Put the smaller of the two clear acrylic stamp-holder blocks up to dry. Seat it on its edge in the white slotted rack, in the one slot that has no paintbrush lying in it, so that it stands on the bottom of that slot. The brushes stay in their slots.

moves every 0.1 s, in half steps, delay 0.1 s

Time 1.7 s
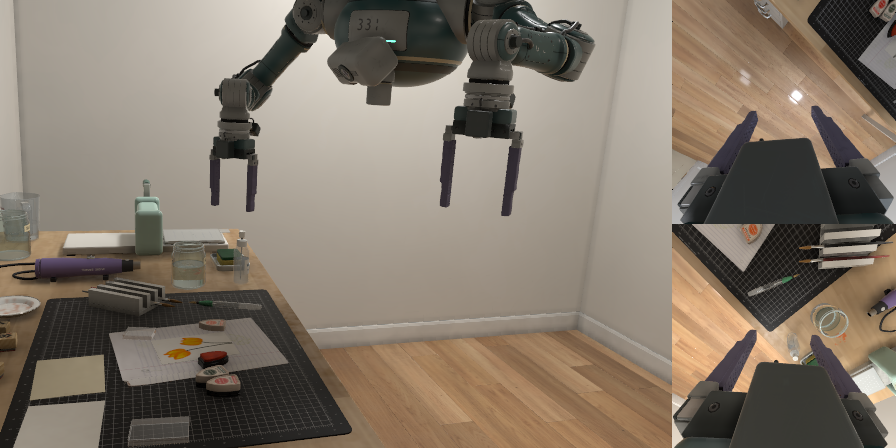C513 R449574579500600500411500546080e451513634 L554548477500600500411500546080e592488517

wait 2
L500504500
R500498500e497508501 L500510500e500510500
Re496512499 L500516500e500516500
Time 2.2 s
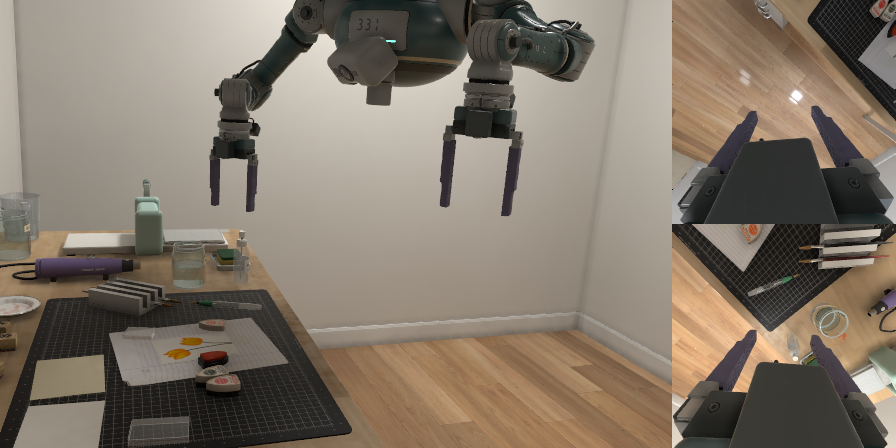C513 R449574579500600500411500546080e451513634 L554548477500600500411500546080e592488517

Re493516500 L500520500e500522500
Re493518500 L500520500e500522500
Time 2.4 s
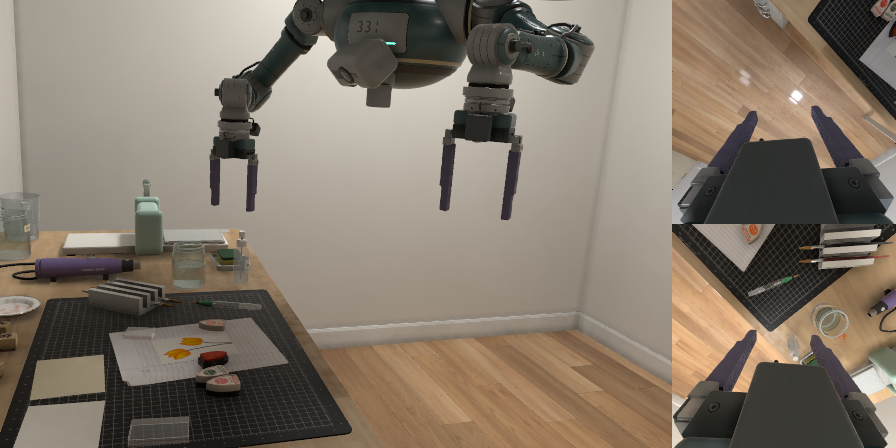C513 R449574579500600500411500546080e450515634 L554550477500600500411500546080e592490517

Re493522500 L500526500e500528500
Re491526499 L500530500e500532500
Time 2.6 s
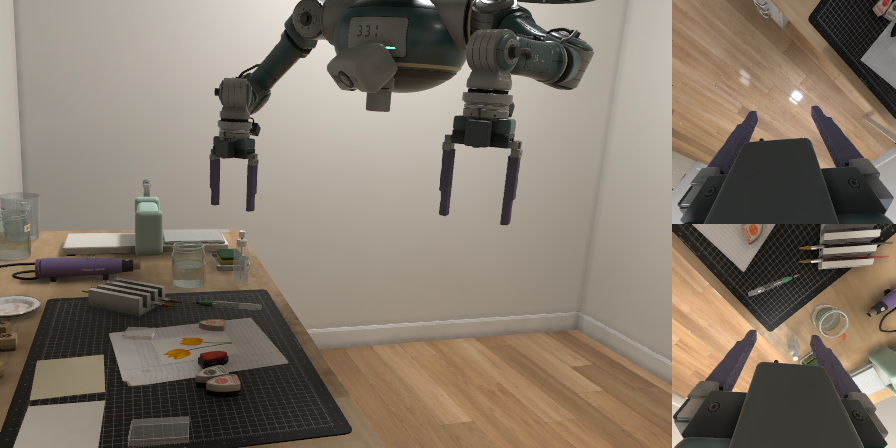C513 R449574579500600500411500546080e450516634 L554552477500600500411500546080e592492517

Re489528498 L500536500e500536500
Re489532495 L500540500e500538500
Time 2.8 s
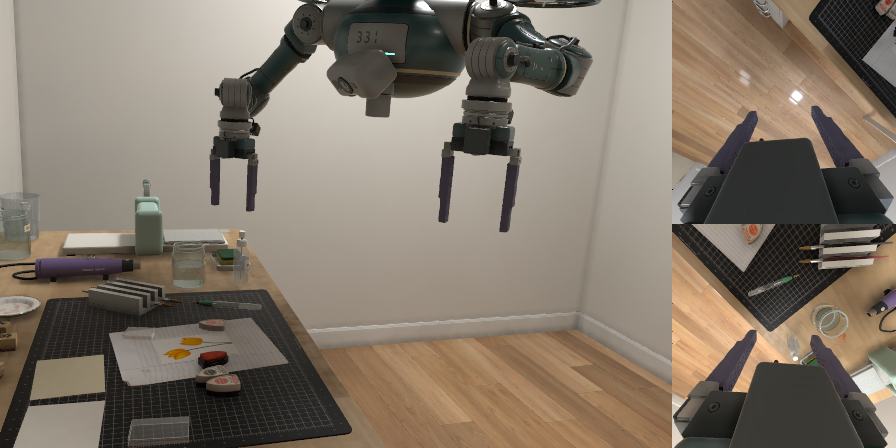C513 R449574579500600500411500546080e449519634 L554555477500600500411500546080e592495517

Re489534495 L500542500e500542500
Re488536492 L500544500e500544500
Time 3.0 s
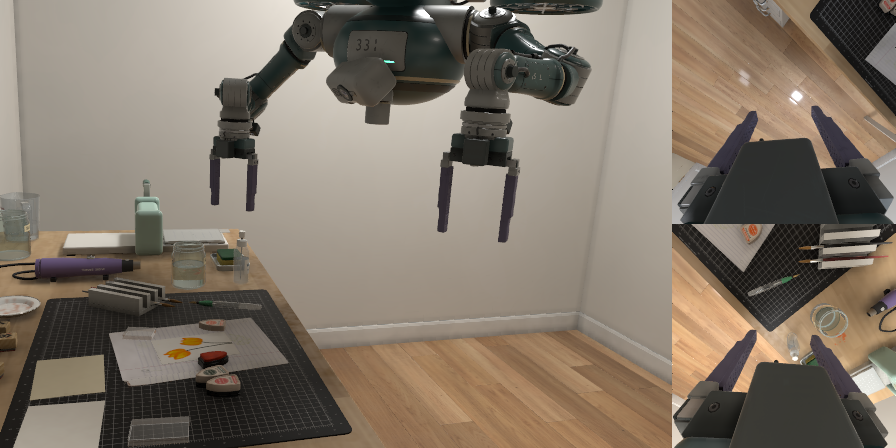C513 R449574579500600500411500546080e448522634 L554559477500600500411500546080e592499517

Re487536491 L500546500e500546500
Re488538489 L500548500e500546500
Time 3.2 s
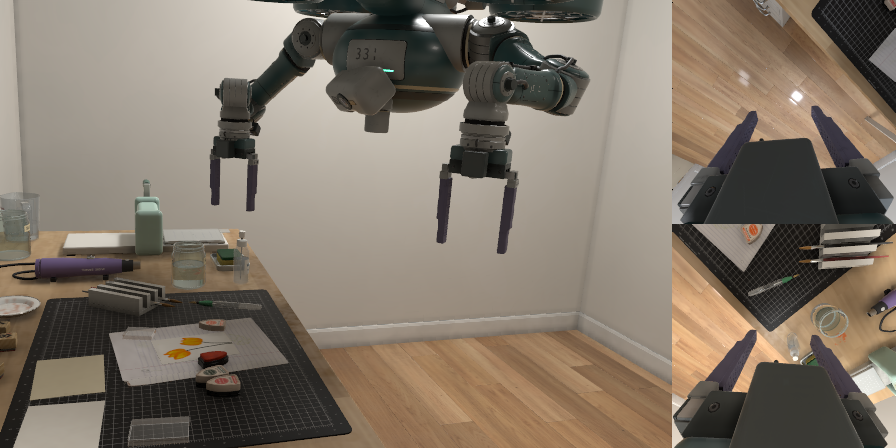C513 R449574579500600500411500546080e447525633 L554563477500600500411500546080e592503517

Re489538488 L500548500e500546500
Re485534487 L500550500e500546500
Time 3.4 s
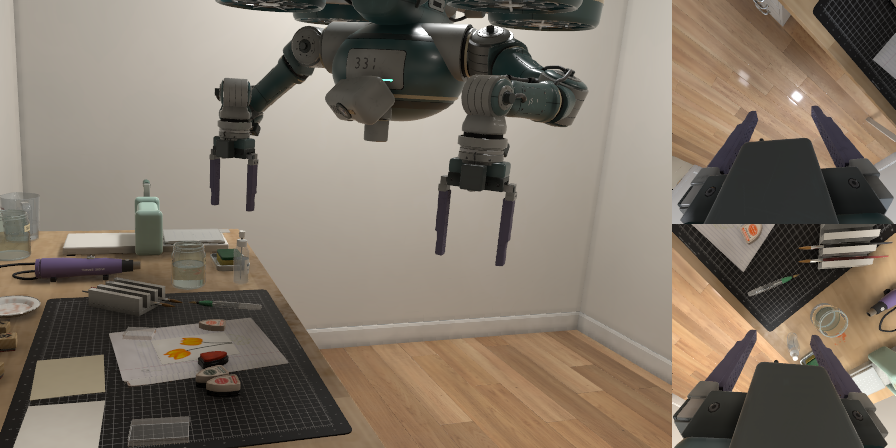C513 R449574579500600500411500546080e445529632 L554568477500600500411500546080e592508517

Re476524489 L500550500e500548500
Re470514491 L500550500e500550500
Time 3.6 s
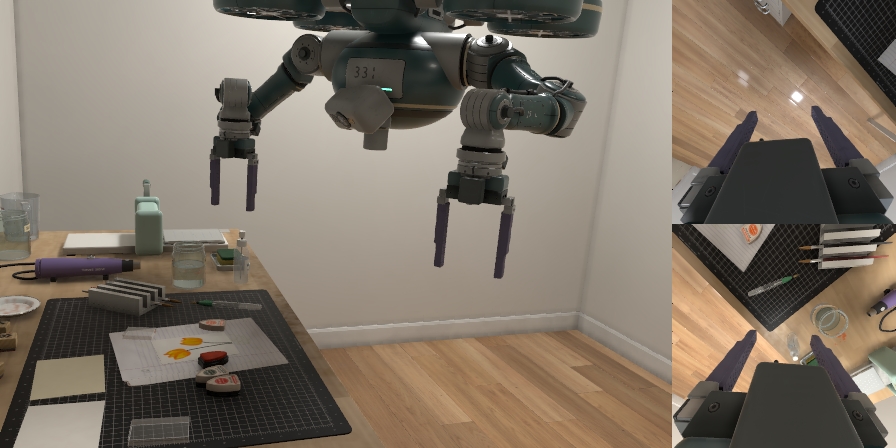C513 R449574579500600500411500546080e444532631 L554573477500600500411500546080e592512517

Re467506492 L500548500e500548500
Re470506491 L500546500e500546500
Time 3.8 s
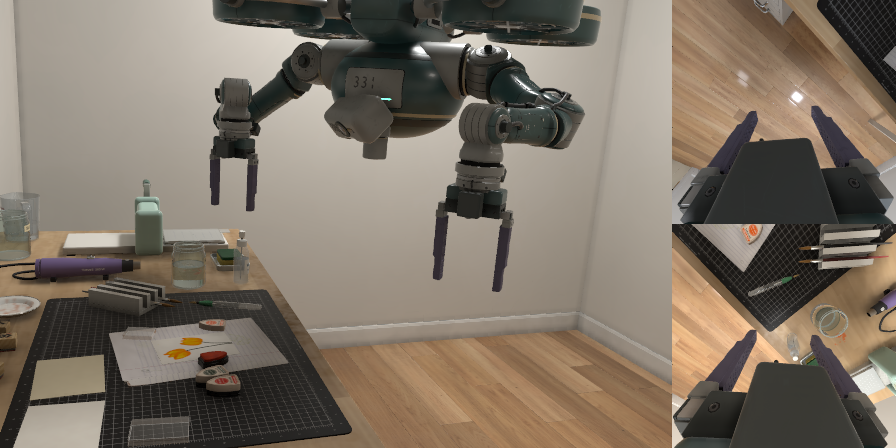C513 R449574579500600500411500546080e441534630 L554578477500600500411500546080e592517517

Re472506491 L500546500e500546500
Re477508492 L500542500e500546500
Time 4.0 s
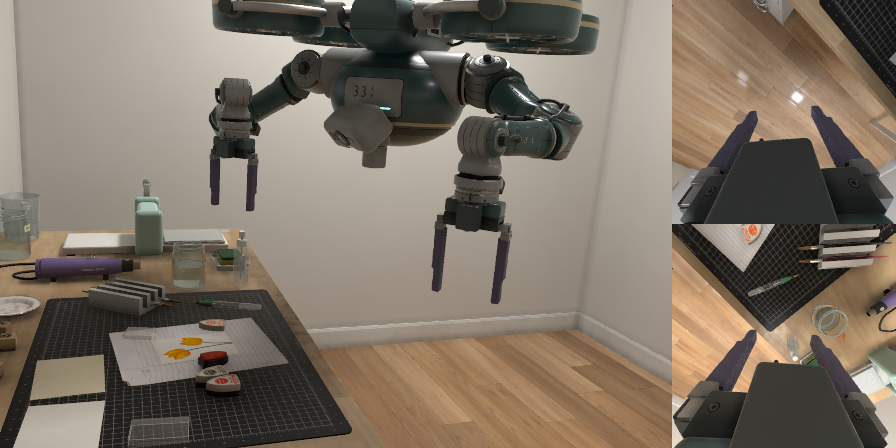C513 R449574579500600500411500546080e438534629 L554583477500600500411500546080e592522517

Re478508493 L500540500e500544500
Re481510492 L500536500e501542498
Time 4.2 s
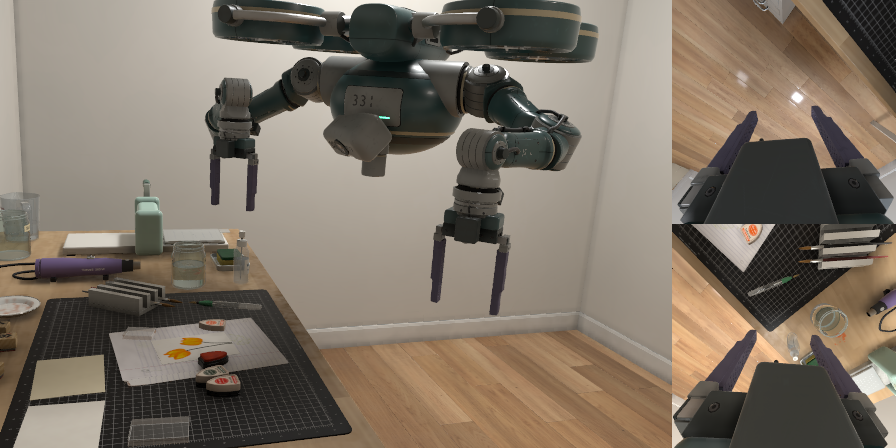C513 R449574579500600500411500546080e436535628 L554587477500600500411500546080e592526517

R500502500e484510492 L500534500e501538498
Re487508494 L500530500e501532498
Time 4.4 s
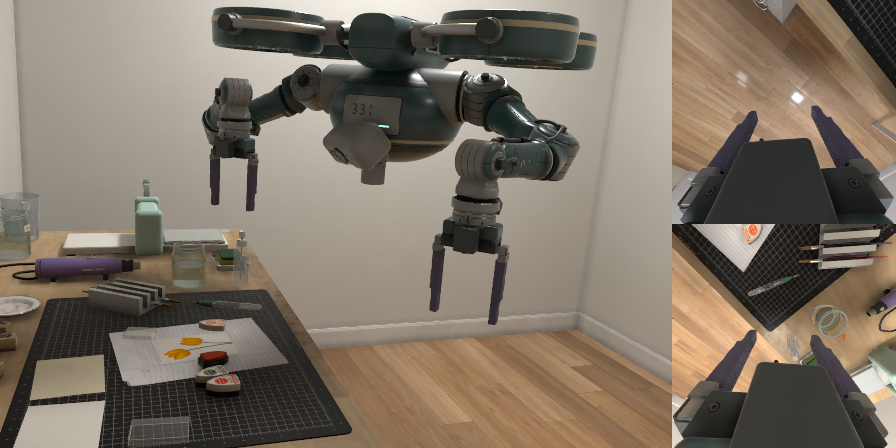C513 R449574579500600500411500546080e434536627 L554591477500600500411500546080e592530517

Re491504496 L500524500e500524500
Re492502497 L500520500e500520500
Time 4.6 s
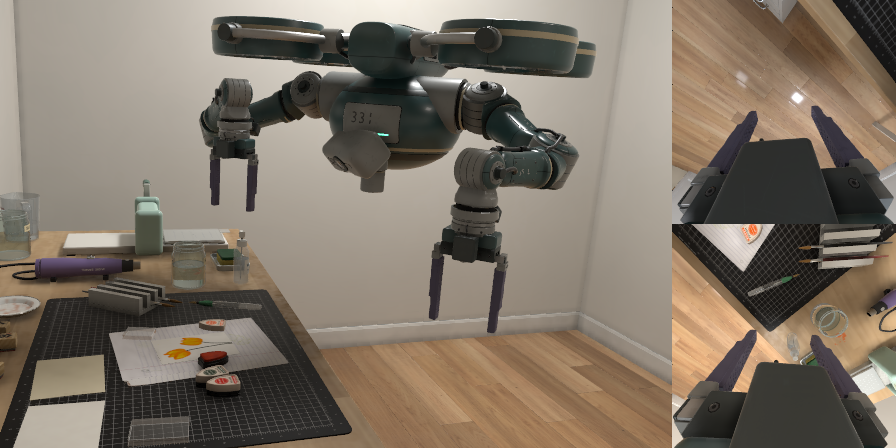C513 R449574579500600500411500546080e433537627 L554594477500600500411500546080e592534517

L500516500e500516500
L500514500e500512500
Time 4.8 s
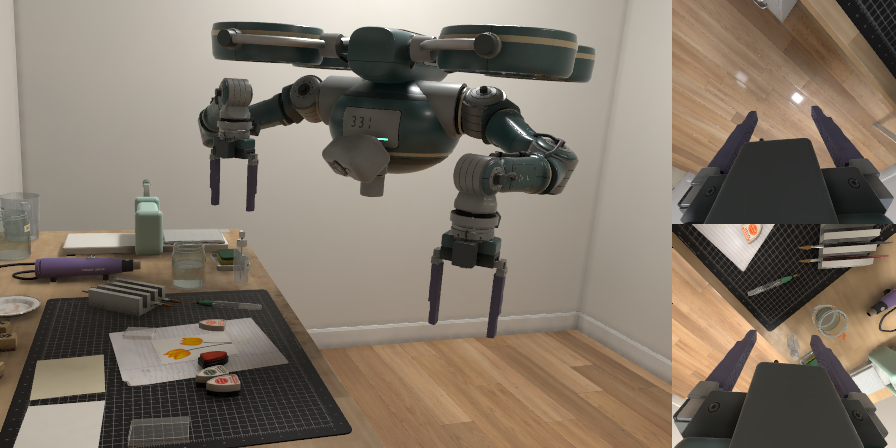C513 R449574579500600500411500546080e432537626 L554596477500600500411500546080e593535517

hold
hold
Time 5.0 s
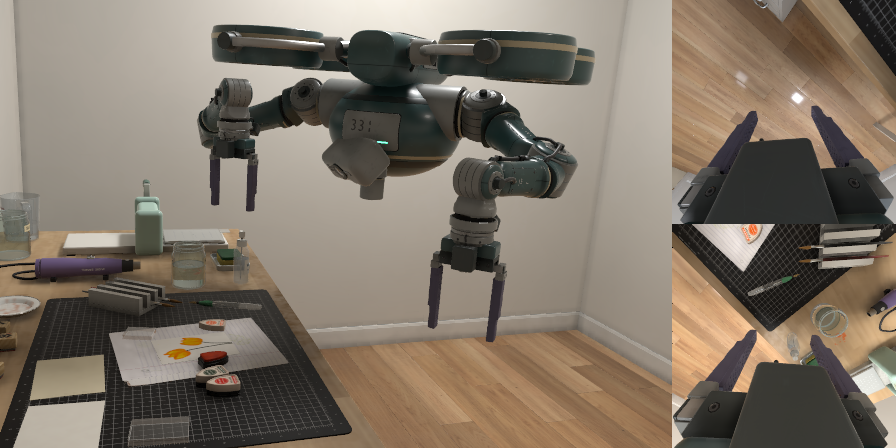C513 R449574579500600500411500546080e431538626 L554597477500600500411500546080e593537517

hold
R500504500 L500502500
R500514500e499508502 L500512500e500514500
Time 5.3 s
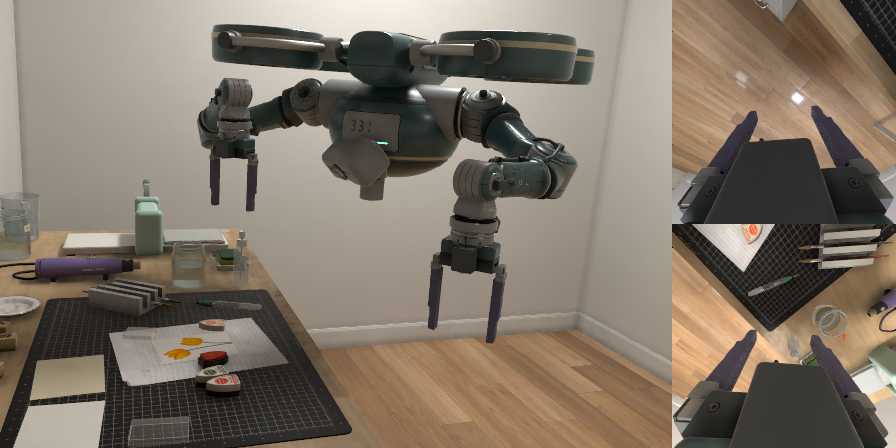C513 R449574579500600500411500546080e431538626 L554597477500600500411500546080e593537517

R500530500e499526502 L500530500e500530500
R500544500e499542502 L500546500e500544500
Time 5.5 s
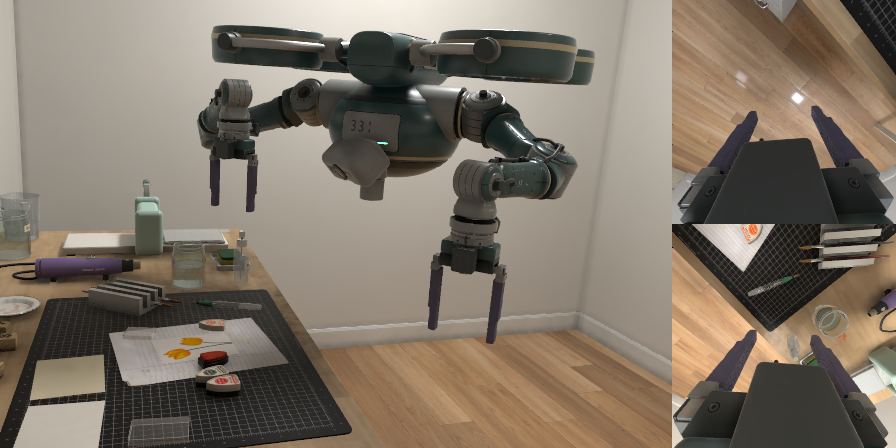C513 R449575579500600500411500546080e432538626 L554598477500600500411500546080e593537517

R500548500e500548500 L500550500e500548500
R500544500e500546500 L498542499e500546500
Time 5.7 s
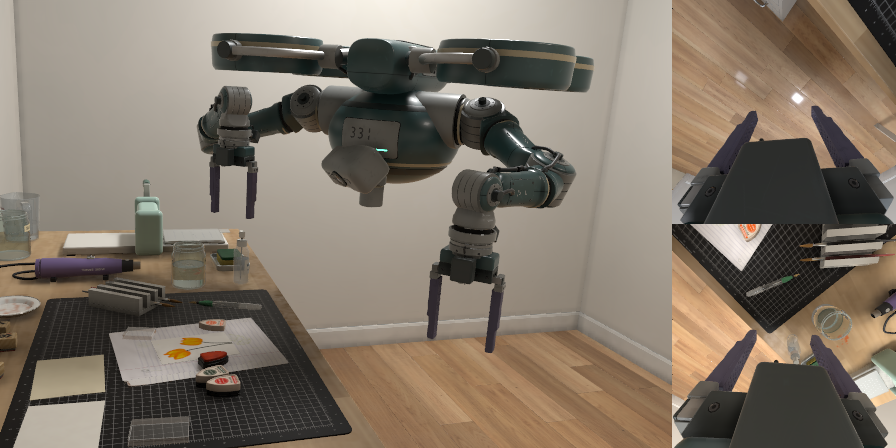C513 R449579579500600500411500546080e431542626 L554602477500600500411500546080e592542517

R500530500e500534500 L498530499e500534500
hold
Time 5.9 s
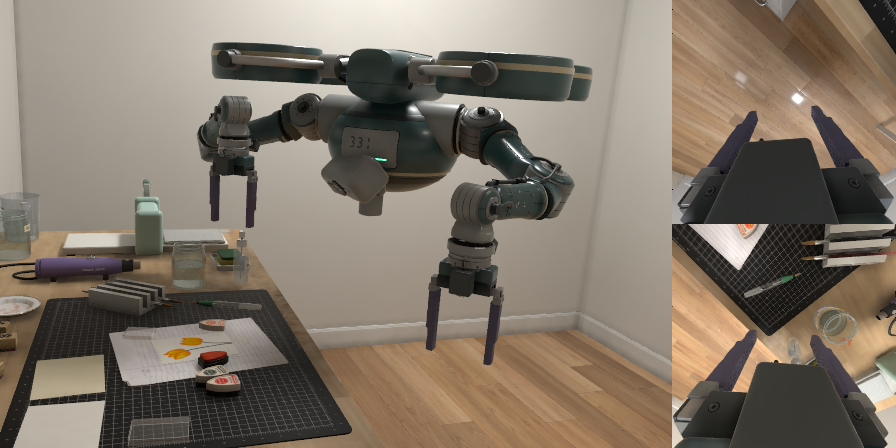C513 R449584579500600500411500546080e431547626 L554607477500600500411500546080e592546517

L500504500
hold
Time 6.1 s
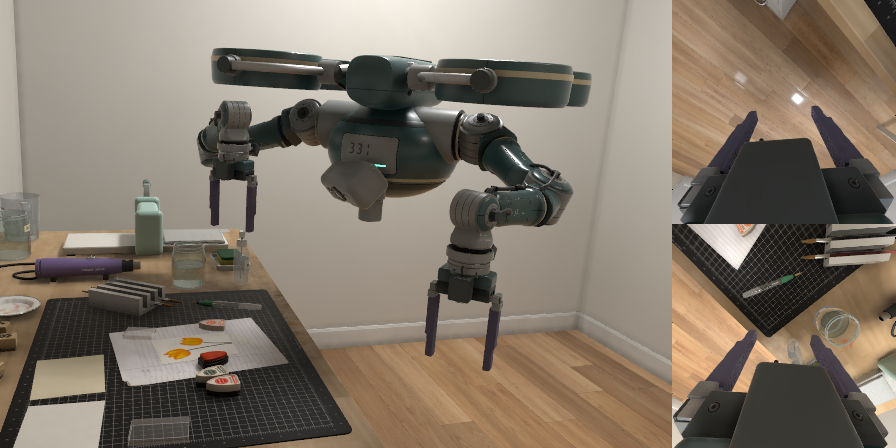C513 R449585579500600500411500546080e431549626 L554608477500600500411500546080e592548517

hold
hold
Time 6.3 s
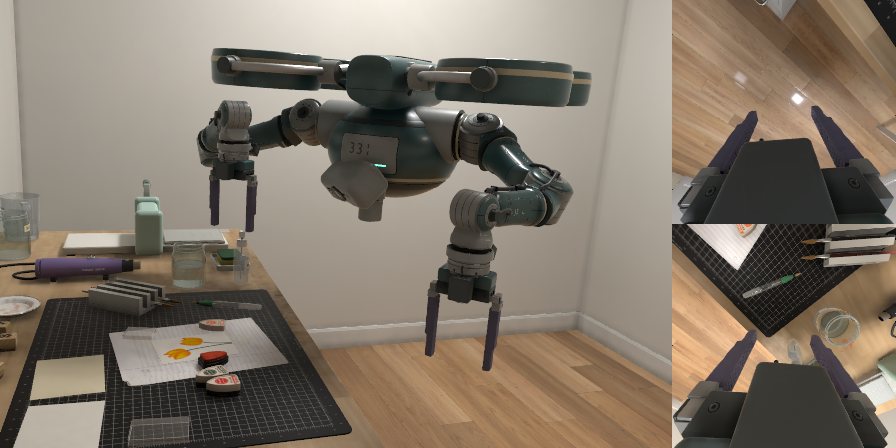C513 R449585579500600500411500546080e431549626 L554608477500600500411500546080e592548517

R492506476499502502500e497504479
R486512449498504503500e498506453 L500500500
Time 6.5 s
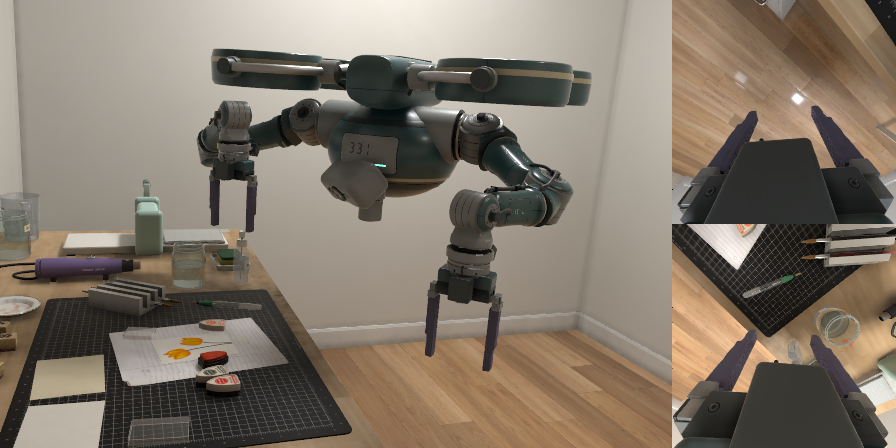C513 R449585579500600500411500546080e431549626 L554609477500600500411500546080e592548517

R477516417496514507500e497508433
R471520401492522512500e500502425
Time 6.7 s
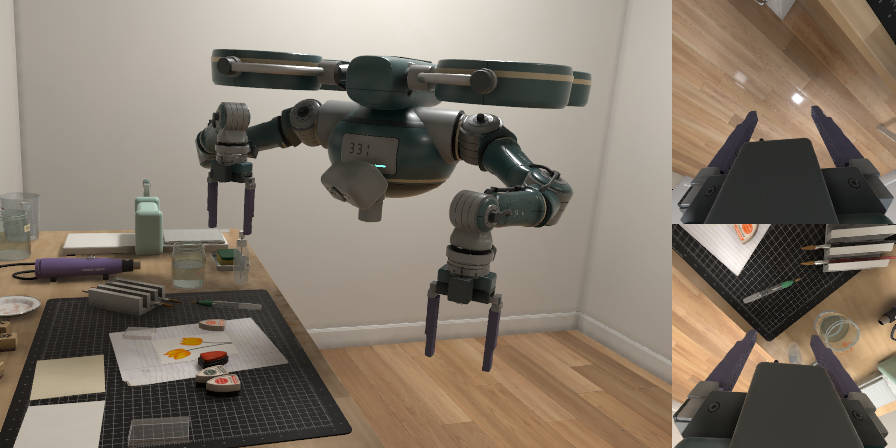C513 R448587574499600500412499547080e431549622 L554609477500600500411500546080e592549517

R468524394490528515500e502494426
R467524396488532518496e503488432
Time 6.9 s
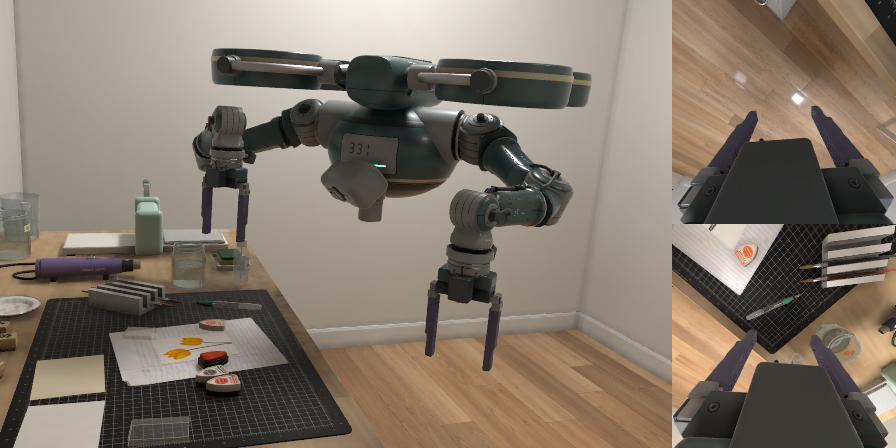C513 R446588565496600498415498553080e431550615 L554608477500600500411500546080e592548517

R466524400487534520500e504480433
R466524404487534520491e509480433
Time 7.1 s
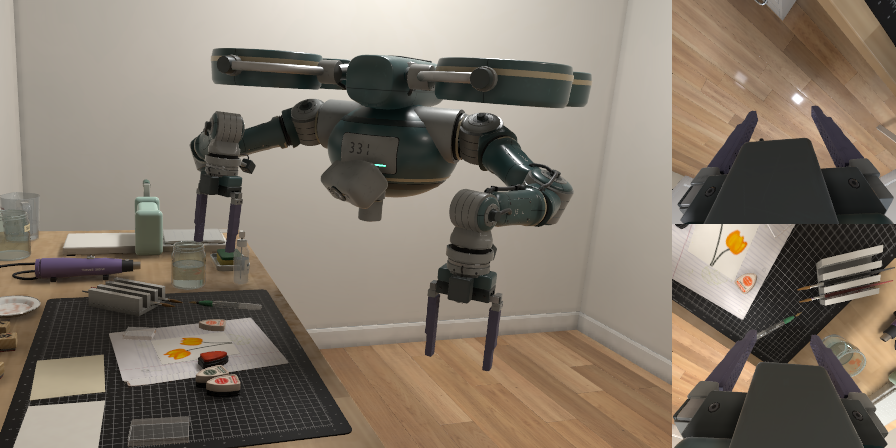C513 R443591555490599496421495561080e432549607 L554608477500600500411500546080e592548517

R467524410487534520500e515490438
R468524418485534519495
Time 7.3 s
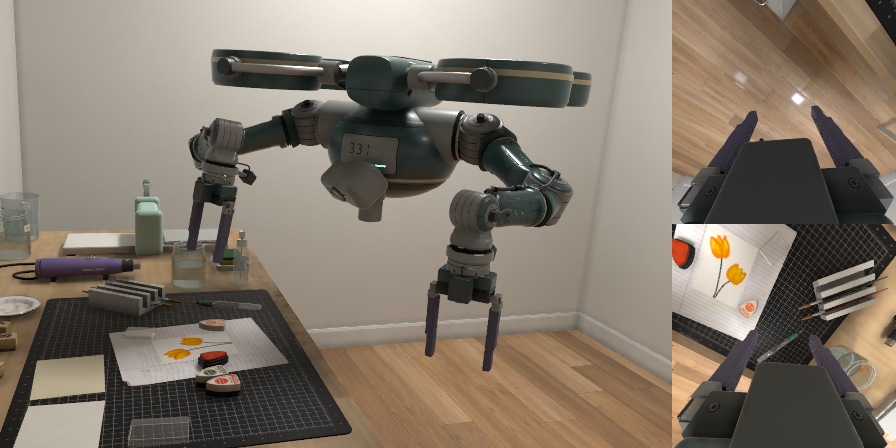C513 R440593545483598493429492570072e433547601 L554609477500600500411500546080e592548517

R473526426485534519500
R473526433488534518496
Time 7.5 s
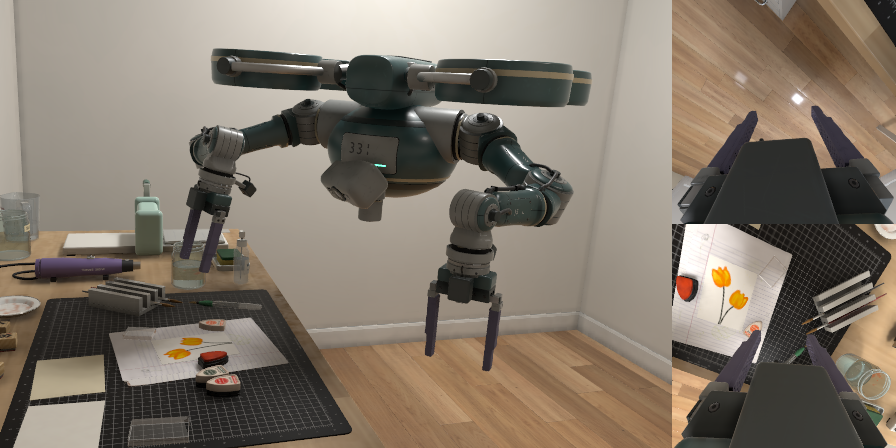C513 R437595537476597492438491578067e435547595 L554608477500600500411500546080e592548517

R475526440488534518500
R476526445488534518500
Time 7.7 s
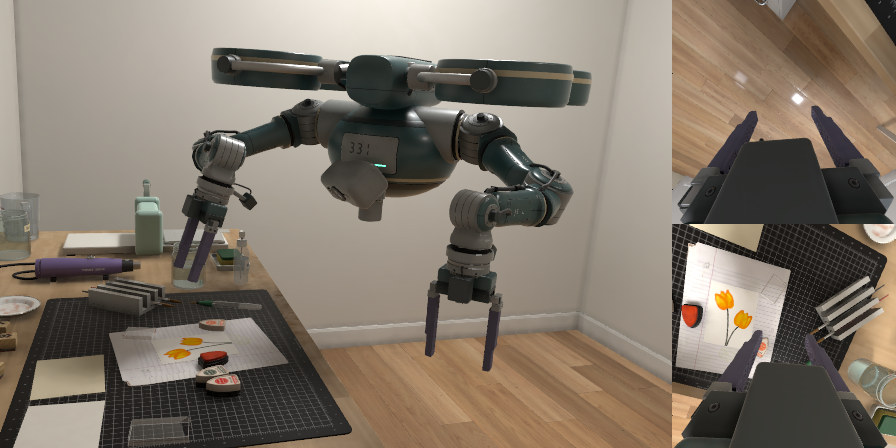C513 R434598531469595491448491585063e438548589 L554609477500600500411500546080e592548517

R478526454487534520500
R478526461487532520500
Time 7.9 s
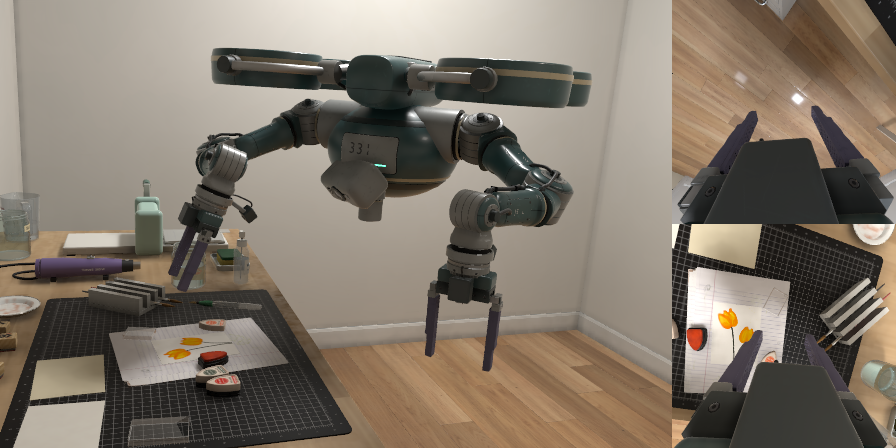C513 R432600525463592491458492591063e442549584 L554609477500600500411500546080e592548517

R479528467488532518500
R482528473488532518500
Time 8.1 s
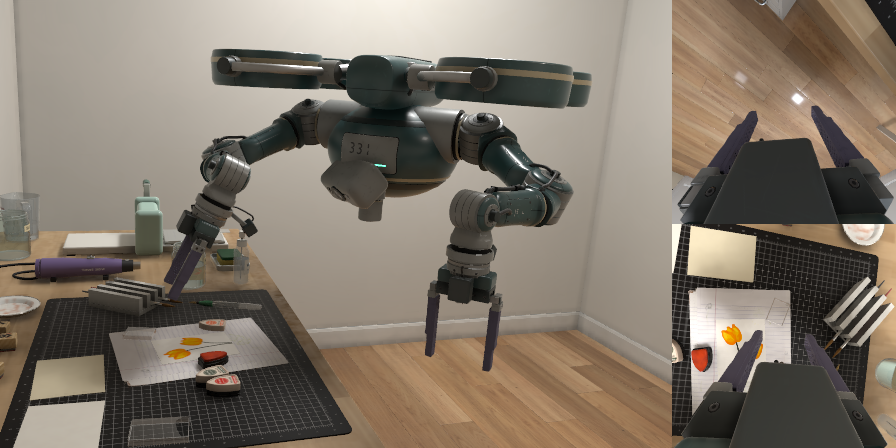C513 R430603521456589492469493595063e445550580 L554609477500600500411500546080e592548517

R485524483489530517500
R488522489489524512500
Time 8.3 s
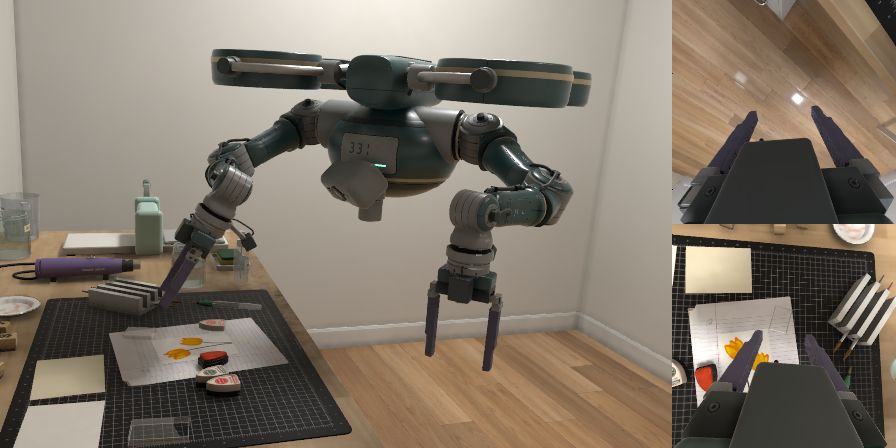C513 R428605518450586494480495598063e449551577 L554609477500600500411500546080e592548517

R490522493492518509500
R492520497496512507500
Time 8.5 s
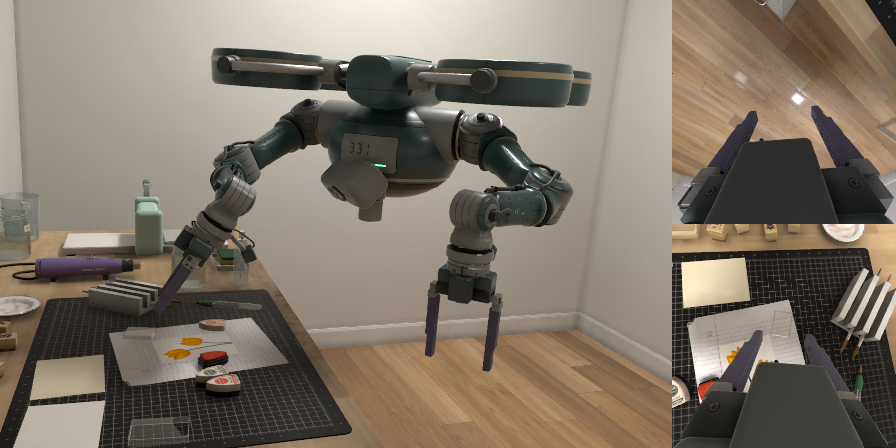C513 R427607517445584496489498599063e452552575 L554609477500600500411500546080e592548517

R497512498
hold
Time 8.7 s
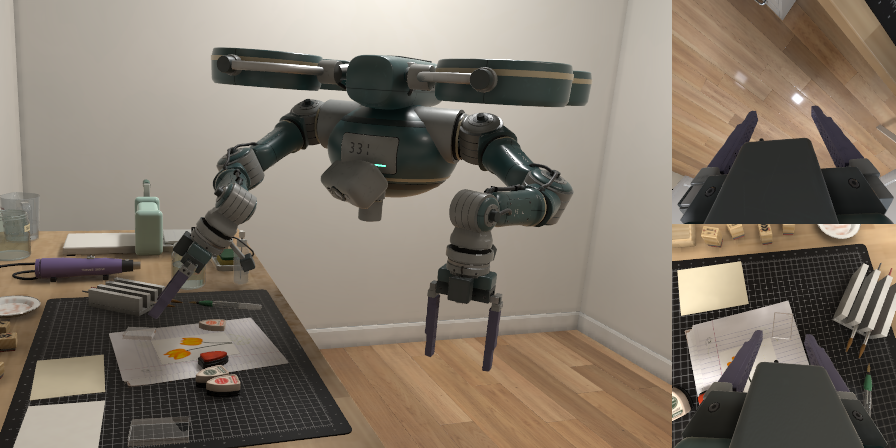C513 R426610517443582497494500600063e454553574 L554609477500600500411500546080e592548517

hold
hold
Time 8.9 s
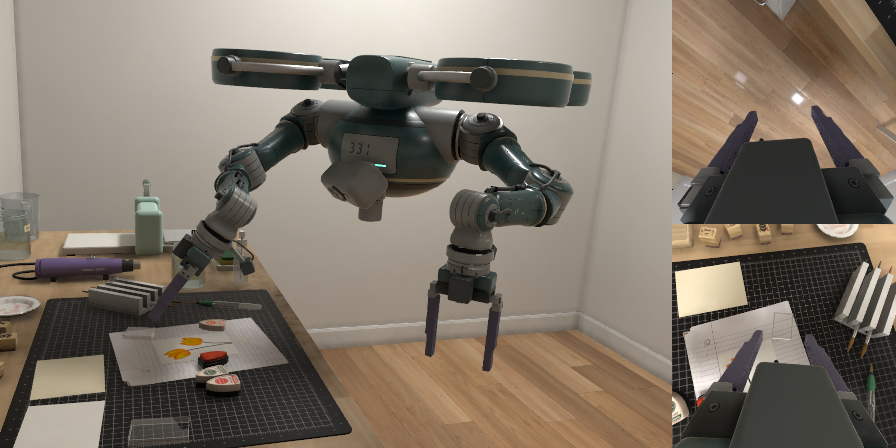C513 R426610517443582497495500600063e455553573 L554609477500600500411500546080e592548517

R494512498
R489526498
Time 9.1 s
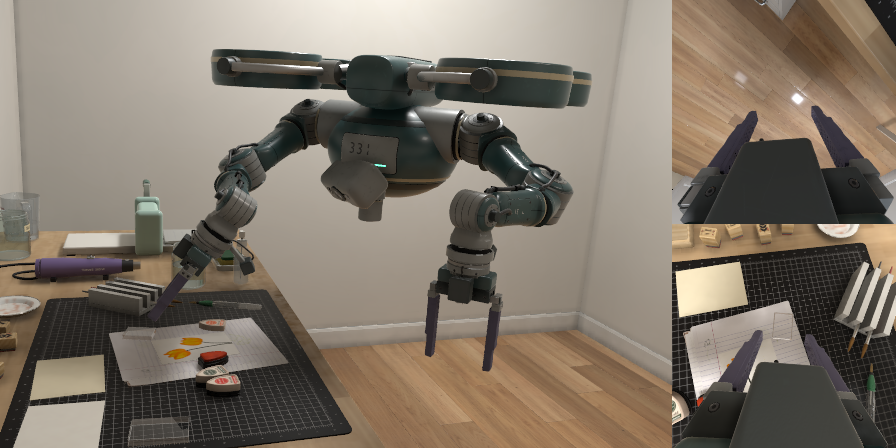C513 R426610517443582497494500600063e455553573 L554609477500600500411500546080e592548517

R488538497
R487540498
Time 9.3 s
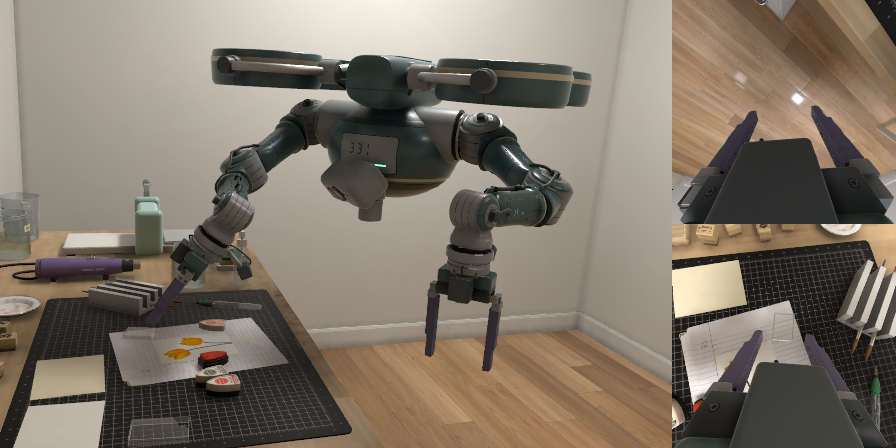C513 R425613516443582497495500600063e456554573 L554609477500600500411500546080e592548517

R489534498
R491526499
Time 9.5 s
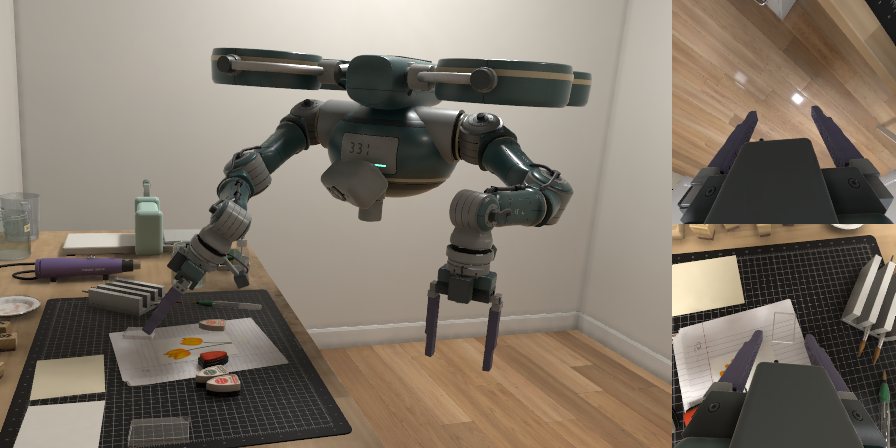C513 R423617516443582497495500600063e458555572 L554609477500600500411500546080e592548517

R494518498
R496512499
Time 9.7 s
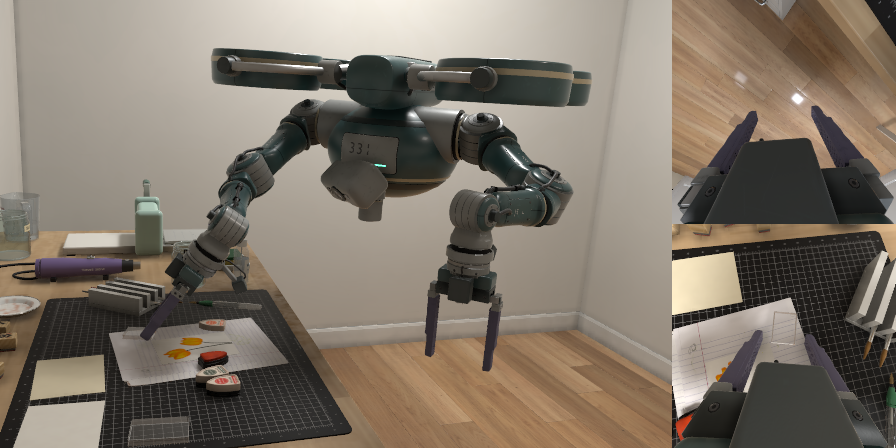C513 R423620516443582497495500600063e459555571 L554609477500600500411500546080e592548517

R498506499
hold
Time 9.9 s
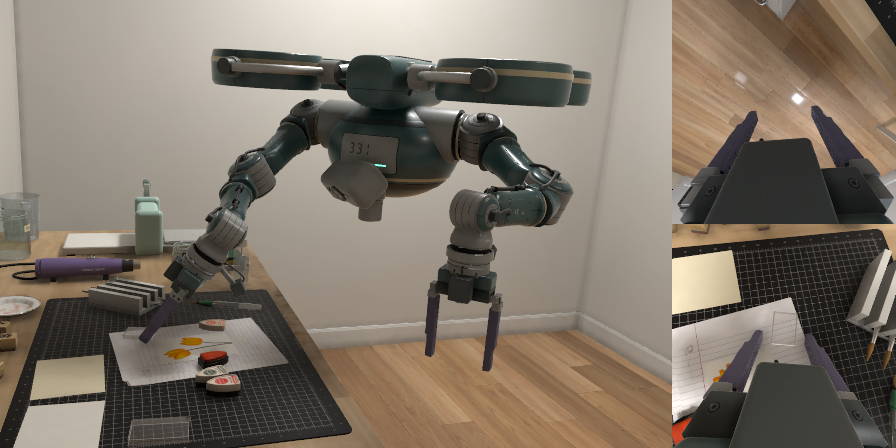C513 R422621516443582497494500600063e460556571 L554609477500600500411500546080e592548517

hold
R500500500500500500460
R500500500500500500460
R500500500500500500460
hold
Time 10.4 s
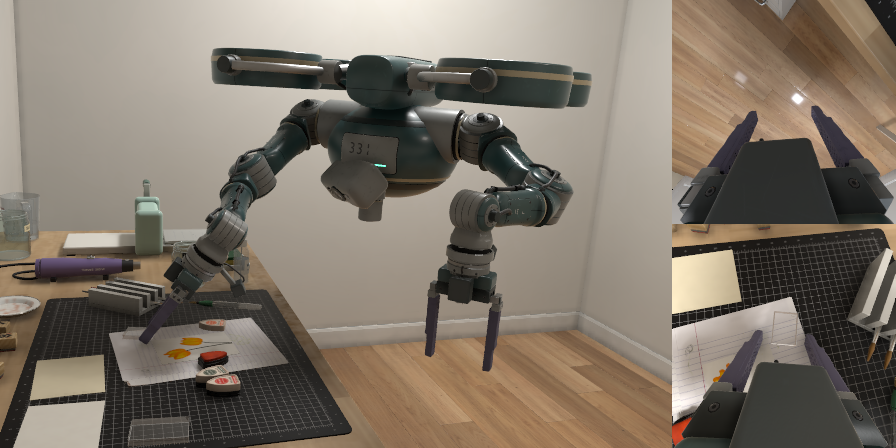C513 R422621516443582497494500600063e461556571 L554609477500600500411500546080e592548517

R500500500500500500460
R499500502500500500460
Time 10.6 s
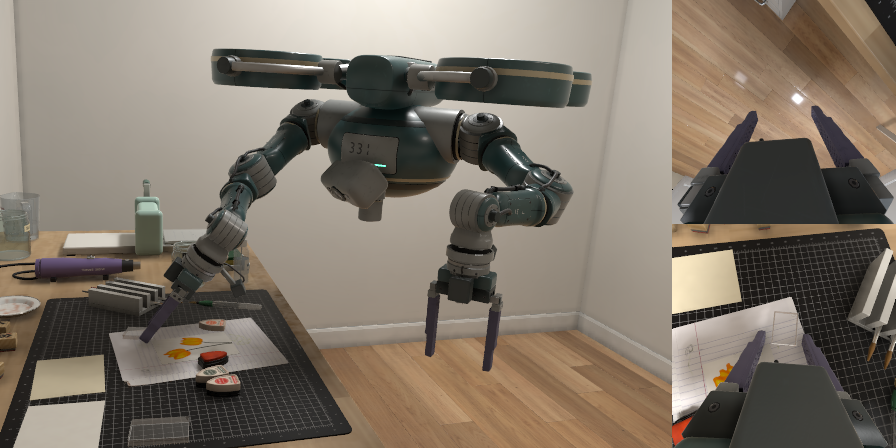C513 R422621516443582497494500600050e461556571 L554609477500600500411500546080e592548517

R499500502500500500460
hold
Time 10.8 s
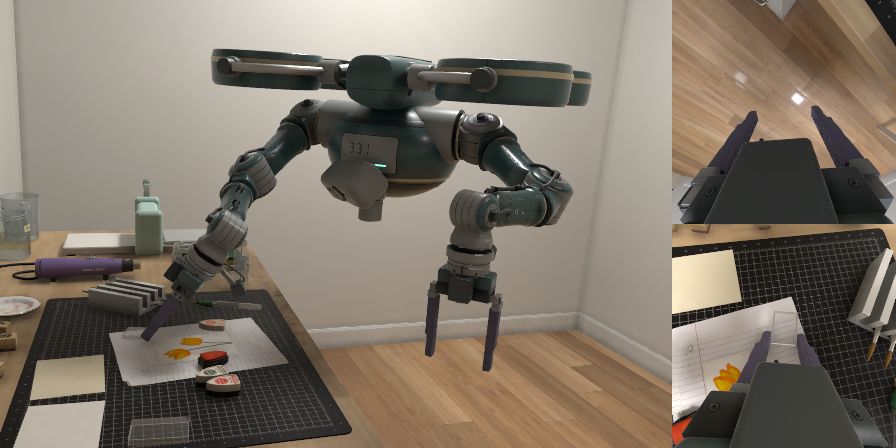C513 R422621516443582497494500600038e460556571 L554609477500600500411500546080e592548517

hold
hold
R500480500
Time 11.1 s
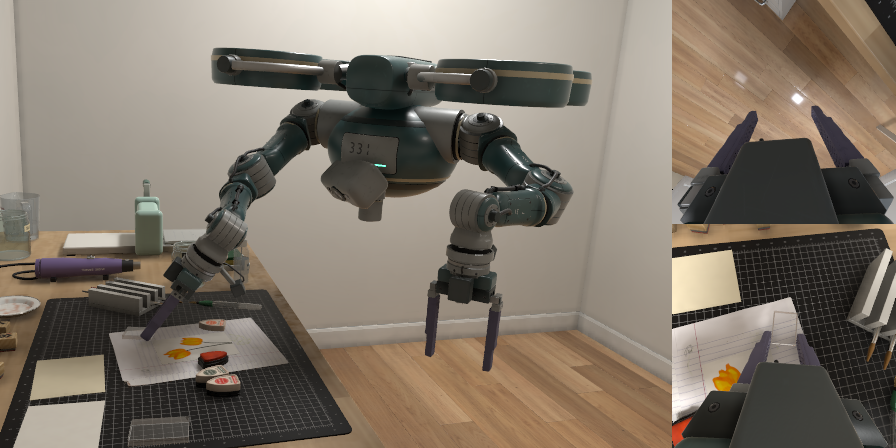C513 R422621516443582497494500600037e460556571 L554609477500600500411500546080e592548517

R498460503498502499500
R492442509490510493500
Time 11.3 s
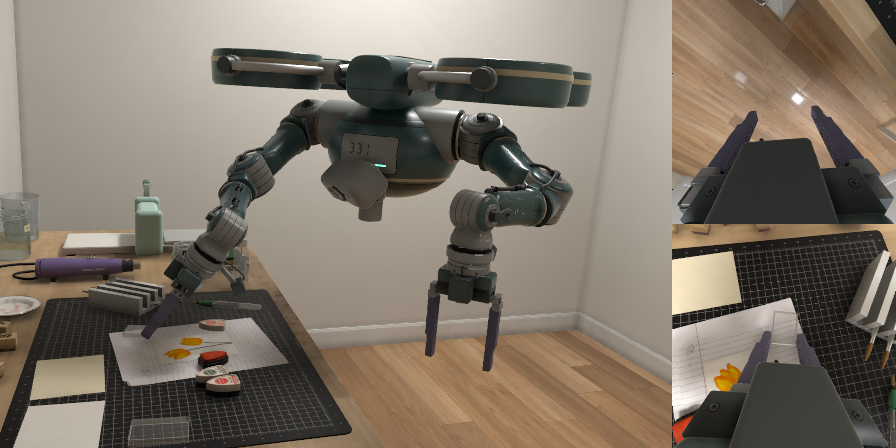C513 R422619516443582497494500600037e460556571 L554609477500600500411500546080e592548517

R489440517482518488500e440480535
R488448518478524483500e445482538
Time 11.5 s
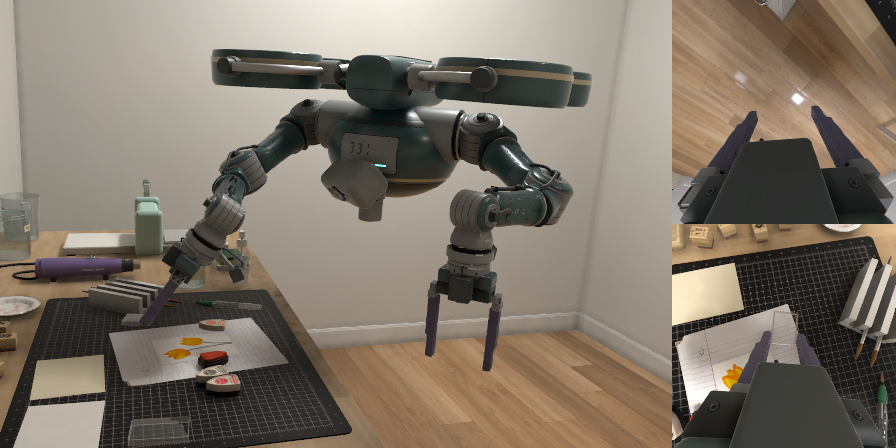C513 R421613517445583495498504600037e455555574 L554609477500600500411500546080e592548517

R489462519476526482500
R489472517475526480500
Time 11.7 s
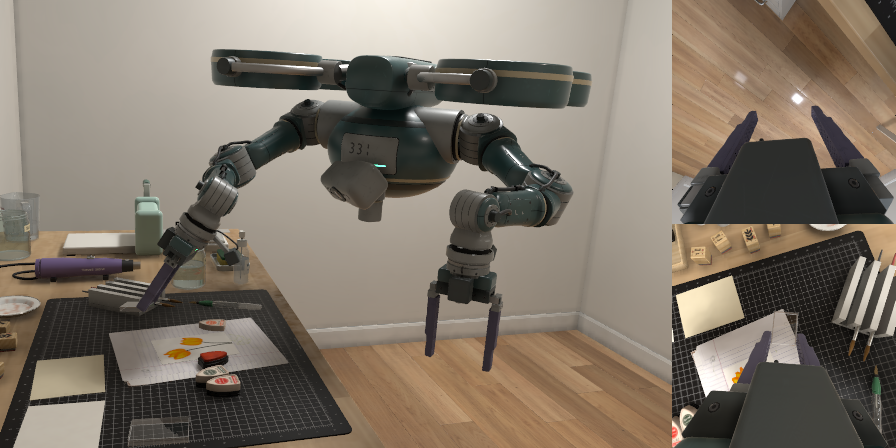C513 R420608519450586493507512599037e449552577 L554609477500600500411500546080e592548517

R489476517475526483500
R488478518476526482500
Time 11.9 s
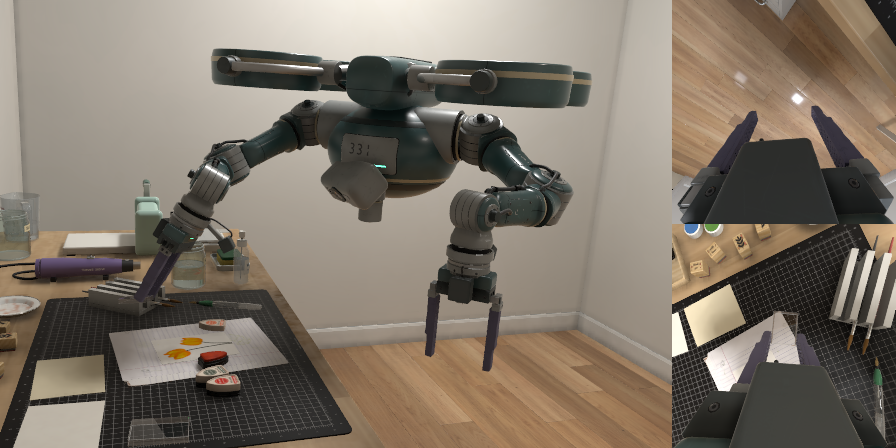C513 R419605520455589490517520597037e445552581 L554608477500600500411500546080e592549517

R487480520476526482500
R485480522475526480500
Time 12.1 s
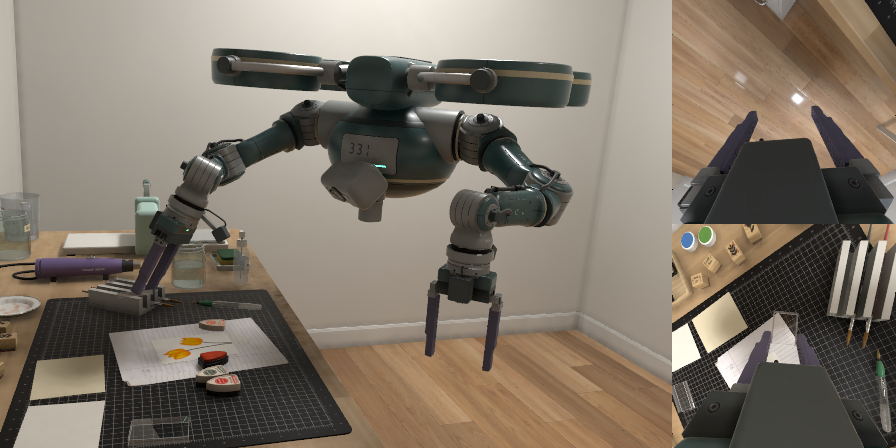C513 R418603522459590487526526593037e443552585 L554608477500600500411500546080e592549517

R487482523473526482500
R487484523473526482500
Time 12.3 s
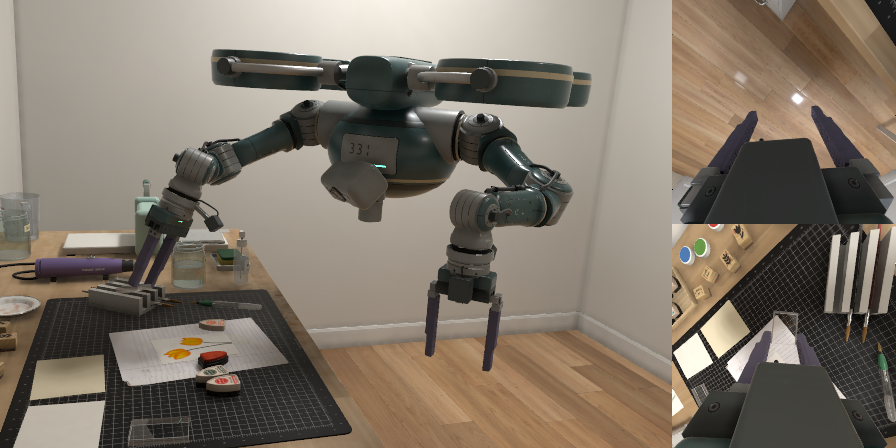C513 R416601524464592482537532588037e440552589 L554609477500600500411500546080e592549517

R484486523476526482500
R483486525476526482500
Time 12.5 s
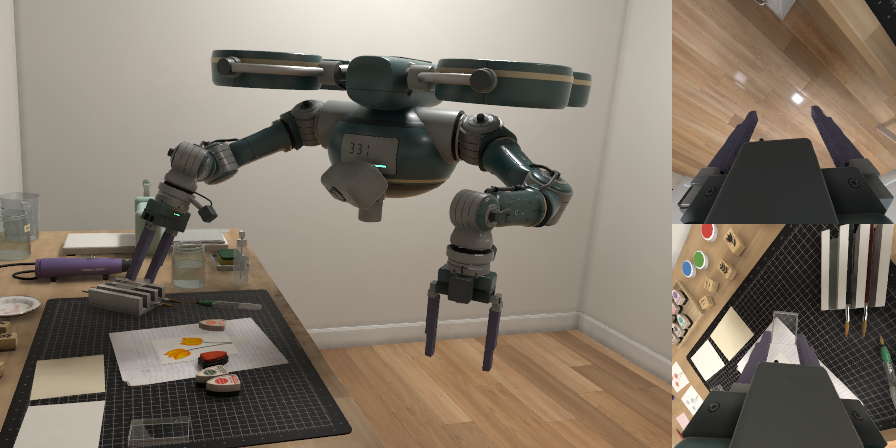C513 R415600526468592477546537581037e438553594 L554609477500600500411500546080e592549517

R483488525476526482500
R485490526473526482500
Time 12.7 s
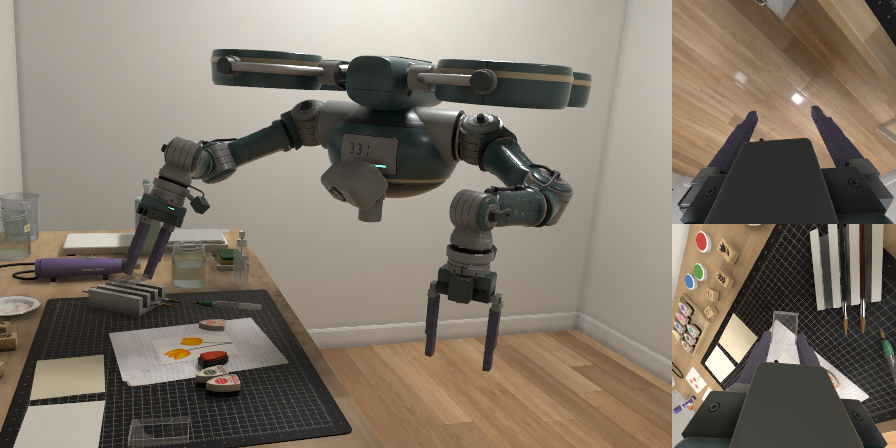C513 R413598529472592472555539573037e436553599 L554609477500600500411500546080e592549517

R483490525473526482500
R483492525475526480500e490494558
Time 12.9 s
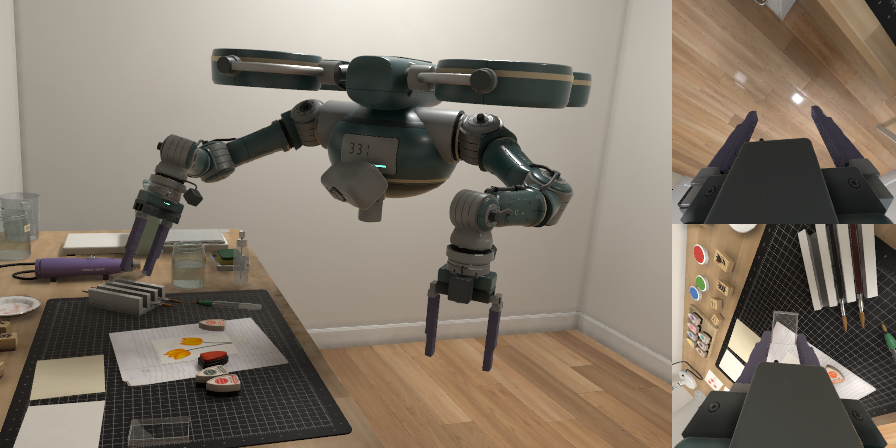C513 R412597531475591467564542564037e434554604 L554609477500600500411500546080e592549517

R483492525475526480500
R483494525476526482500
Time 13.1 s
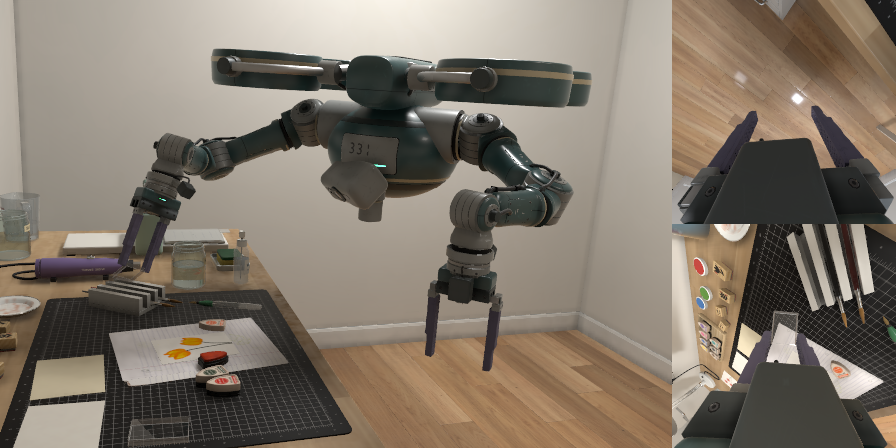C513 R410596534478589461572542555037e433554609 L554608477500600500411500546080e592548517

R485496526476526482500
R485498526473526482500
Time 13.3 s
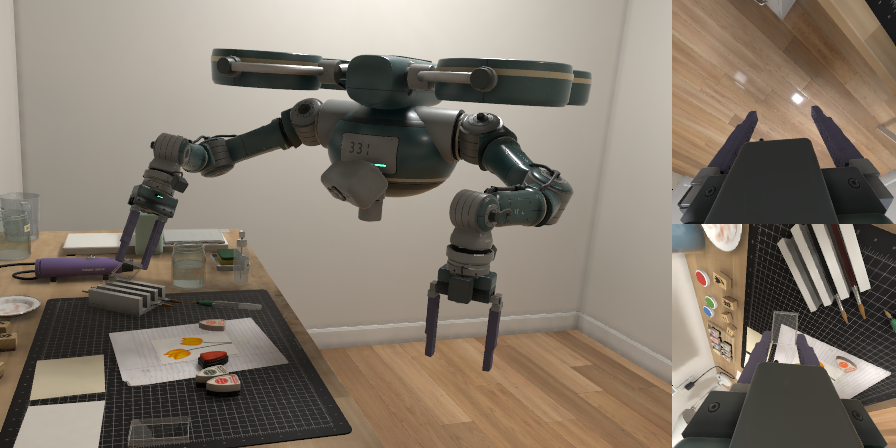C513 R409596536480587456580541545037e432553615 L554609477500600500411500546080e592548517

R483498525473526482500
R483500525475526483500
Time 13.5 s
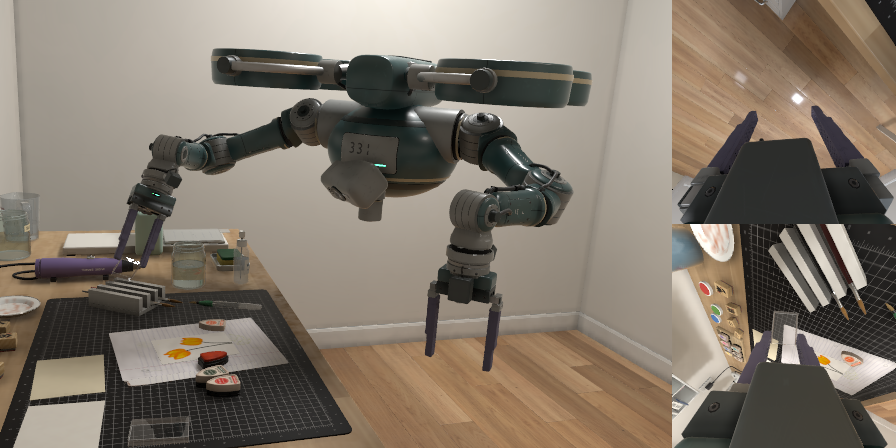C513 R407595539481584450586540533037e432552621 L554609477500600500411500546080e592548517

R484500523476526482500
R487502523475526480500
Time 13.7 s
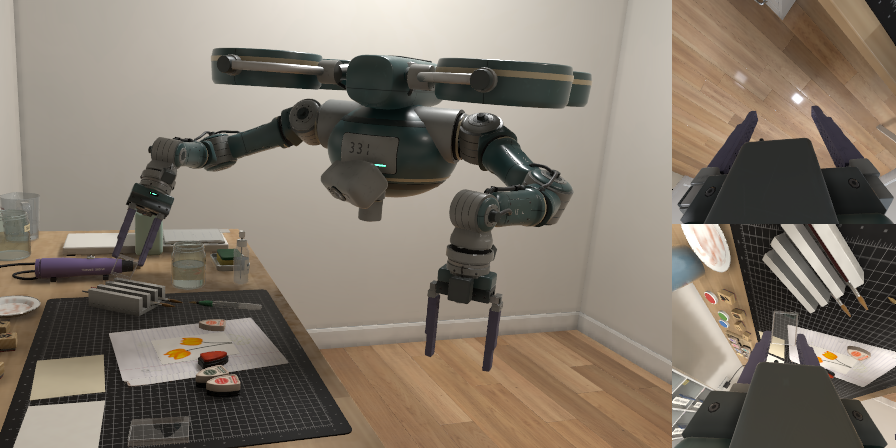C513 R405595541481581445590536523037e432551626 L554609477500600500411500546080e592548517

R485502522475526480500
R485504522473526482500
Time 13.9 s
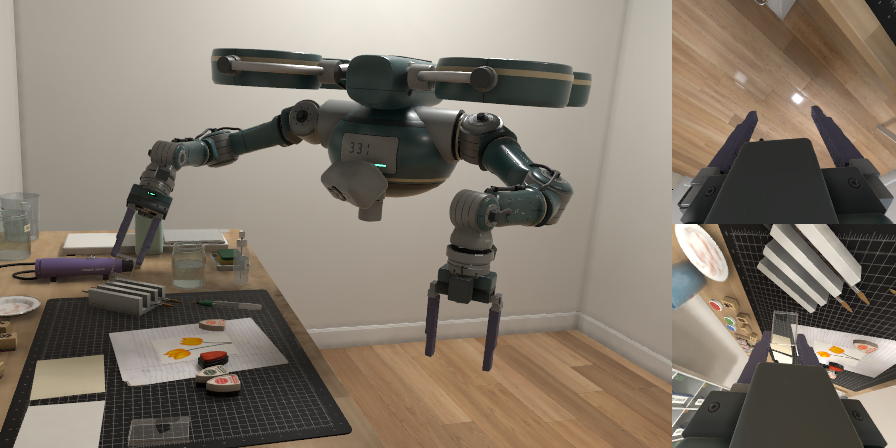C513 R404596543482578440594531511037e433549631 L554609477500600500411500546080e592548517

R487504520475526483500
R490506518475526483500
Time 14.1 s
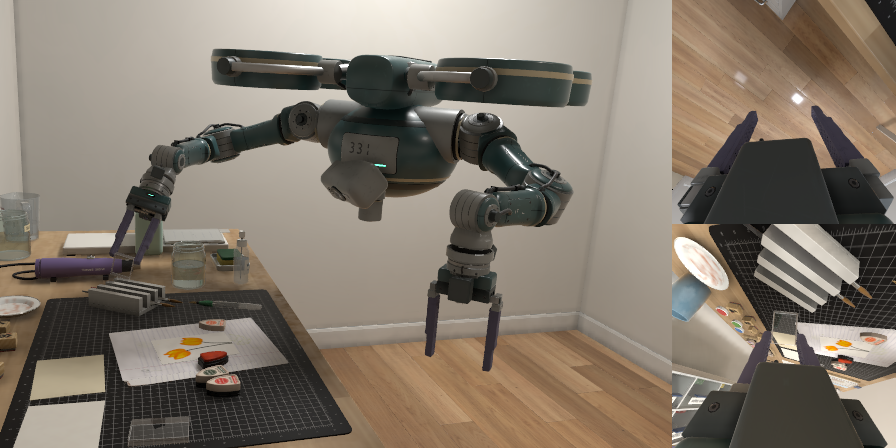C513 R402596545481573435597526500037e433547635 L554609477500600500411500546080e592548517

R490506515475524483500e510494528
R491508513473524482500e518518527
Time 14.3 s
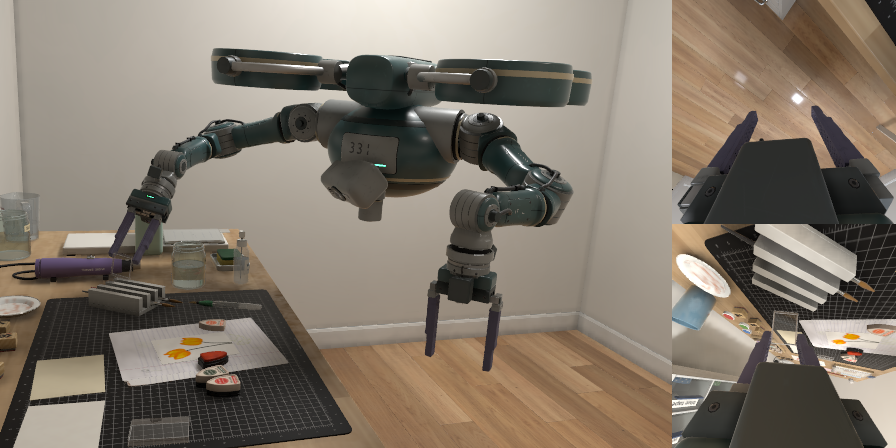C513 R401596547479569431598519490037e434545639 L554609477500600500411500546080e592548517

R490510515475526480500e526542525
R492512516478524483500e531552521
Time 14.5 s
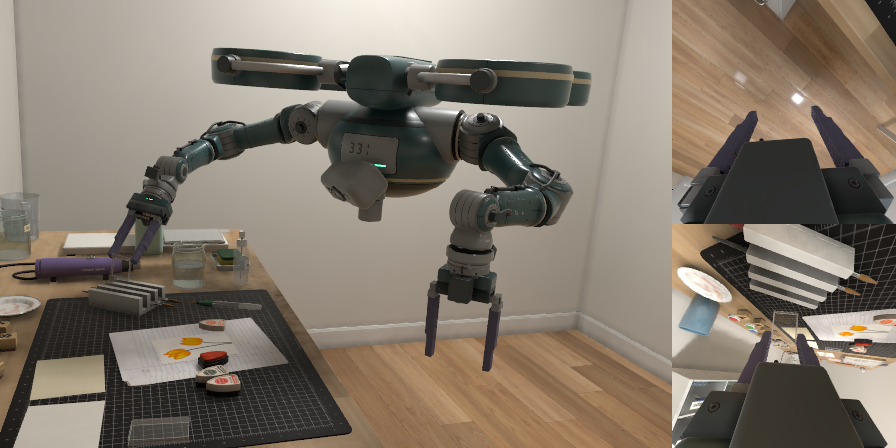C513 R400597548478564426597512481037e435546641 L554608477500600500411500546080e592548517

R491512513482520488500e533554515
R492516512488514492500e528544509
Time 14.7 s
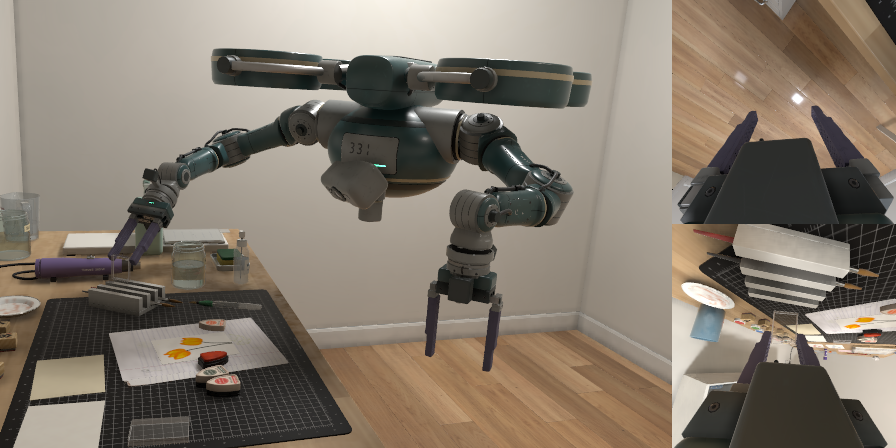C513 R400598550476560424596504472037e438551644 L554609477500600500411500546080e592548517

R494520508493508496500e521534502
R497514505
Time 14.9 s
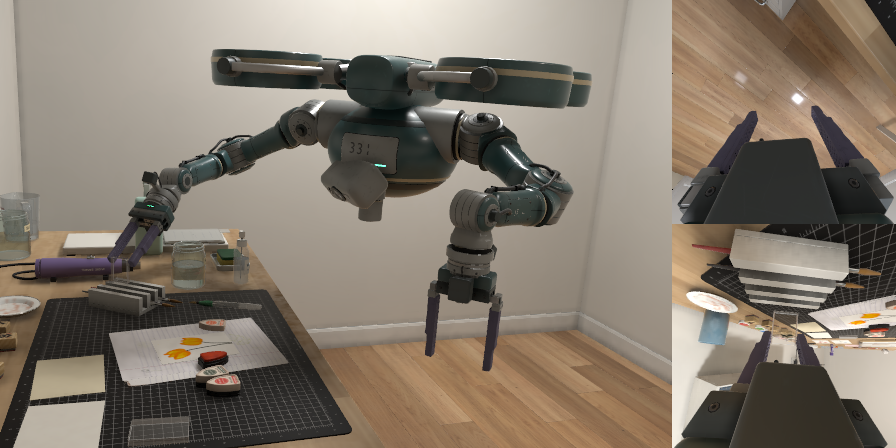C513 R399600551474558423595501468037e441555645 L554609477500600500411500546080e592548517

hold
hold
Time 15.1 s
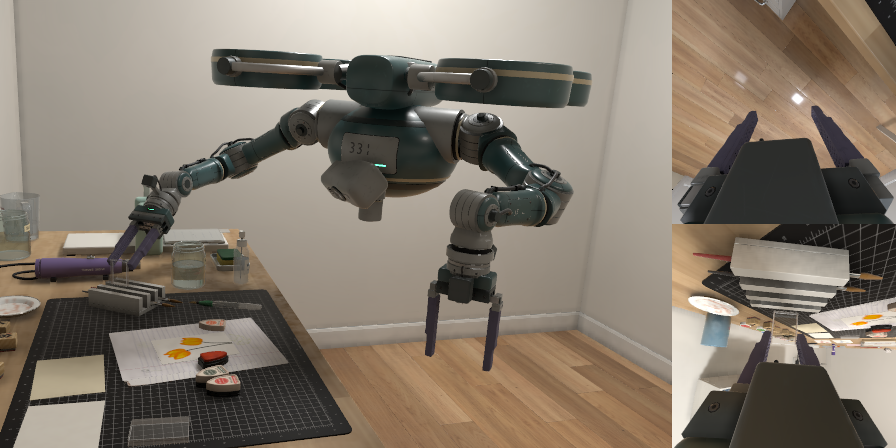C513 R399601551473557422595500467037e442557645 L554608477500600500411500546080e592548517

R499508497
R498516496e504516491
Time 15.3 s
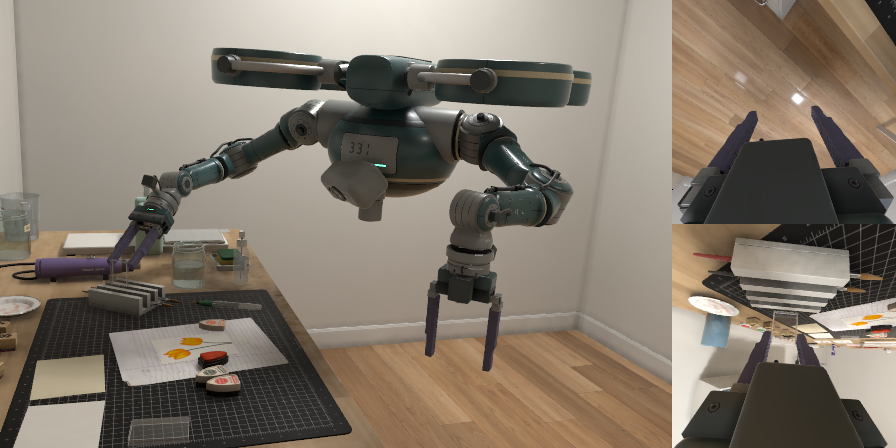C513 R399601551473557423595500468037e442557645 L554609477500600500411500546080e592548517

R499522497e509524490
R501524498e511524491
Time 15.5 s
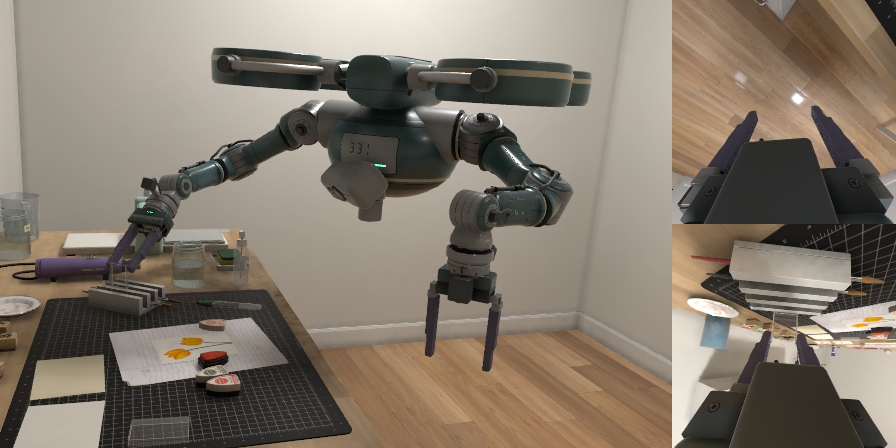C513 R398603550473557423595500468037e442559644 L554609477500600500411500546080e592548517

R500528500501500498500e508520491
R500528500
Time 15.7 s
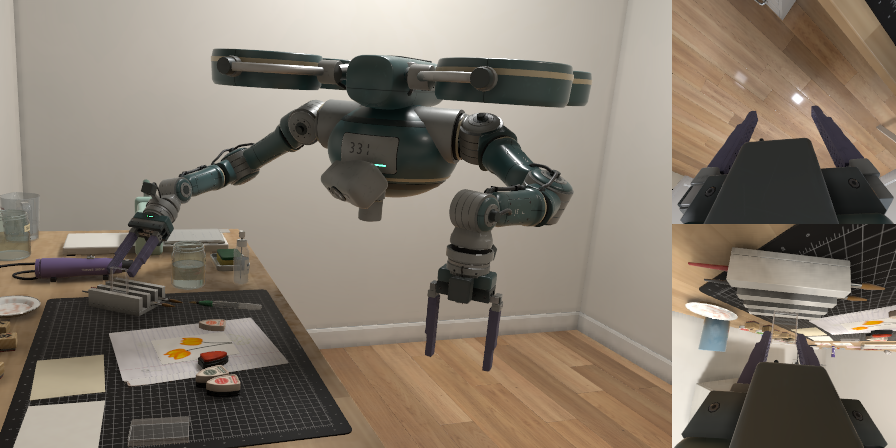C513 R399605550473557423595500468037e444561643 L554609477500600500411500546080e592548517

R500526500
R500524500
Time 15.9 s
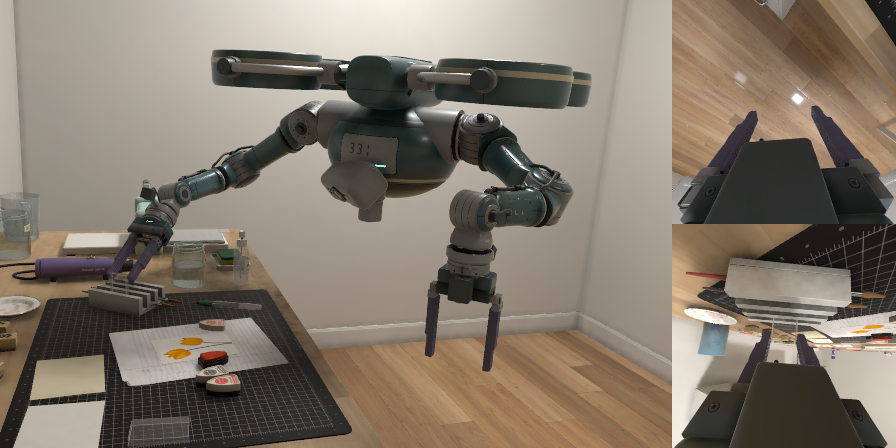C513 R398608550474558423595500468037e444563642 L554609477500600500411500546080e592548517

R500520500
R500514500
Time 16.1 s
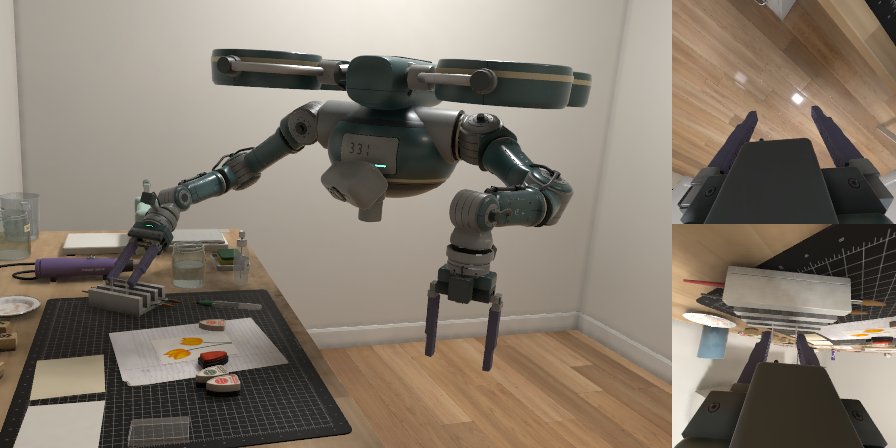C513 R398611550474558423595500468037e445564642 L554608477500600500411500546080e592548517

hold
R499504502
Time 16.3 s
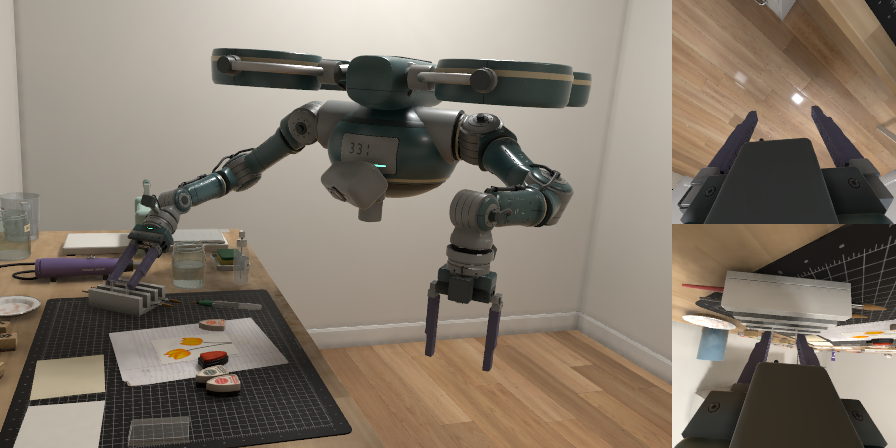C513 R398611550474558423595500468037e445564641 L554608477500600500411500546080e592548517

hold
hold
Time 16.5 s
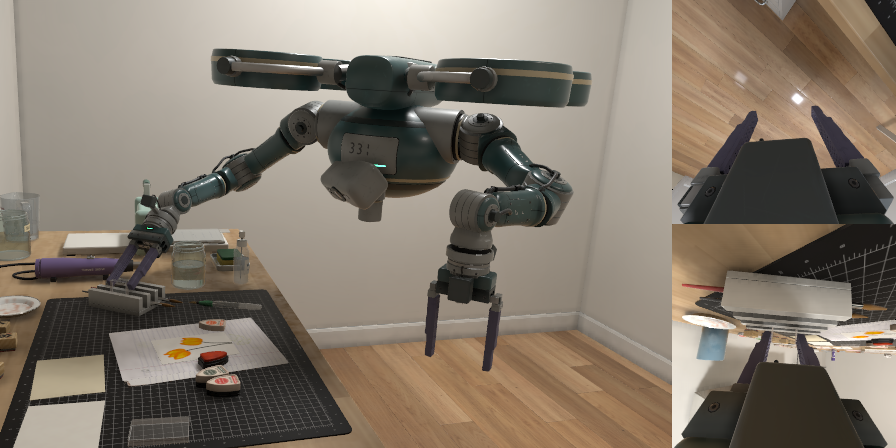C513 R398611550474557422595500468037e445565641 L554609477500600500411500546080e592548517

R499504502500500500521
hold
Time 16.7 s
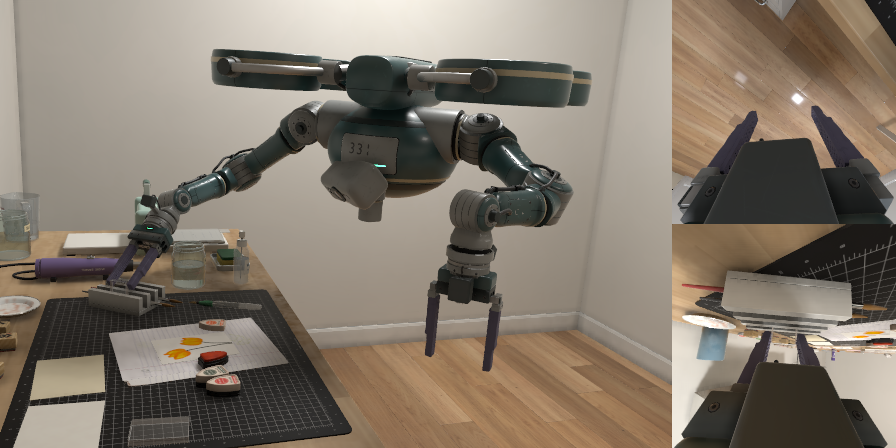C513 R398611550474557422595500468037e445564641 L554609477500600500411500546080e592548517

hold
hold
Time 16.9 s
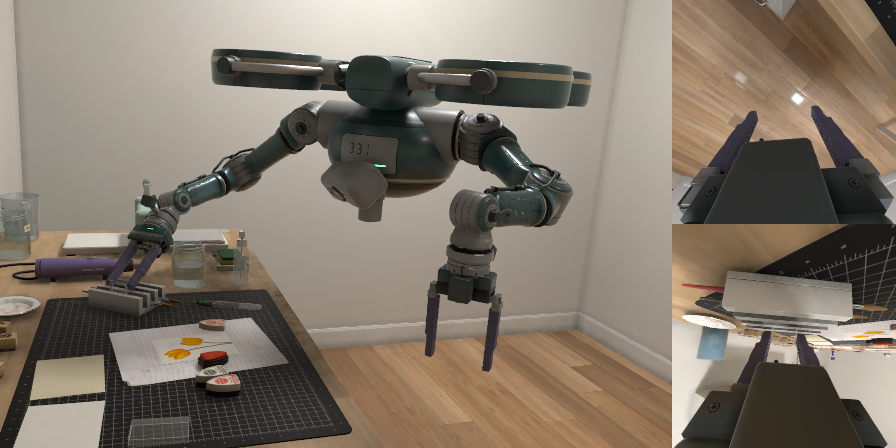C513 R398611550474557422595500468039e445565641 L554609477500600500411500546080e592548517

hold
hold
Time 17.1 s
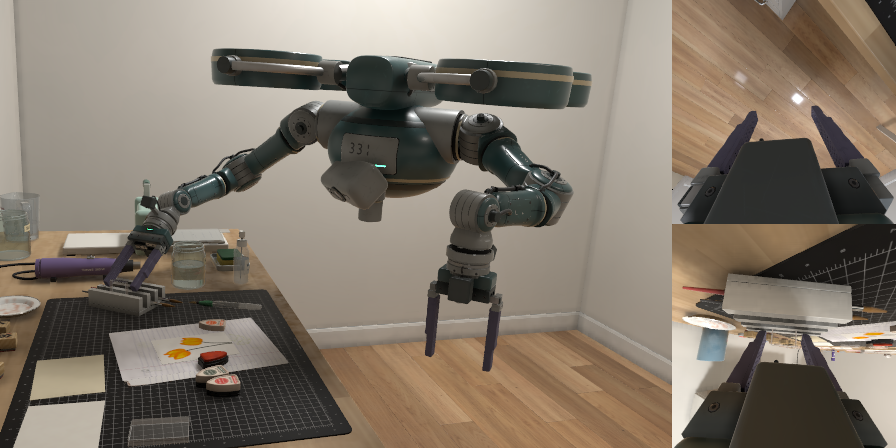C513 R398612550474557422595500468057e445565641 L554609477500600500411500546080e592548517

R500496500
R502484504
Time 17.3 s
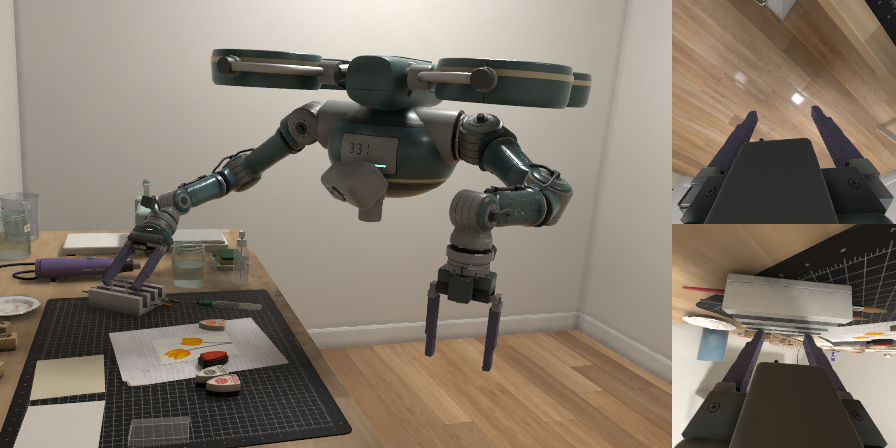C513 R398612550474557422595500468058e445565641 L554609477500600500411500546080e592548517

R504468508501500498508
R505446513507500497500e497480519
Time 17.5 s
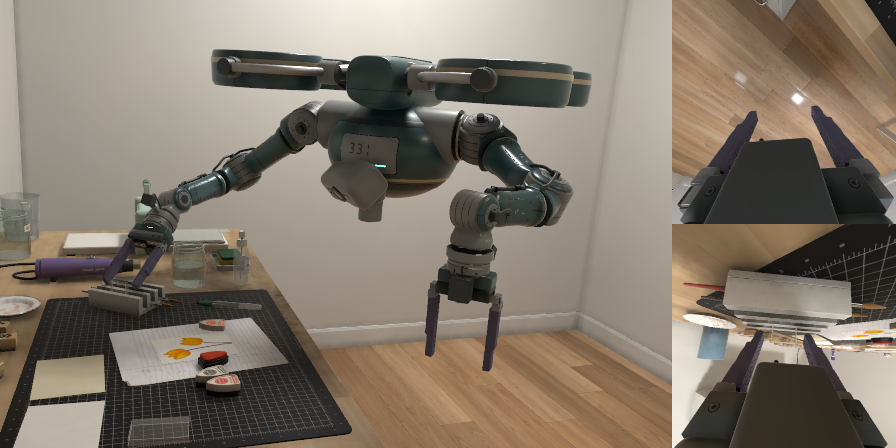C513 R399610551474557422595500468058e445564642 L554608477500600500411500546080e592548517

R508428517513500495518e497482515
R507416522519500493500e493482507
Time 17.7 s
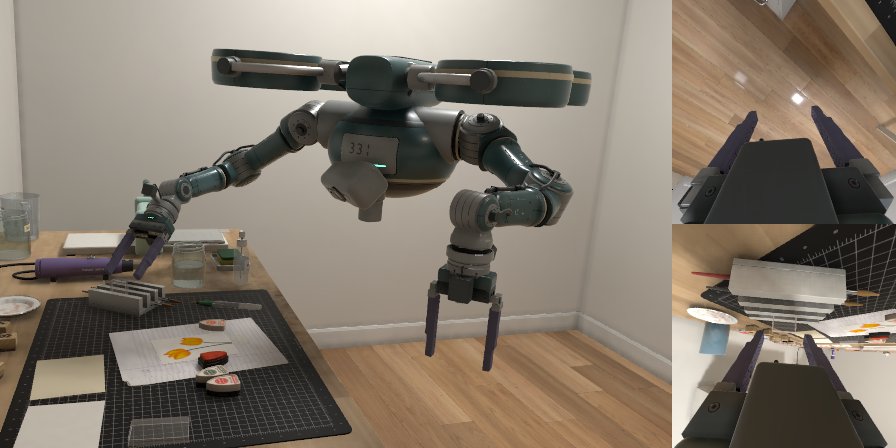C513 R399604552474560424595499468061e445562644 L554609477500600500411500546080e592548517

R508418524522500493514e486484495
R505432521522500493500e486498481
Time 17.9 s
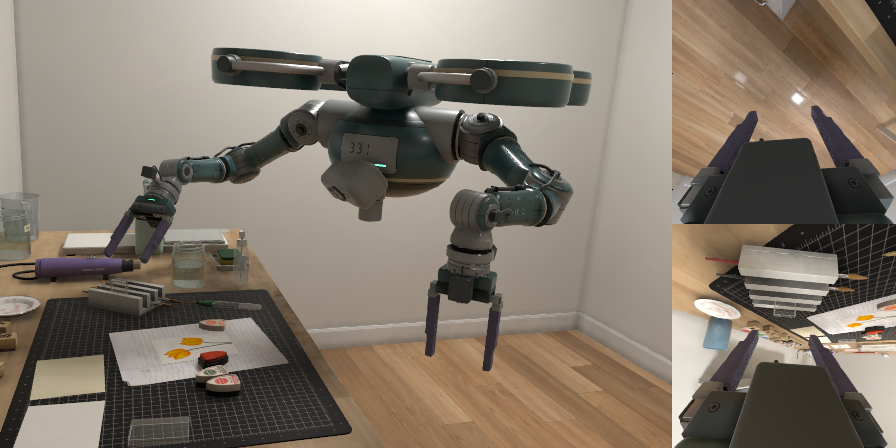C513 R400596555476565428595499468079e444560645 L554608477500600500411500546080e592548517

R504450515519500493500e489510471
R504470508512500493500e493514471
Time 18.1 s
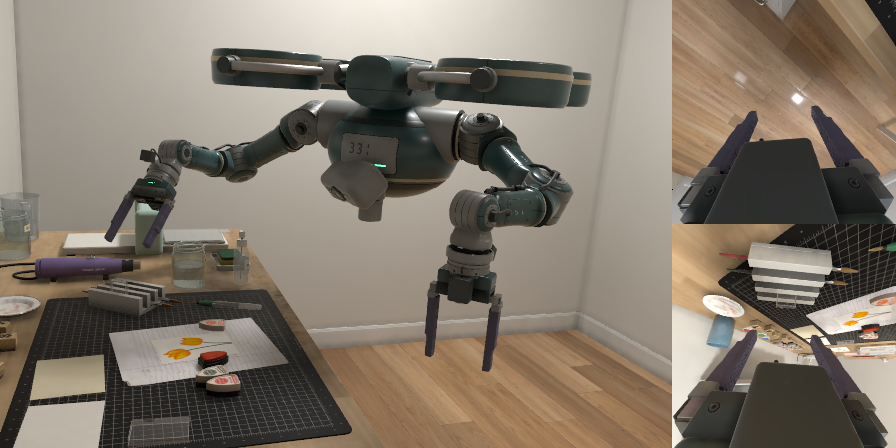C513 R400590557477571433595500467080e443560644 L554609477500600500411500546080e592548517

R504482505507498497500e495508482
hold
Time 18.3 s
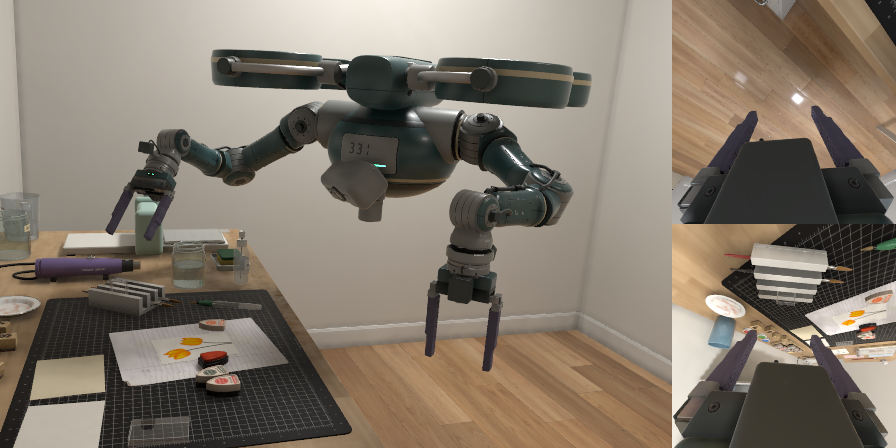C513 R401587557478574436595499467080e442561640 L554609477500600500411500546080e592548517

hold
hold
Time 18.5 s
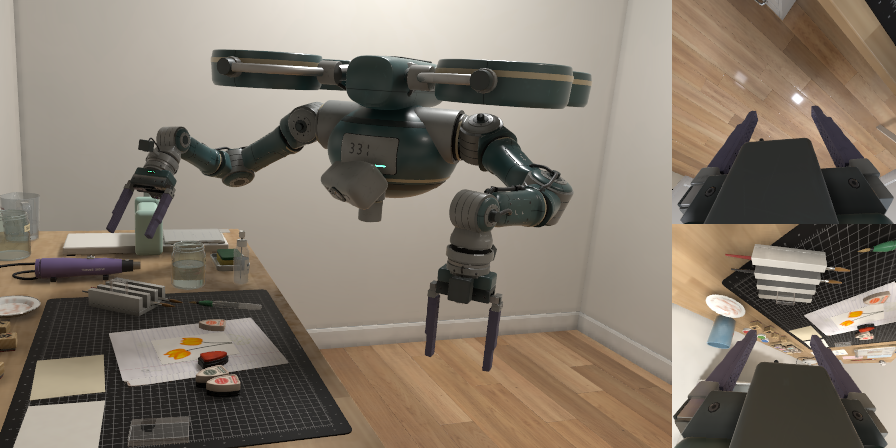C513 R401586558479574436595500468080e442561640 L554609477500600500411500546080e592549517

hold
hold
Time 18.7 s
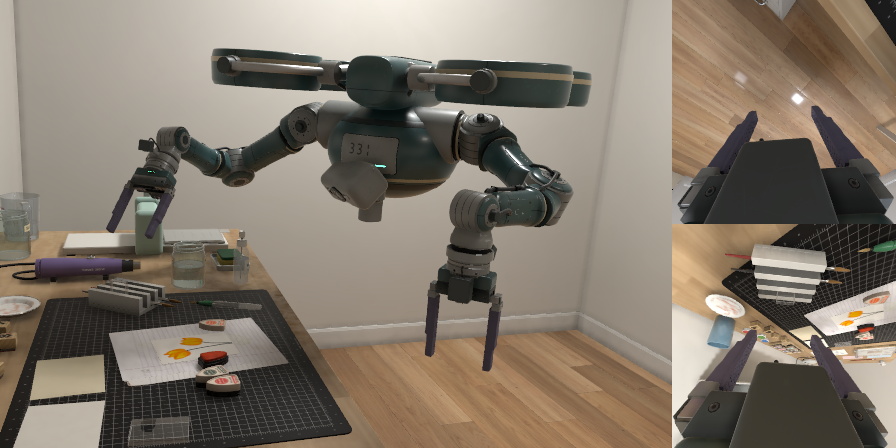C513 R401586558479574436595500468080e442561640 L554608477500600500411500546080e592548517

hold
hold
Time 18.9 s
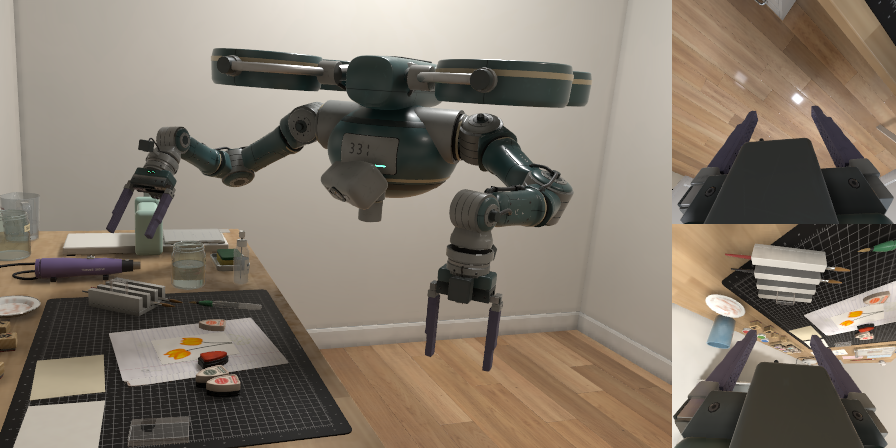C513 R401586558479574436595500468080e442561640 L554609477500600500411500546080e592548517

hold
hold
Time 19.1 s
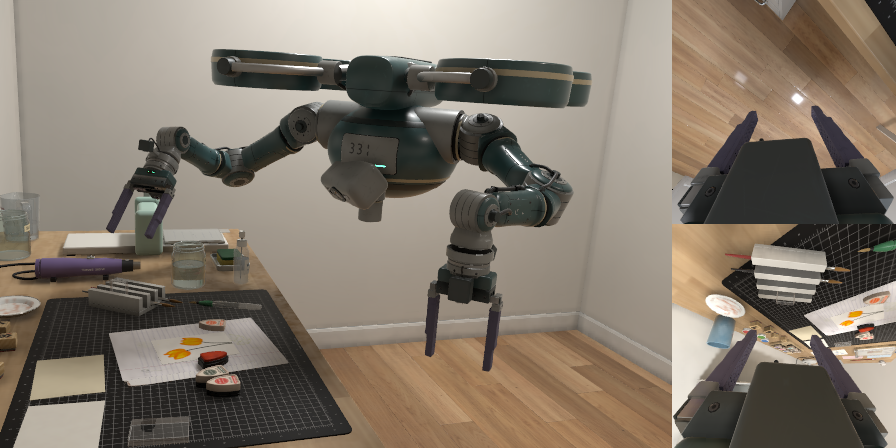C513 R401586558479574436595500468080e442561640 L554609477500600500411500546080e592548517

done
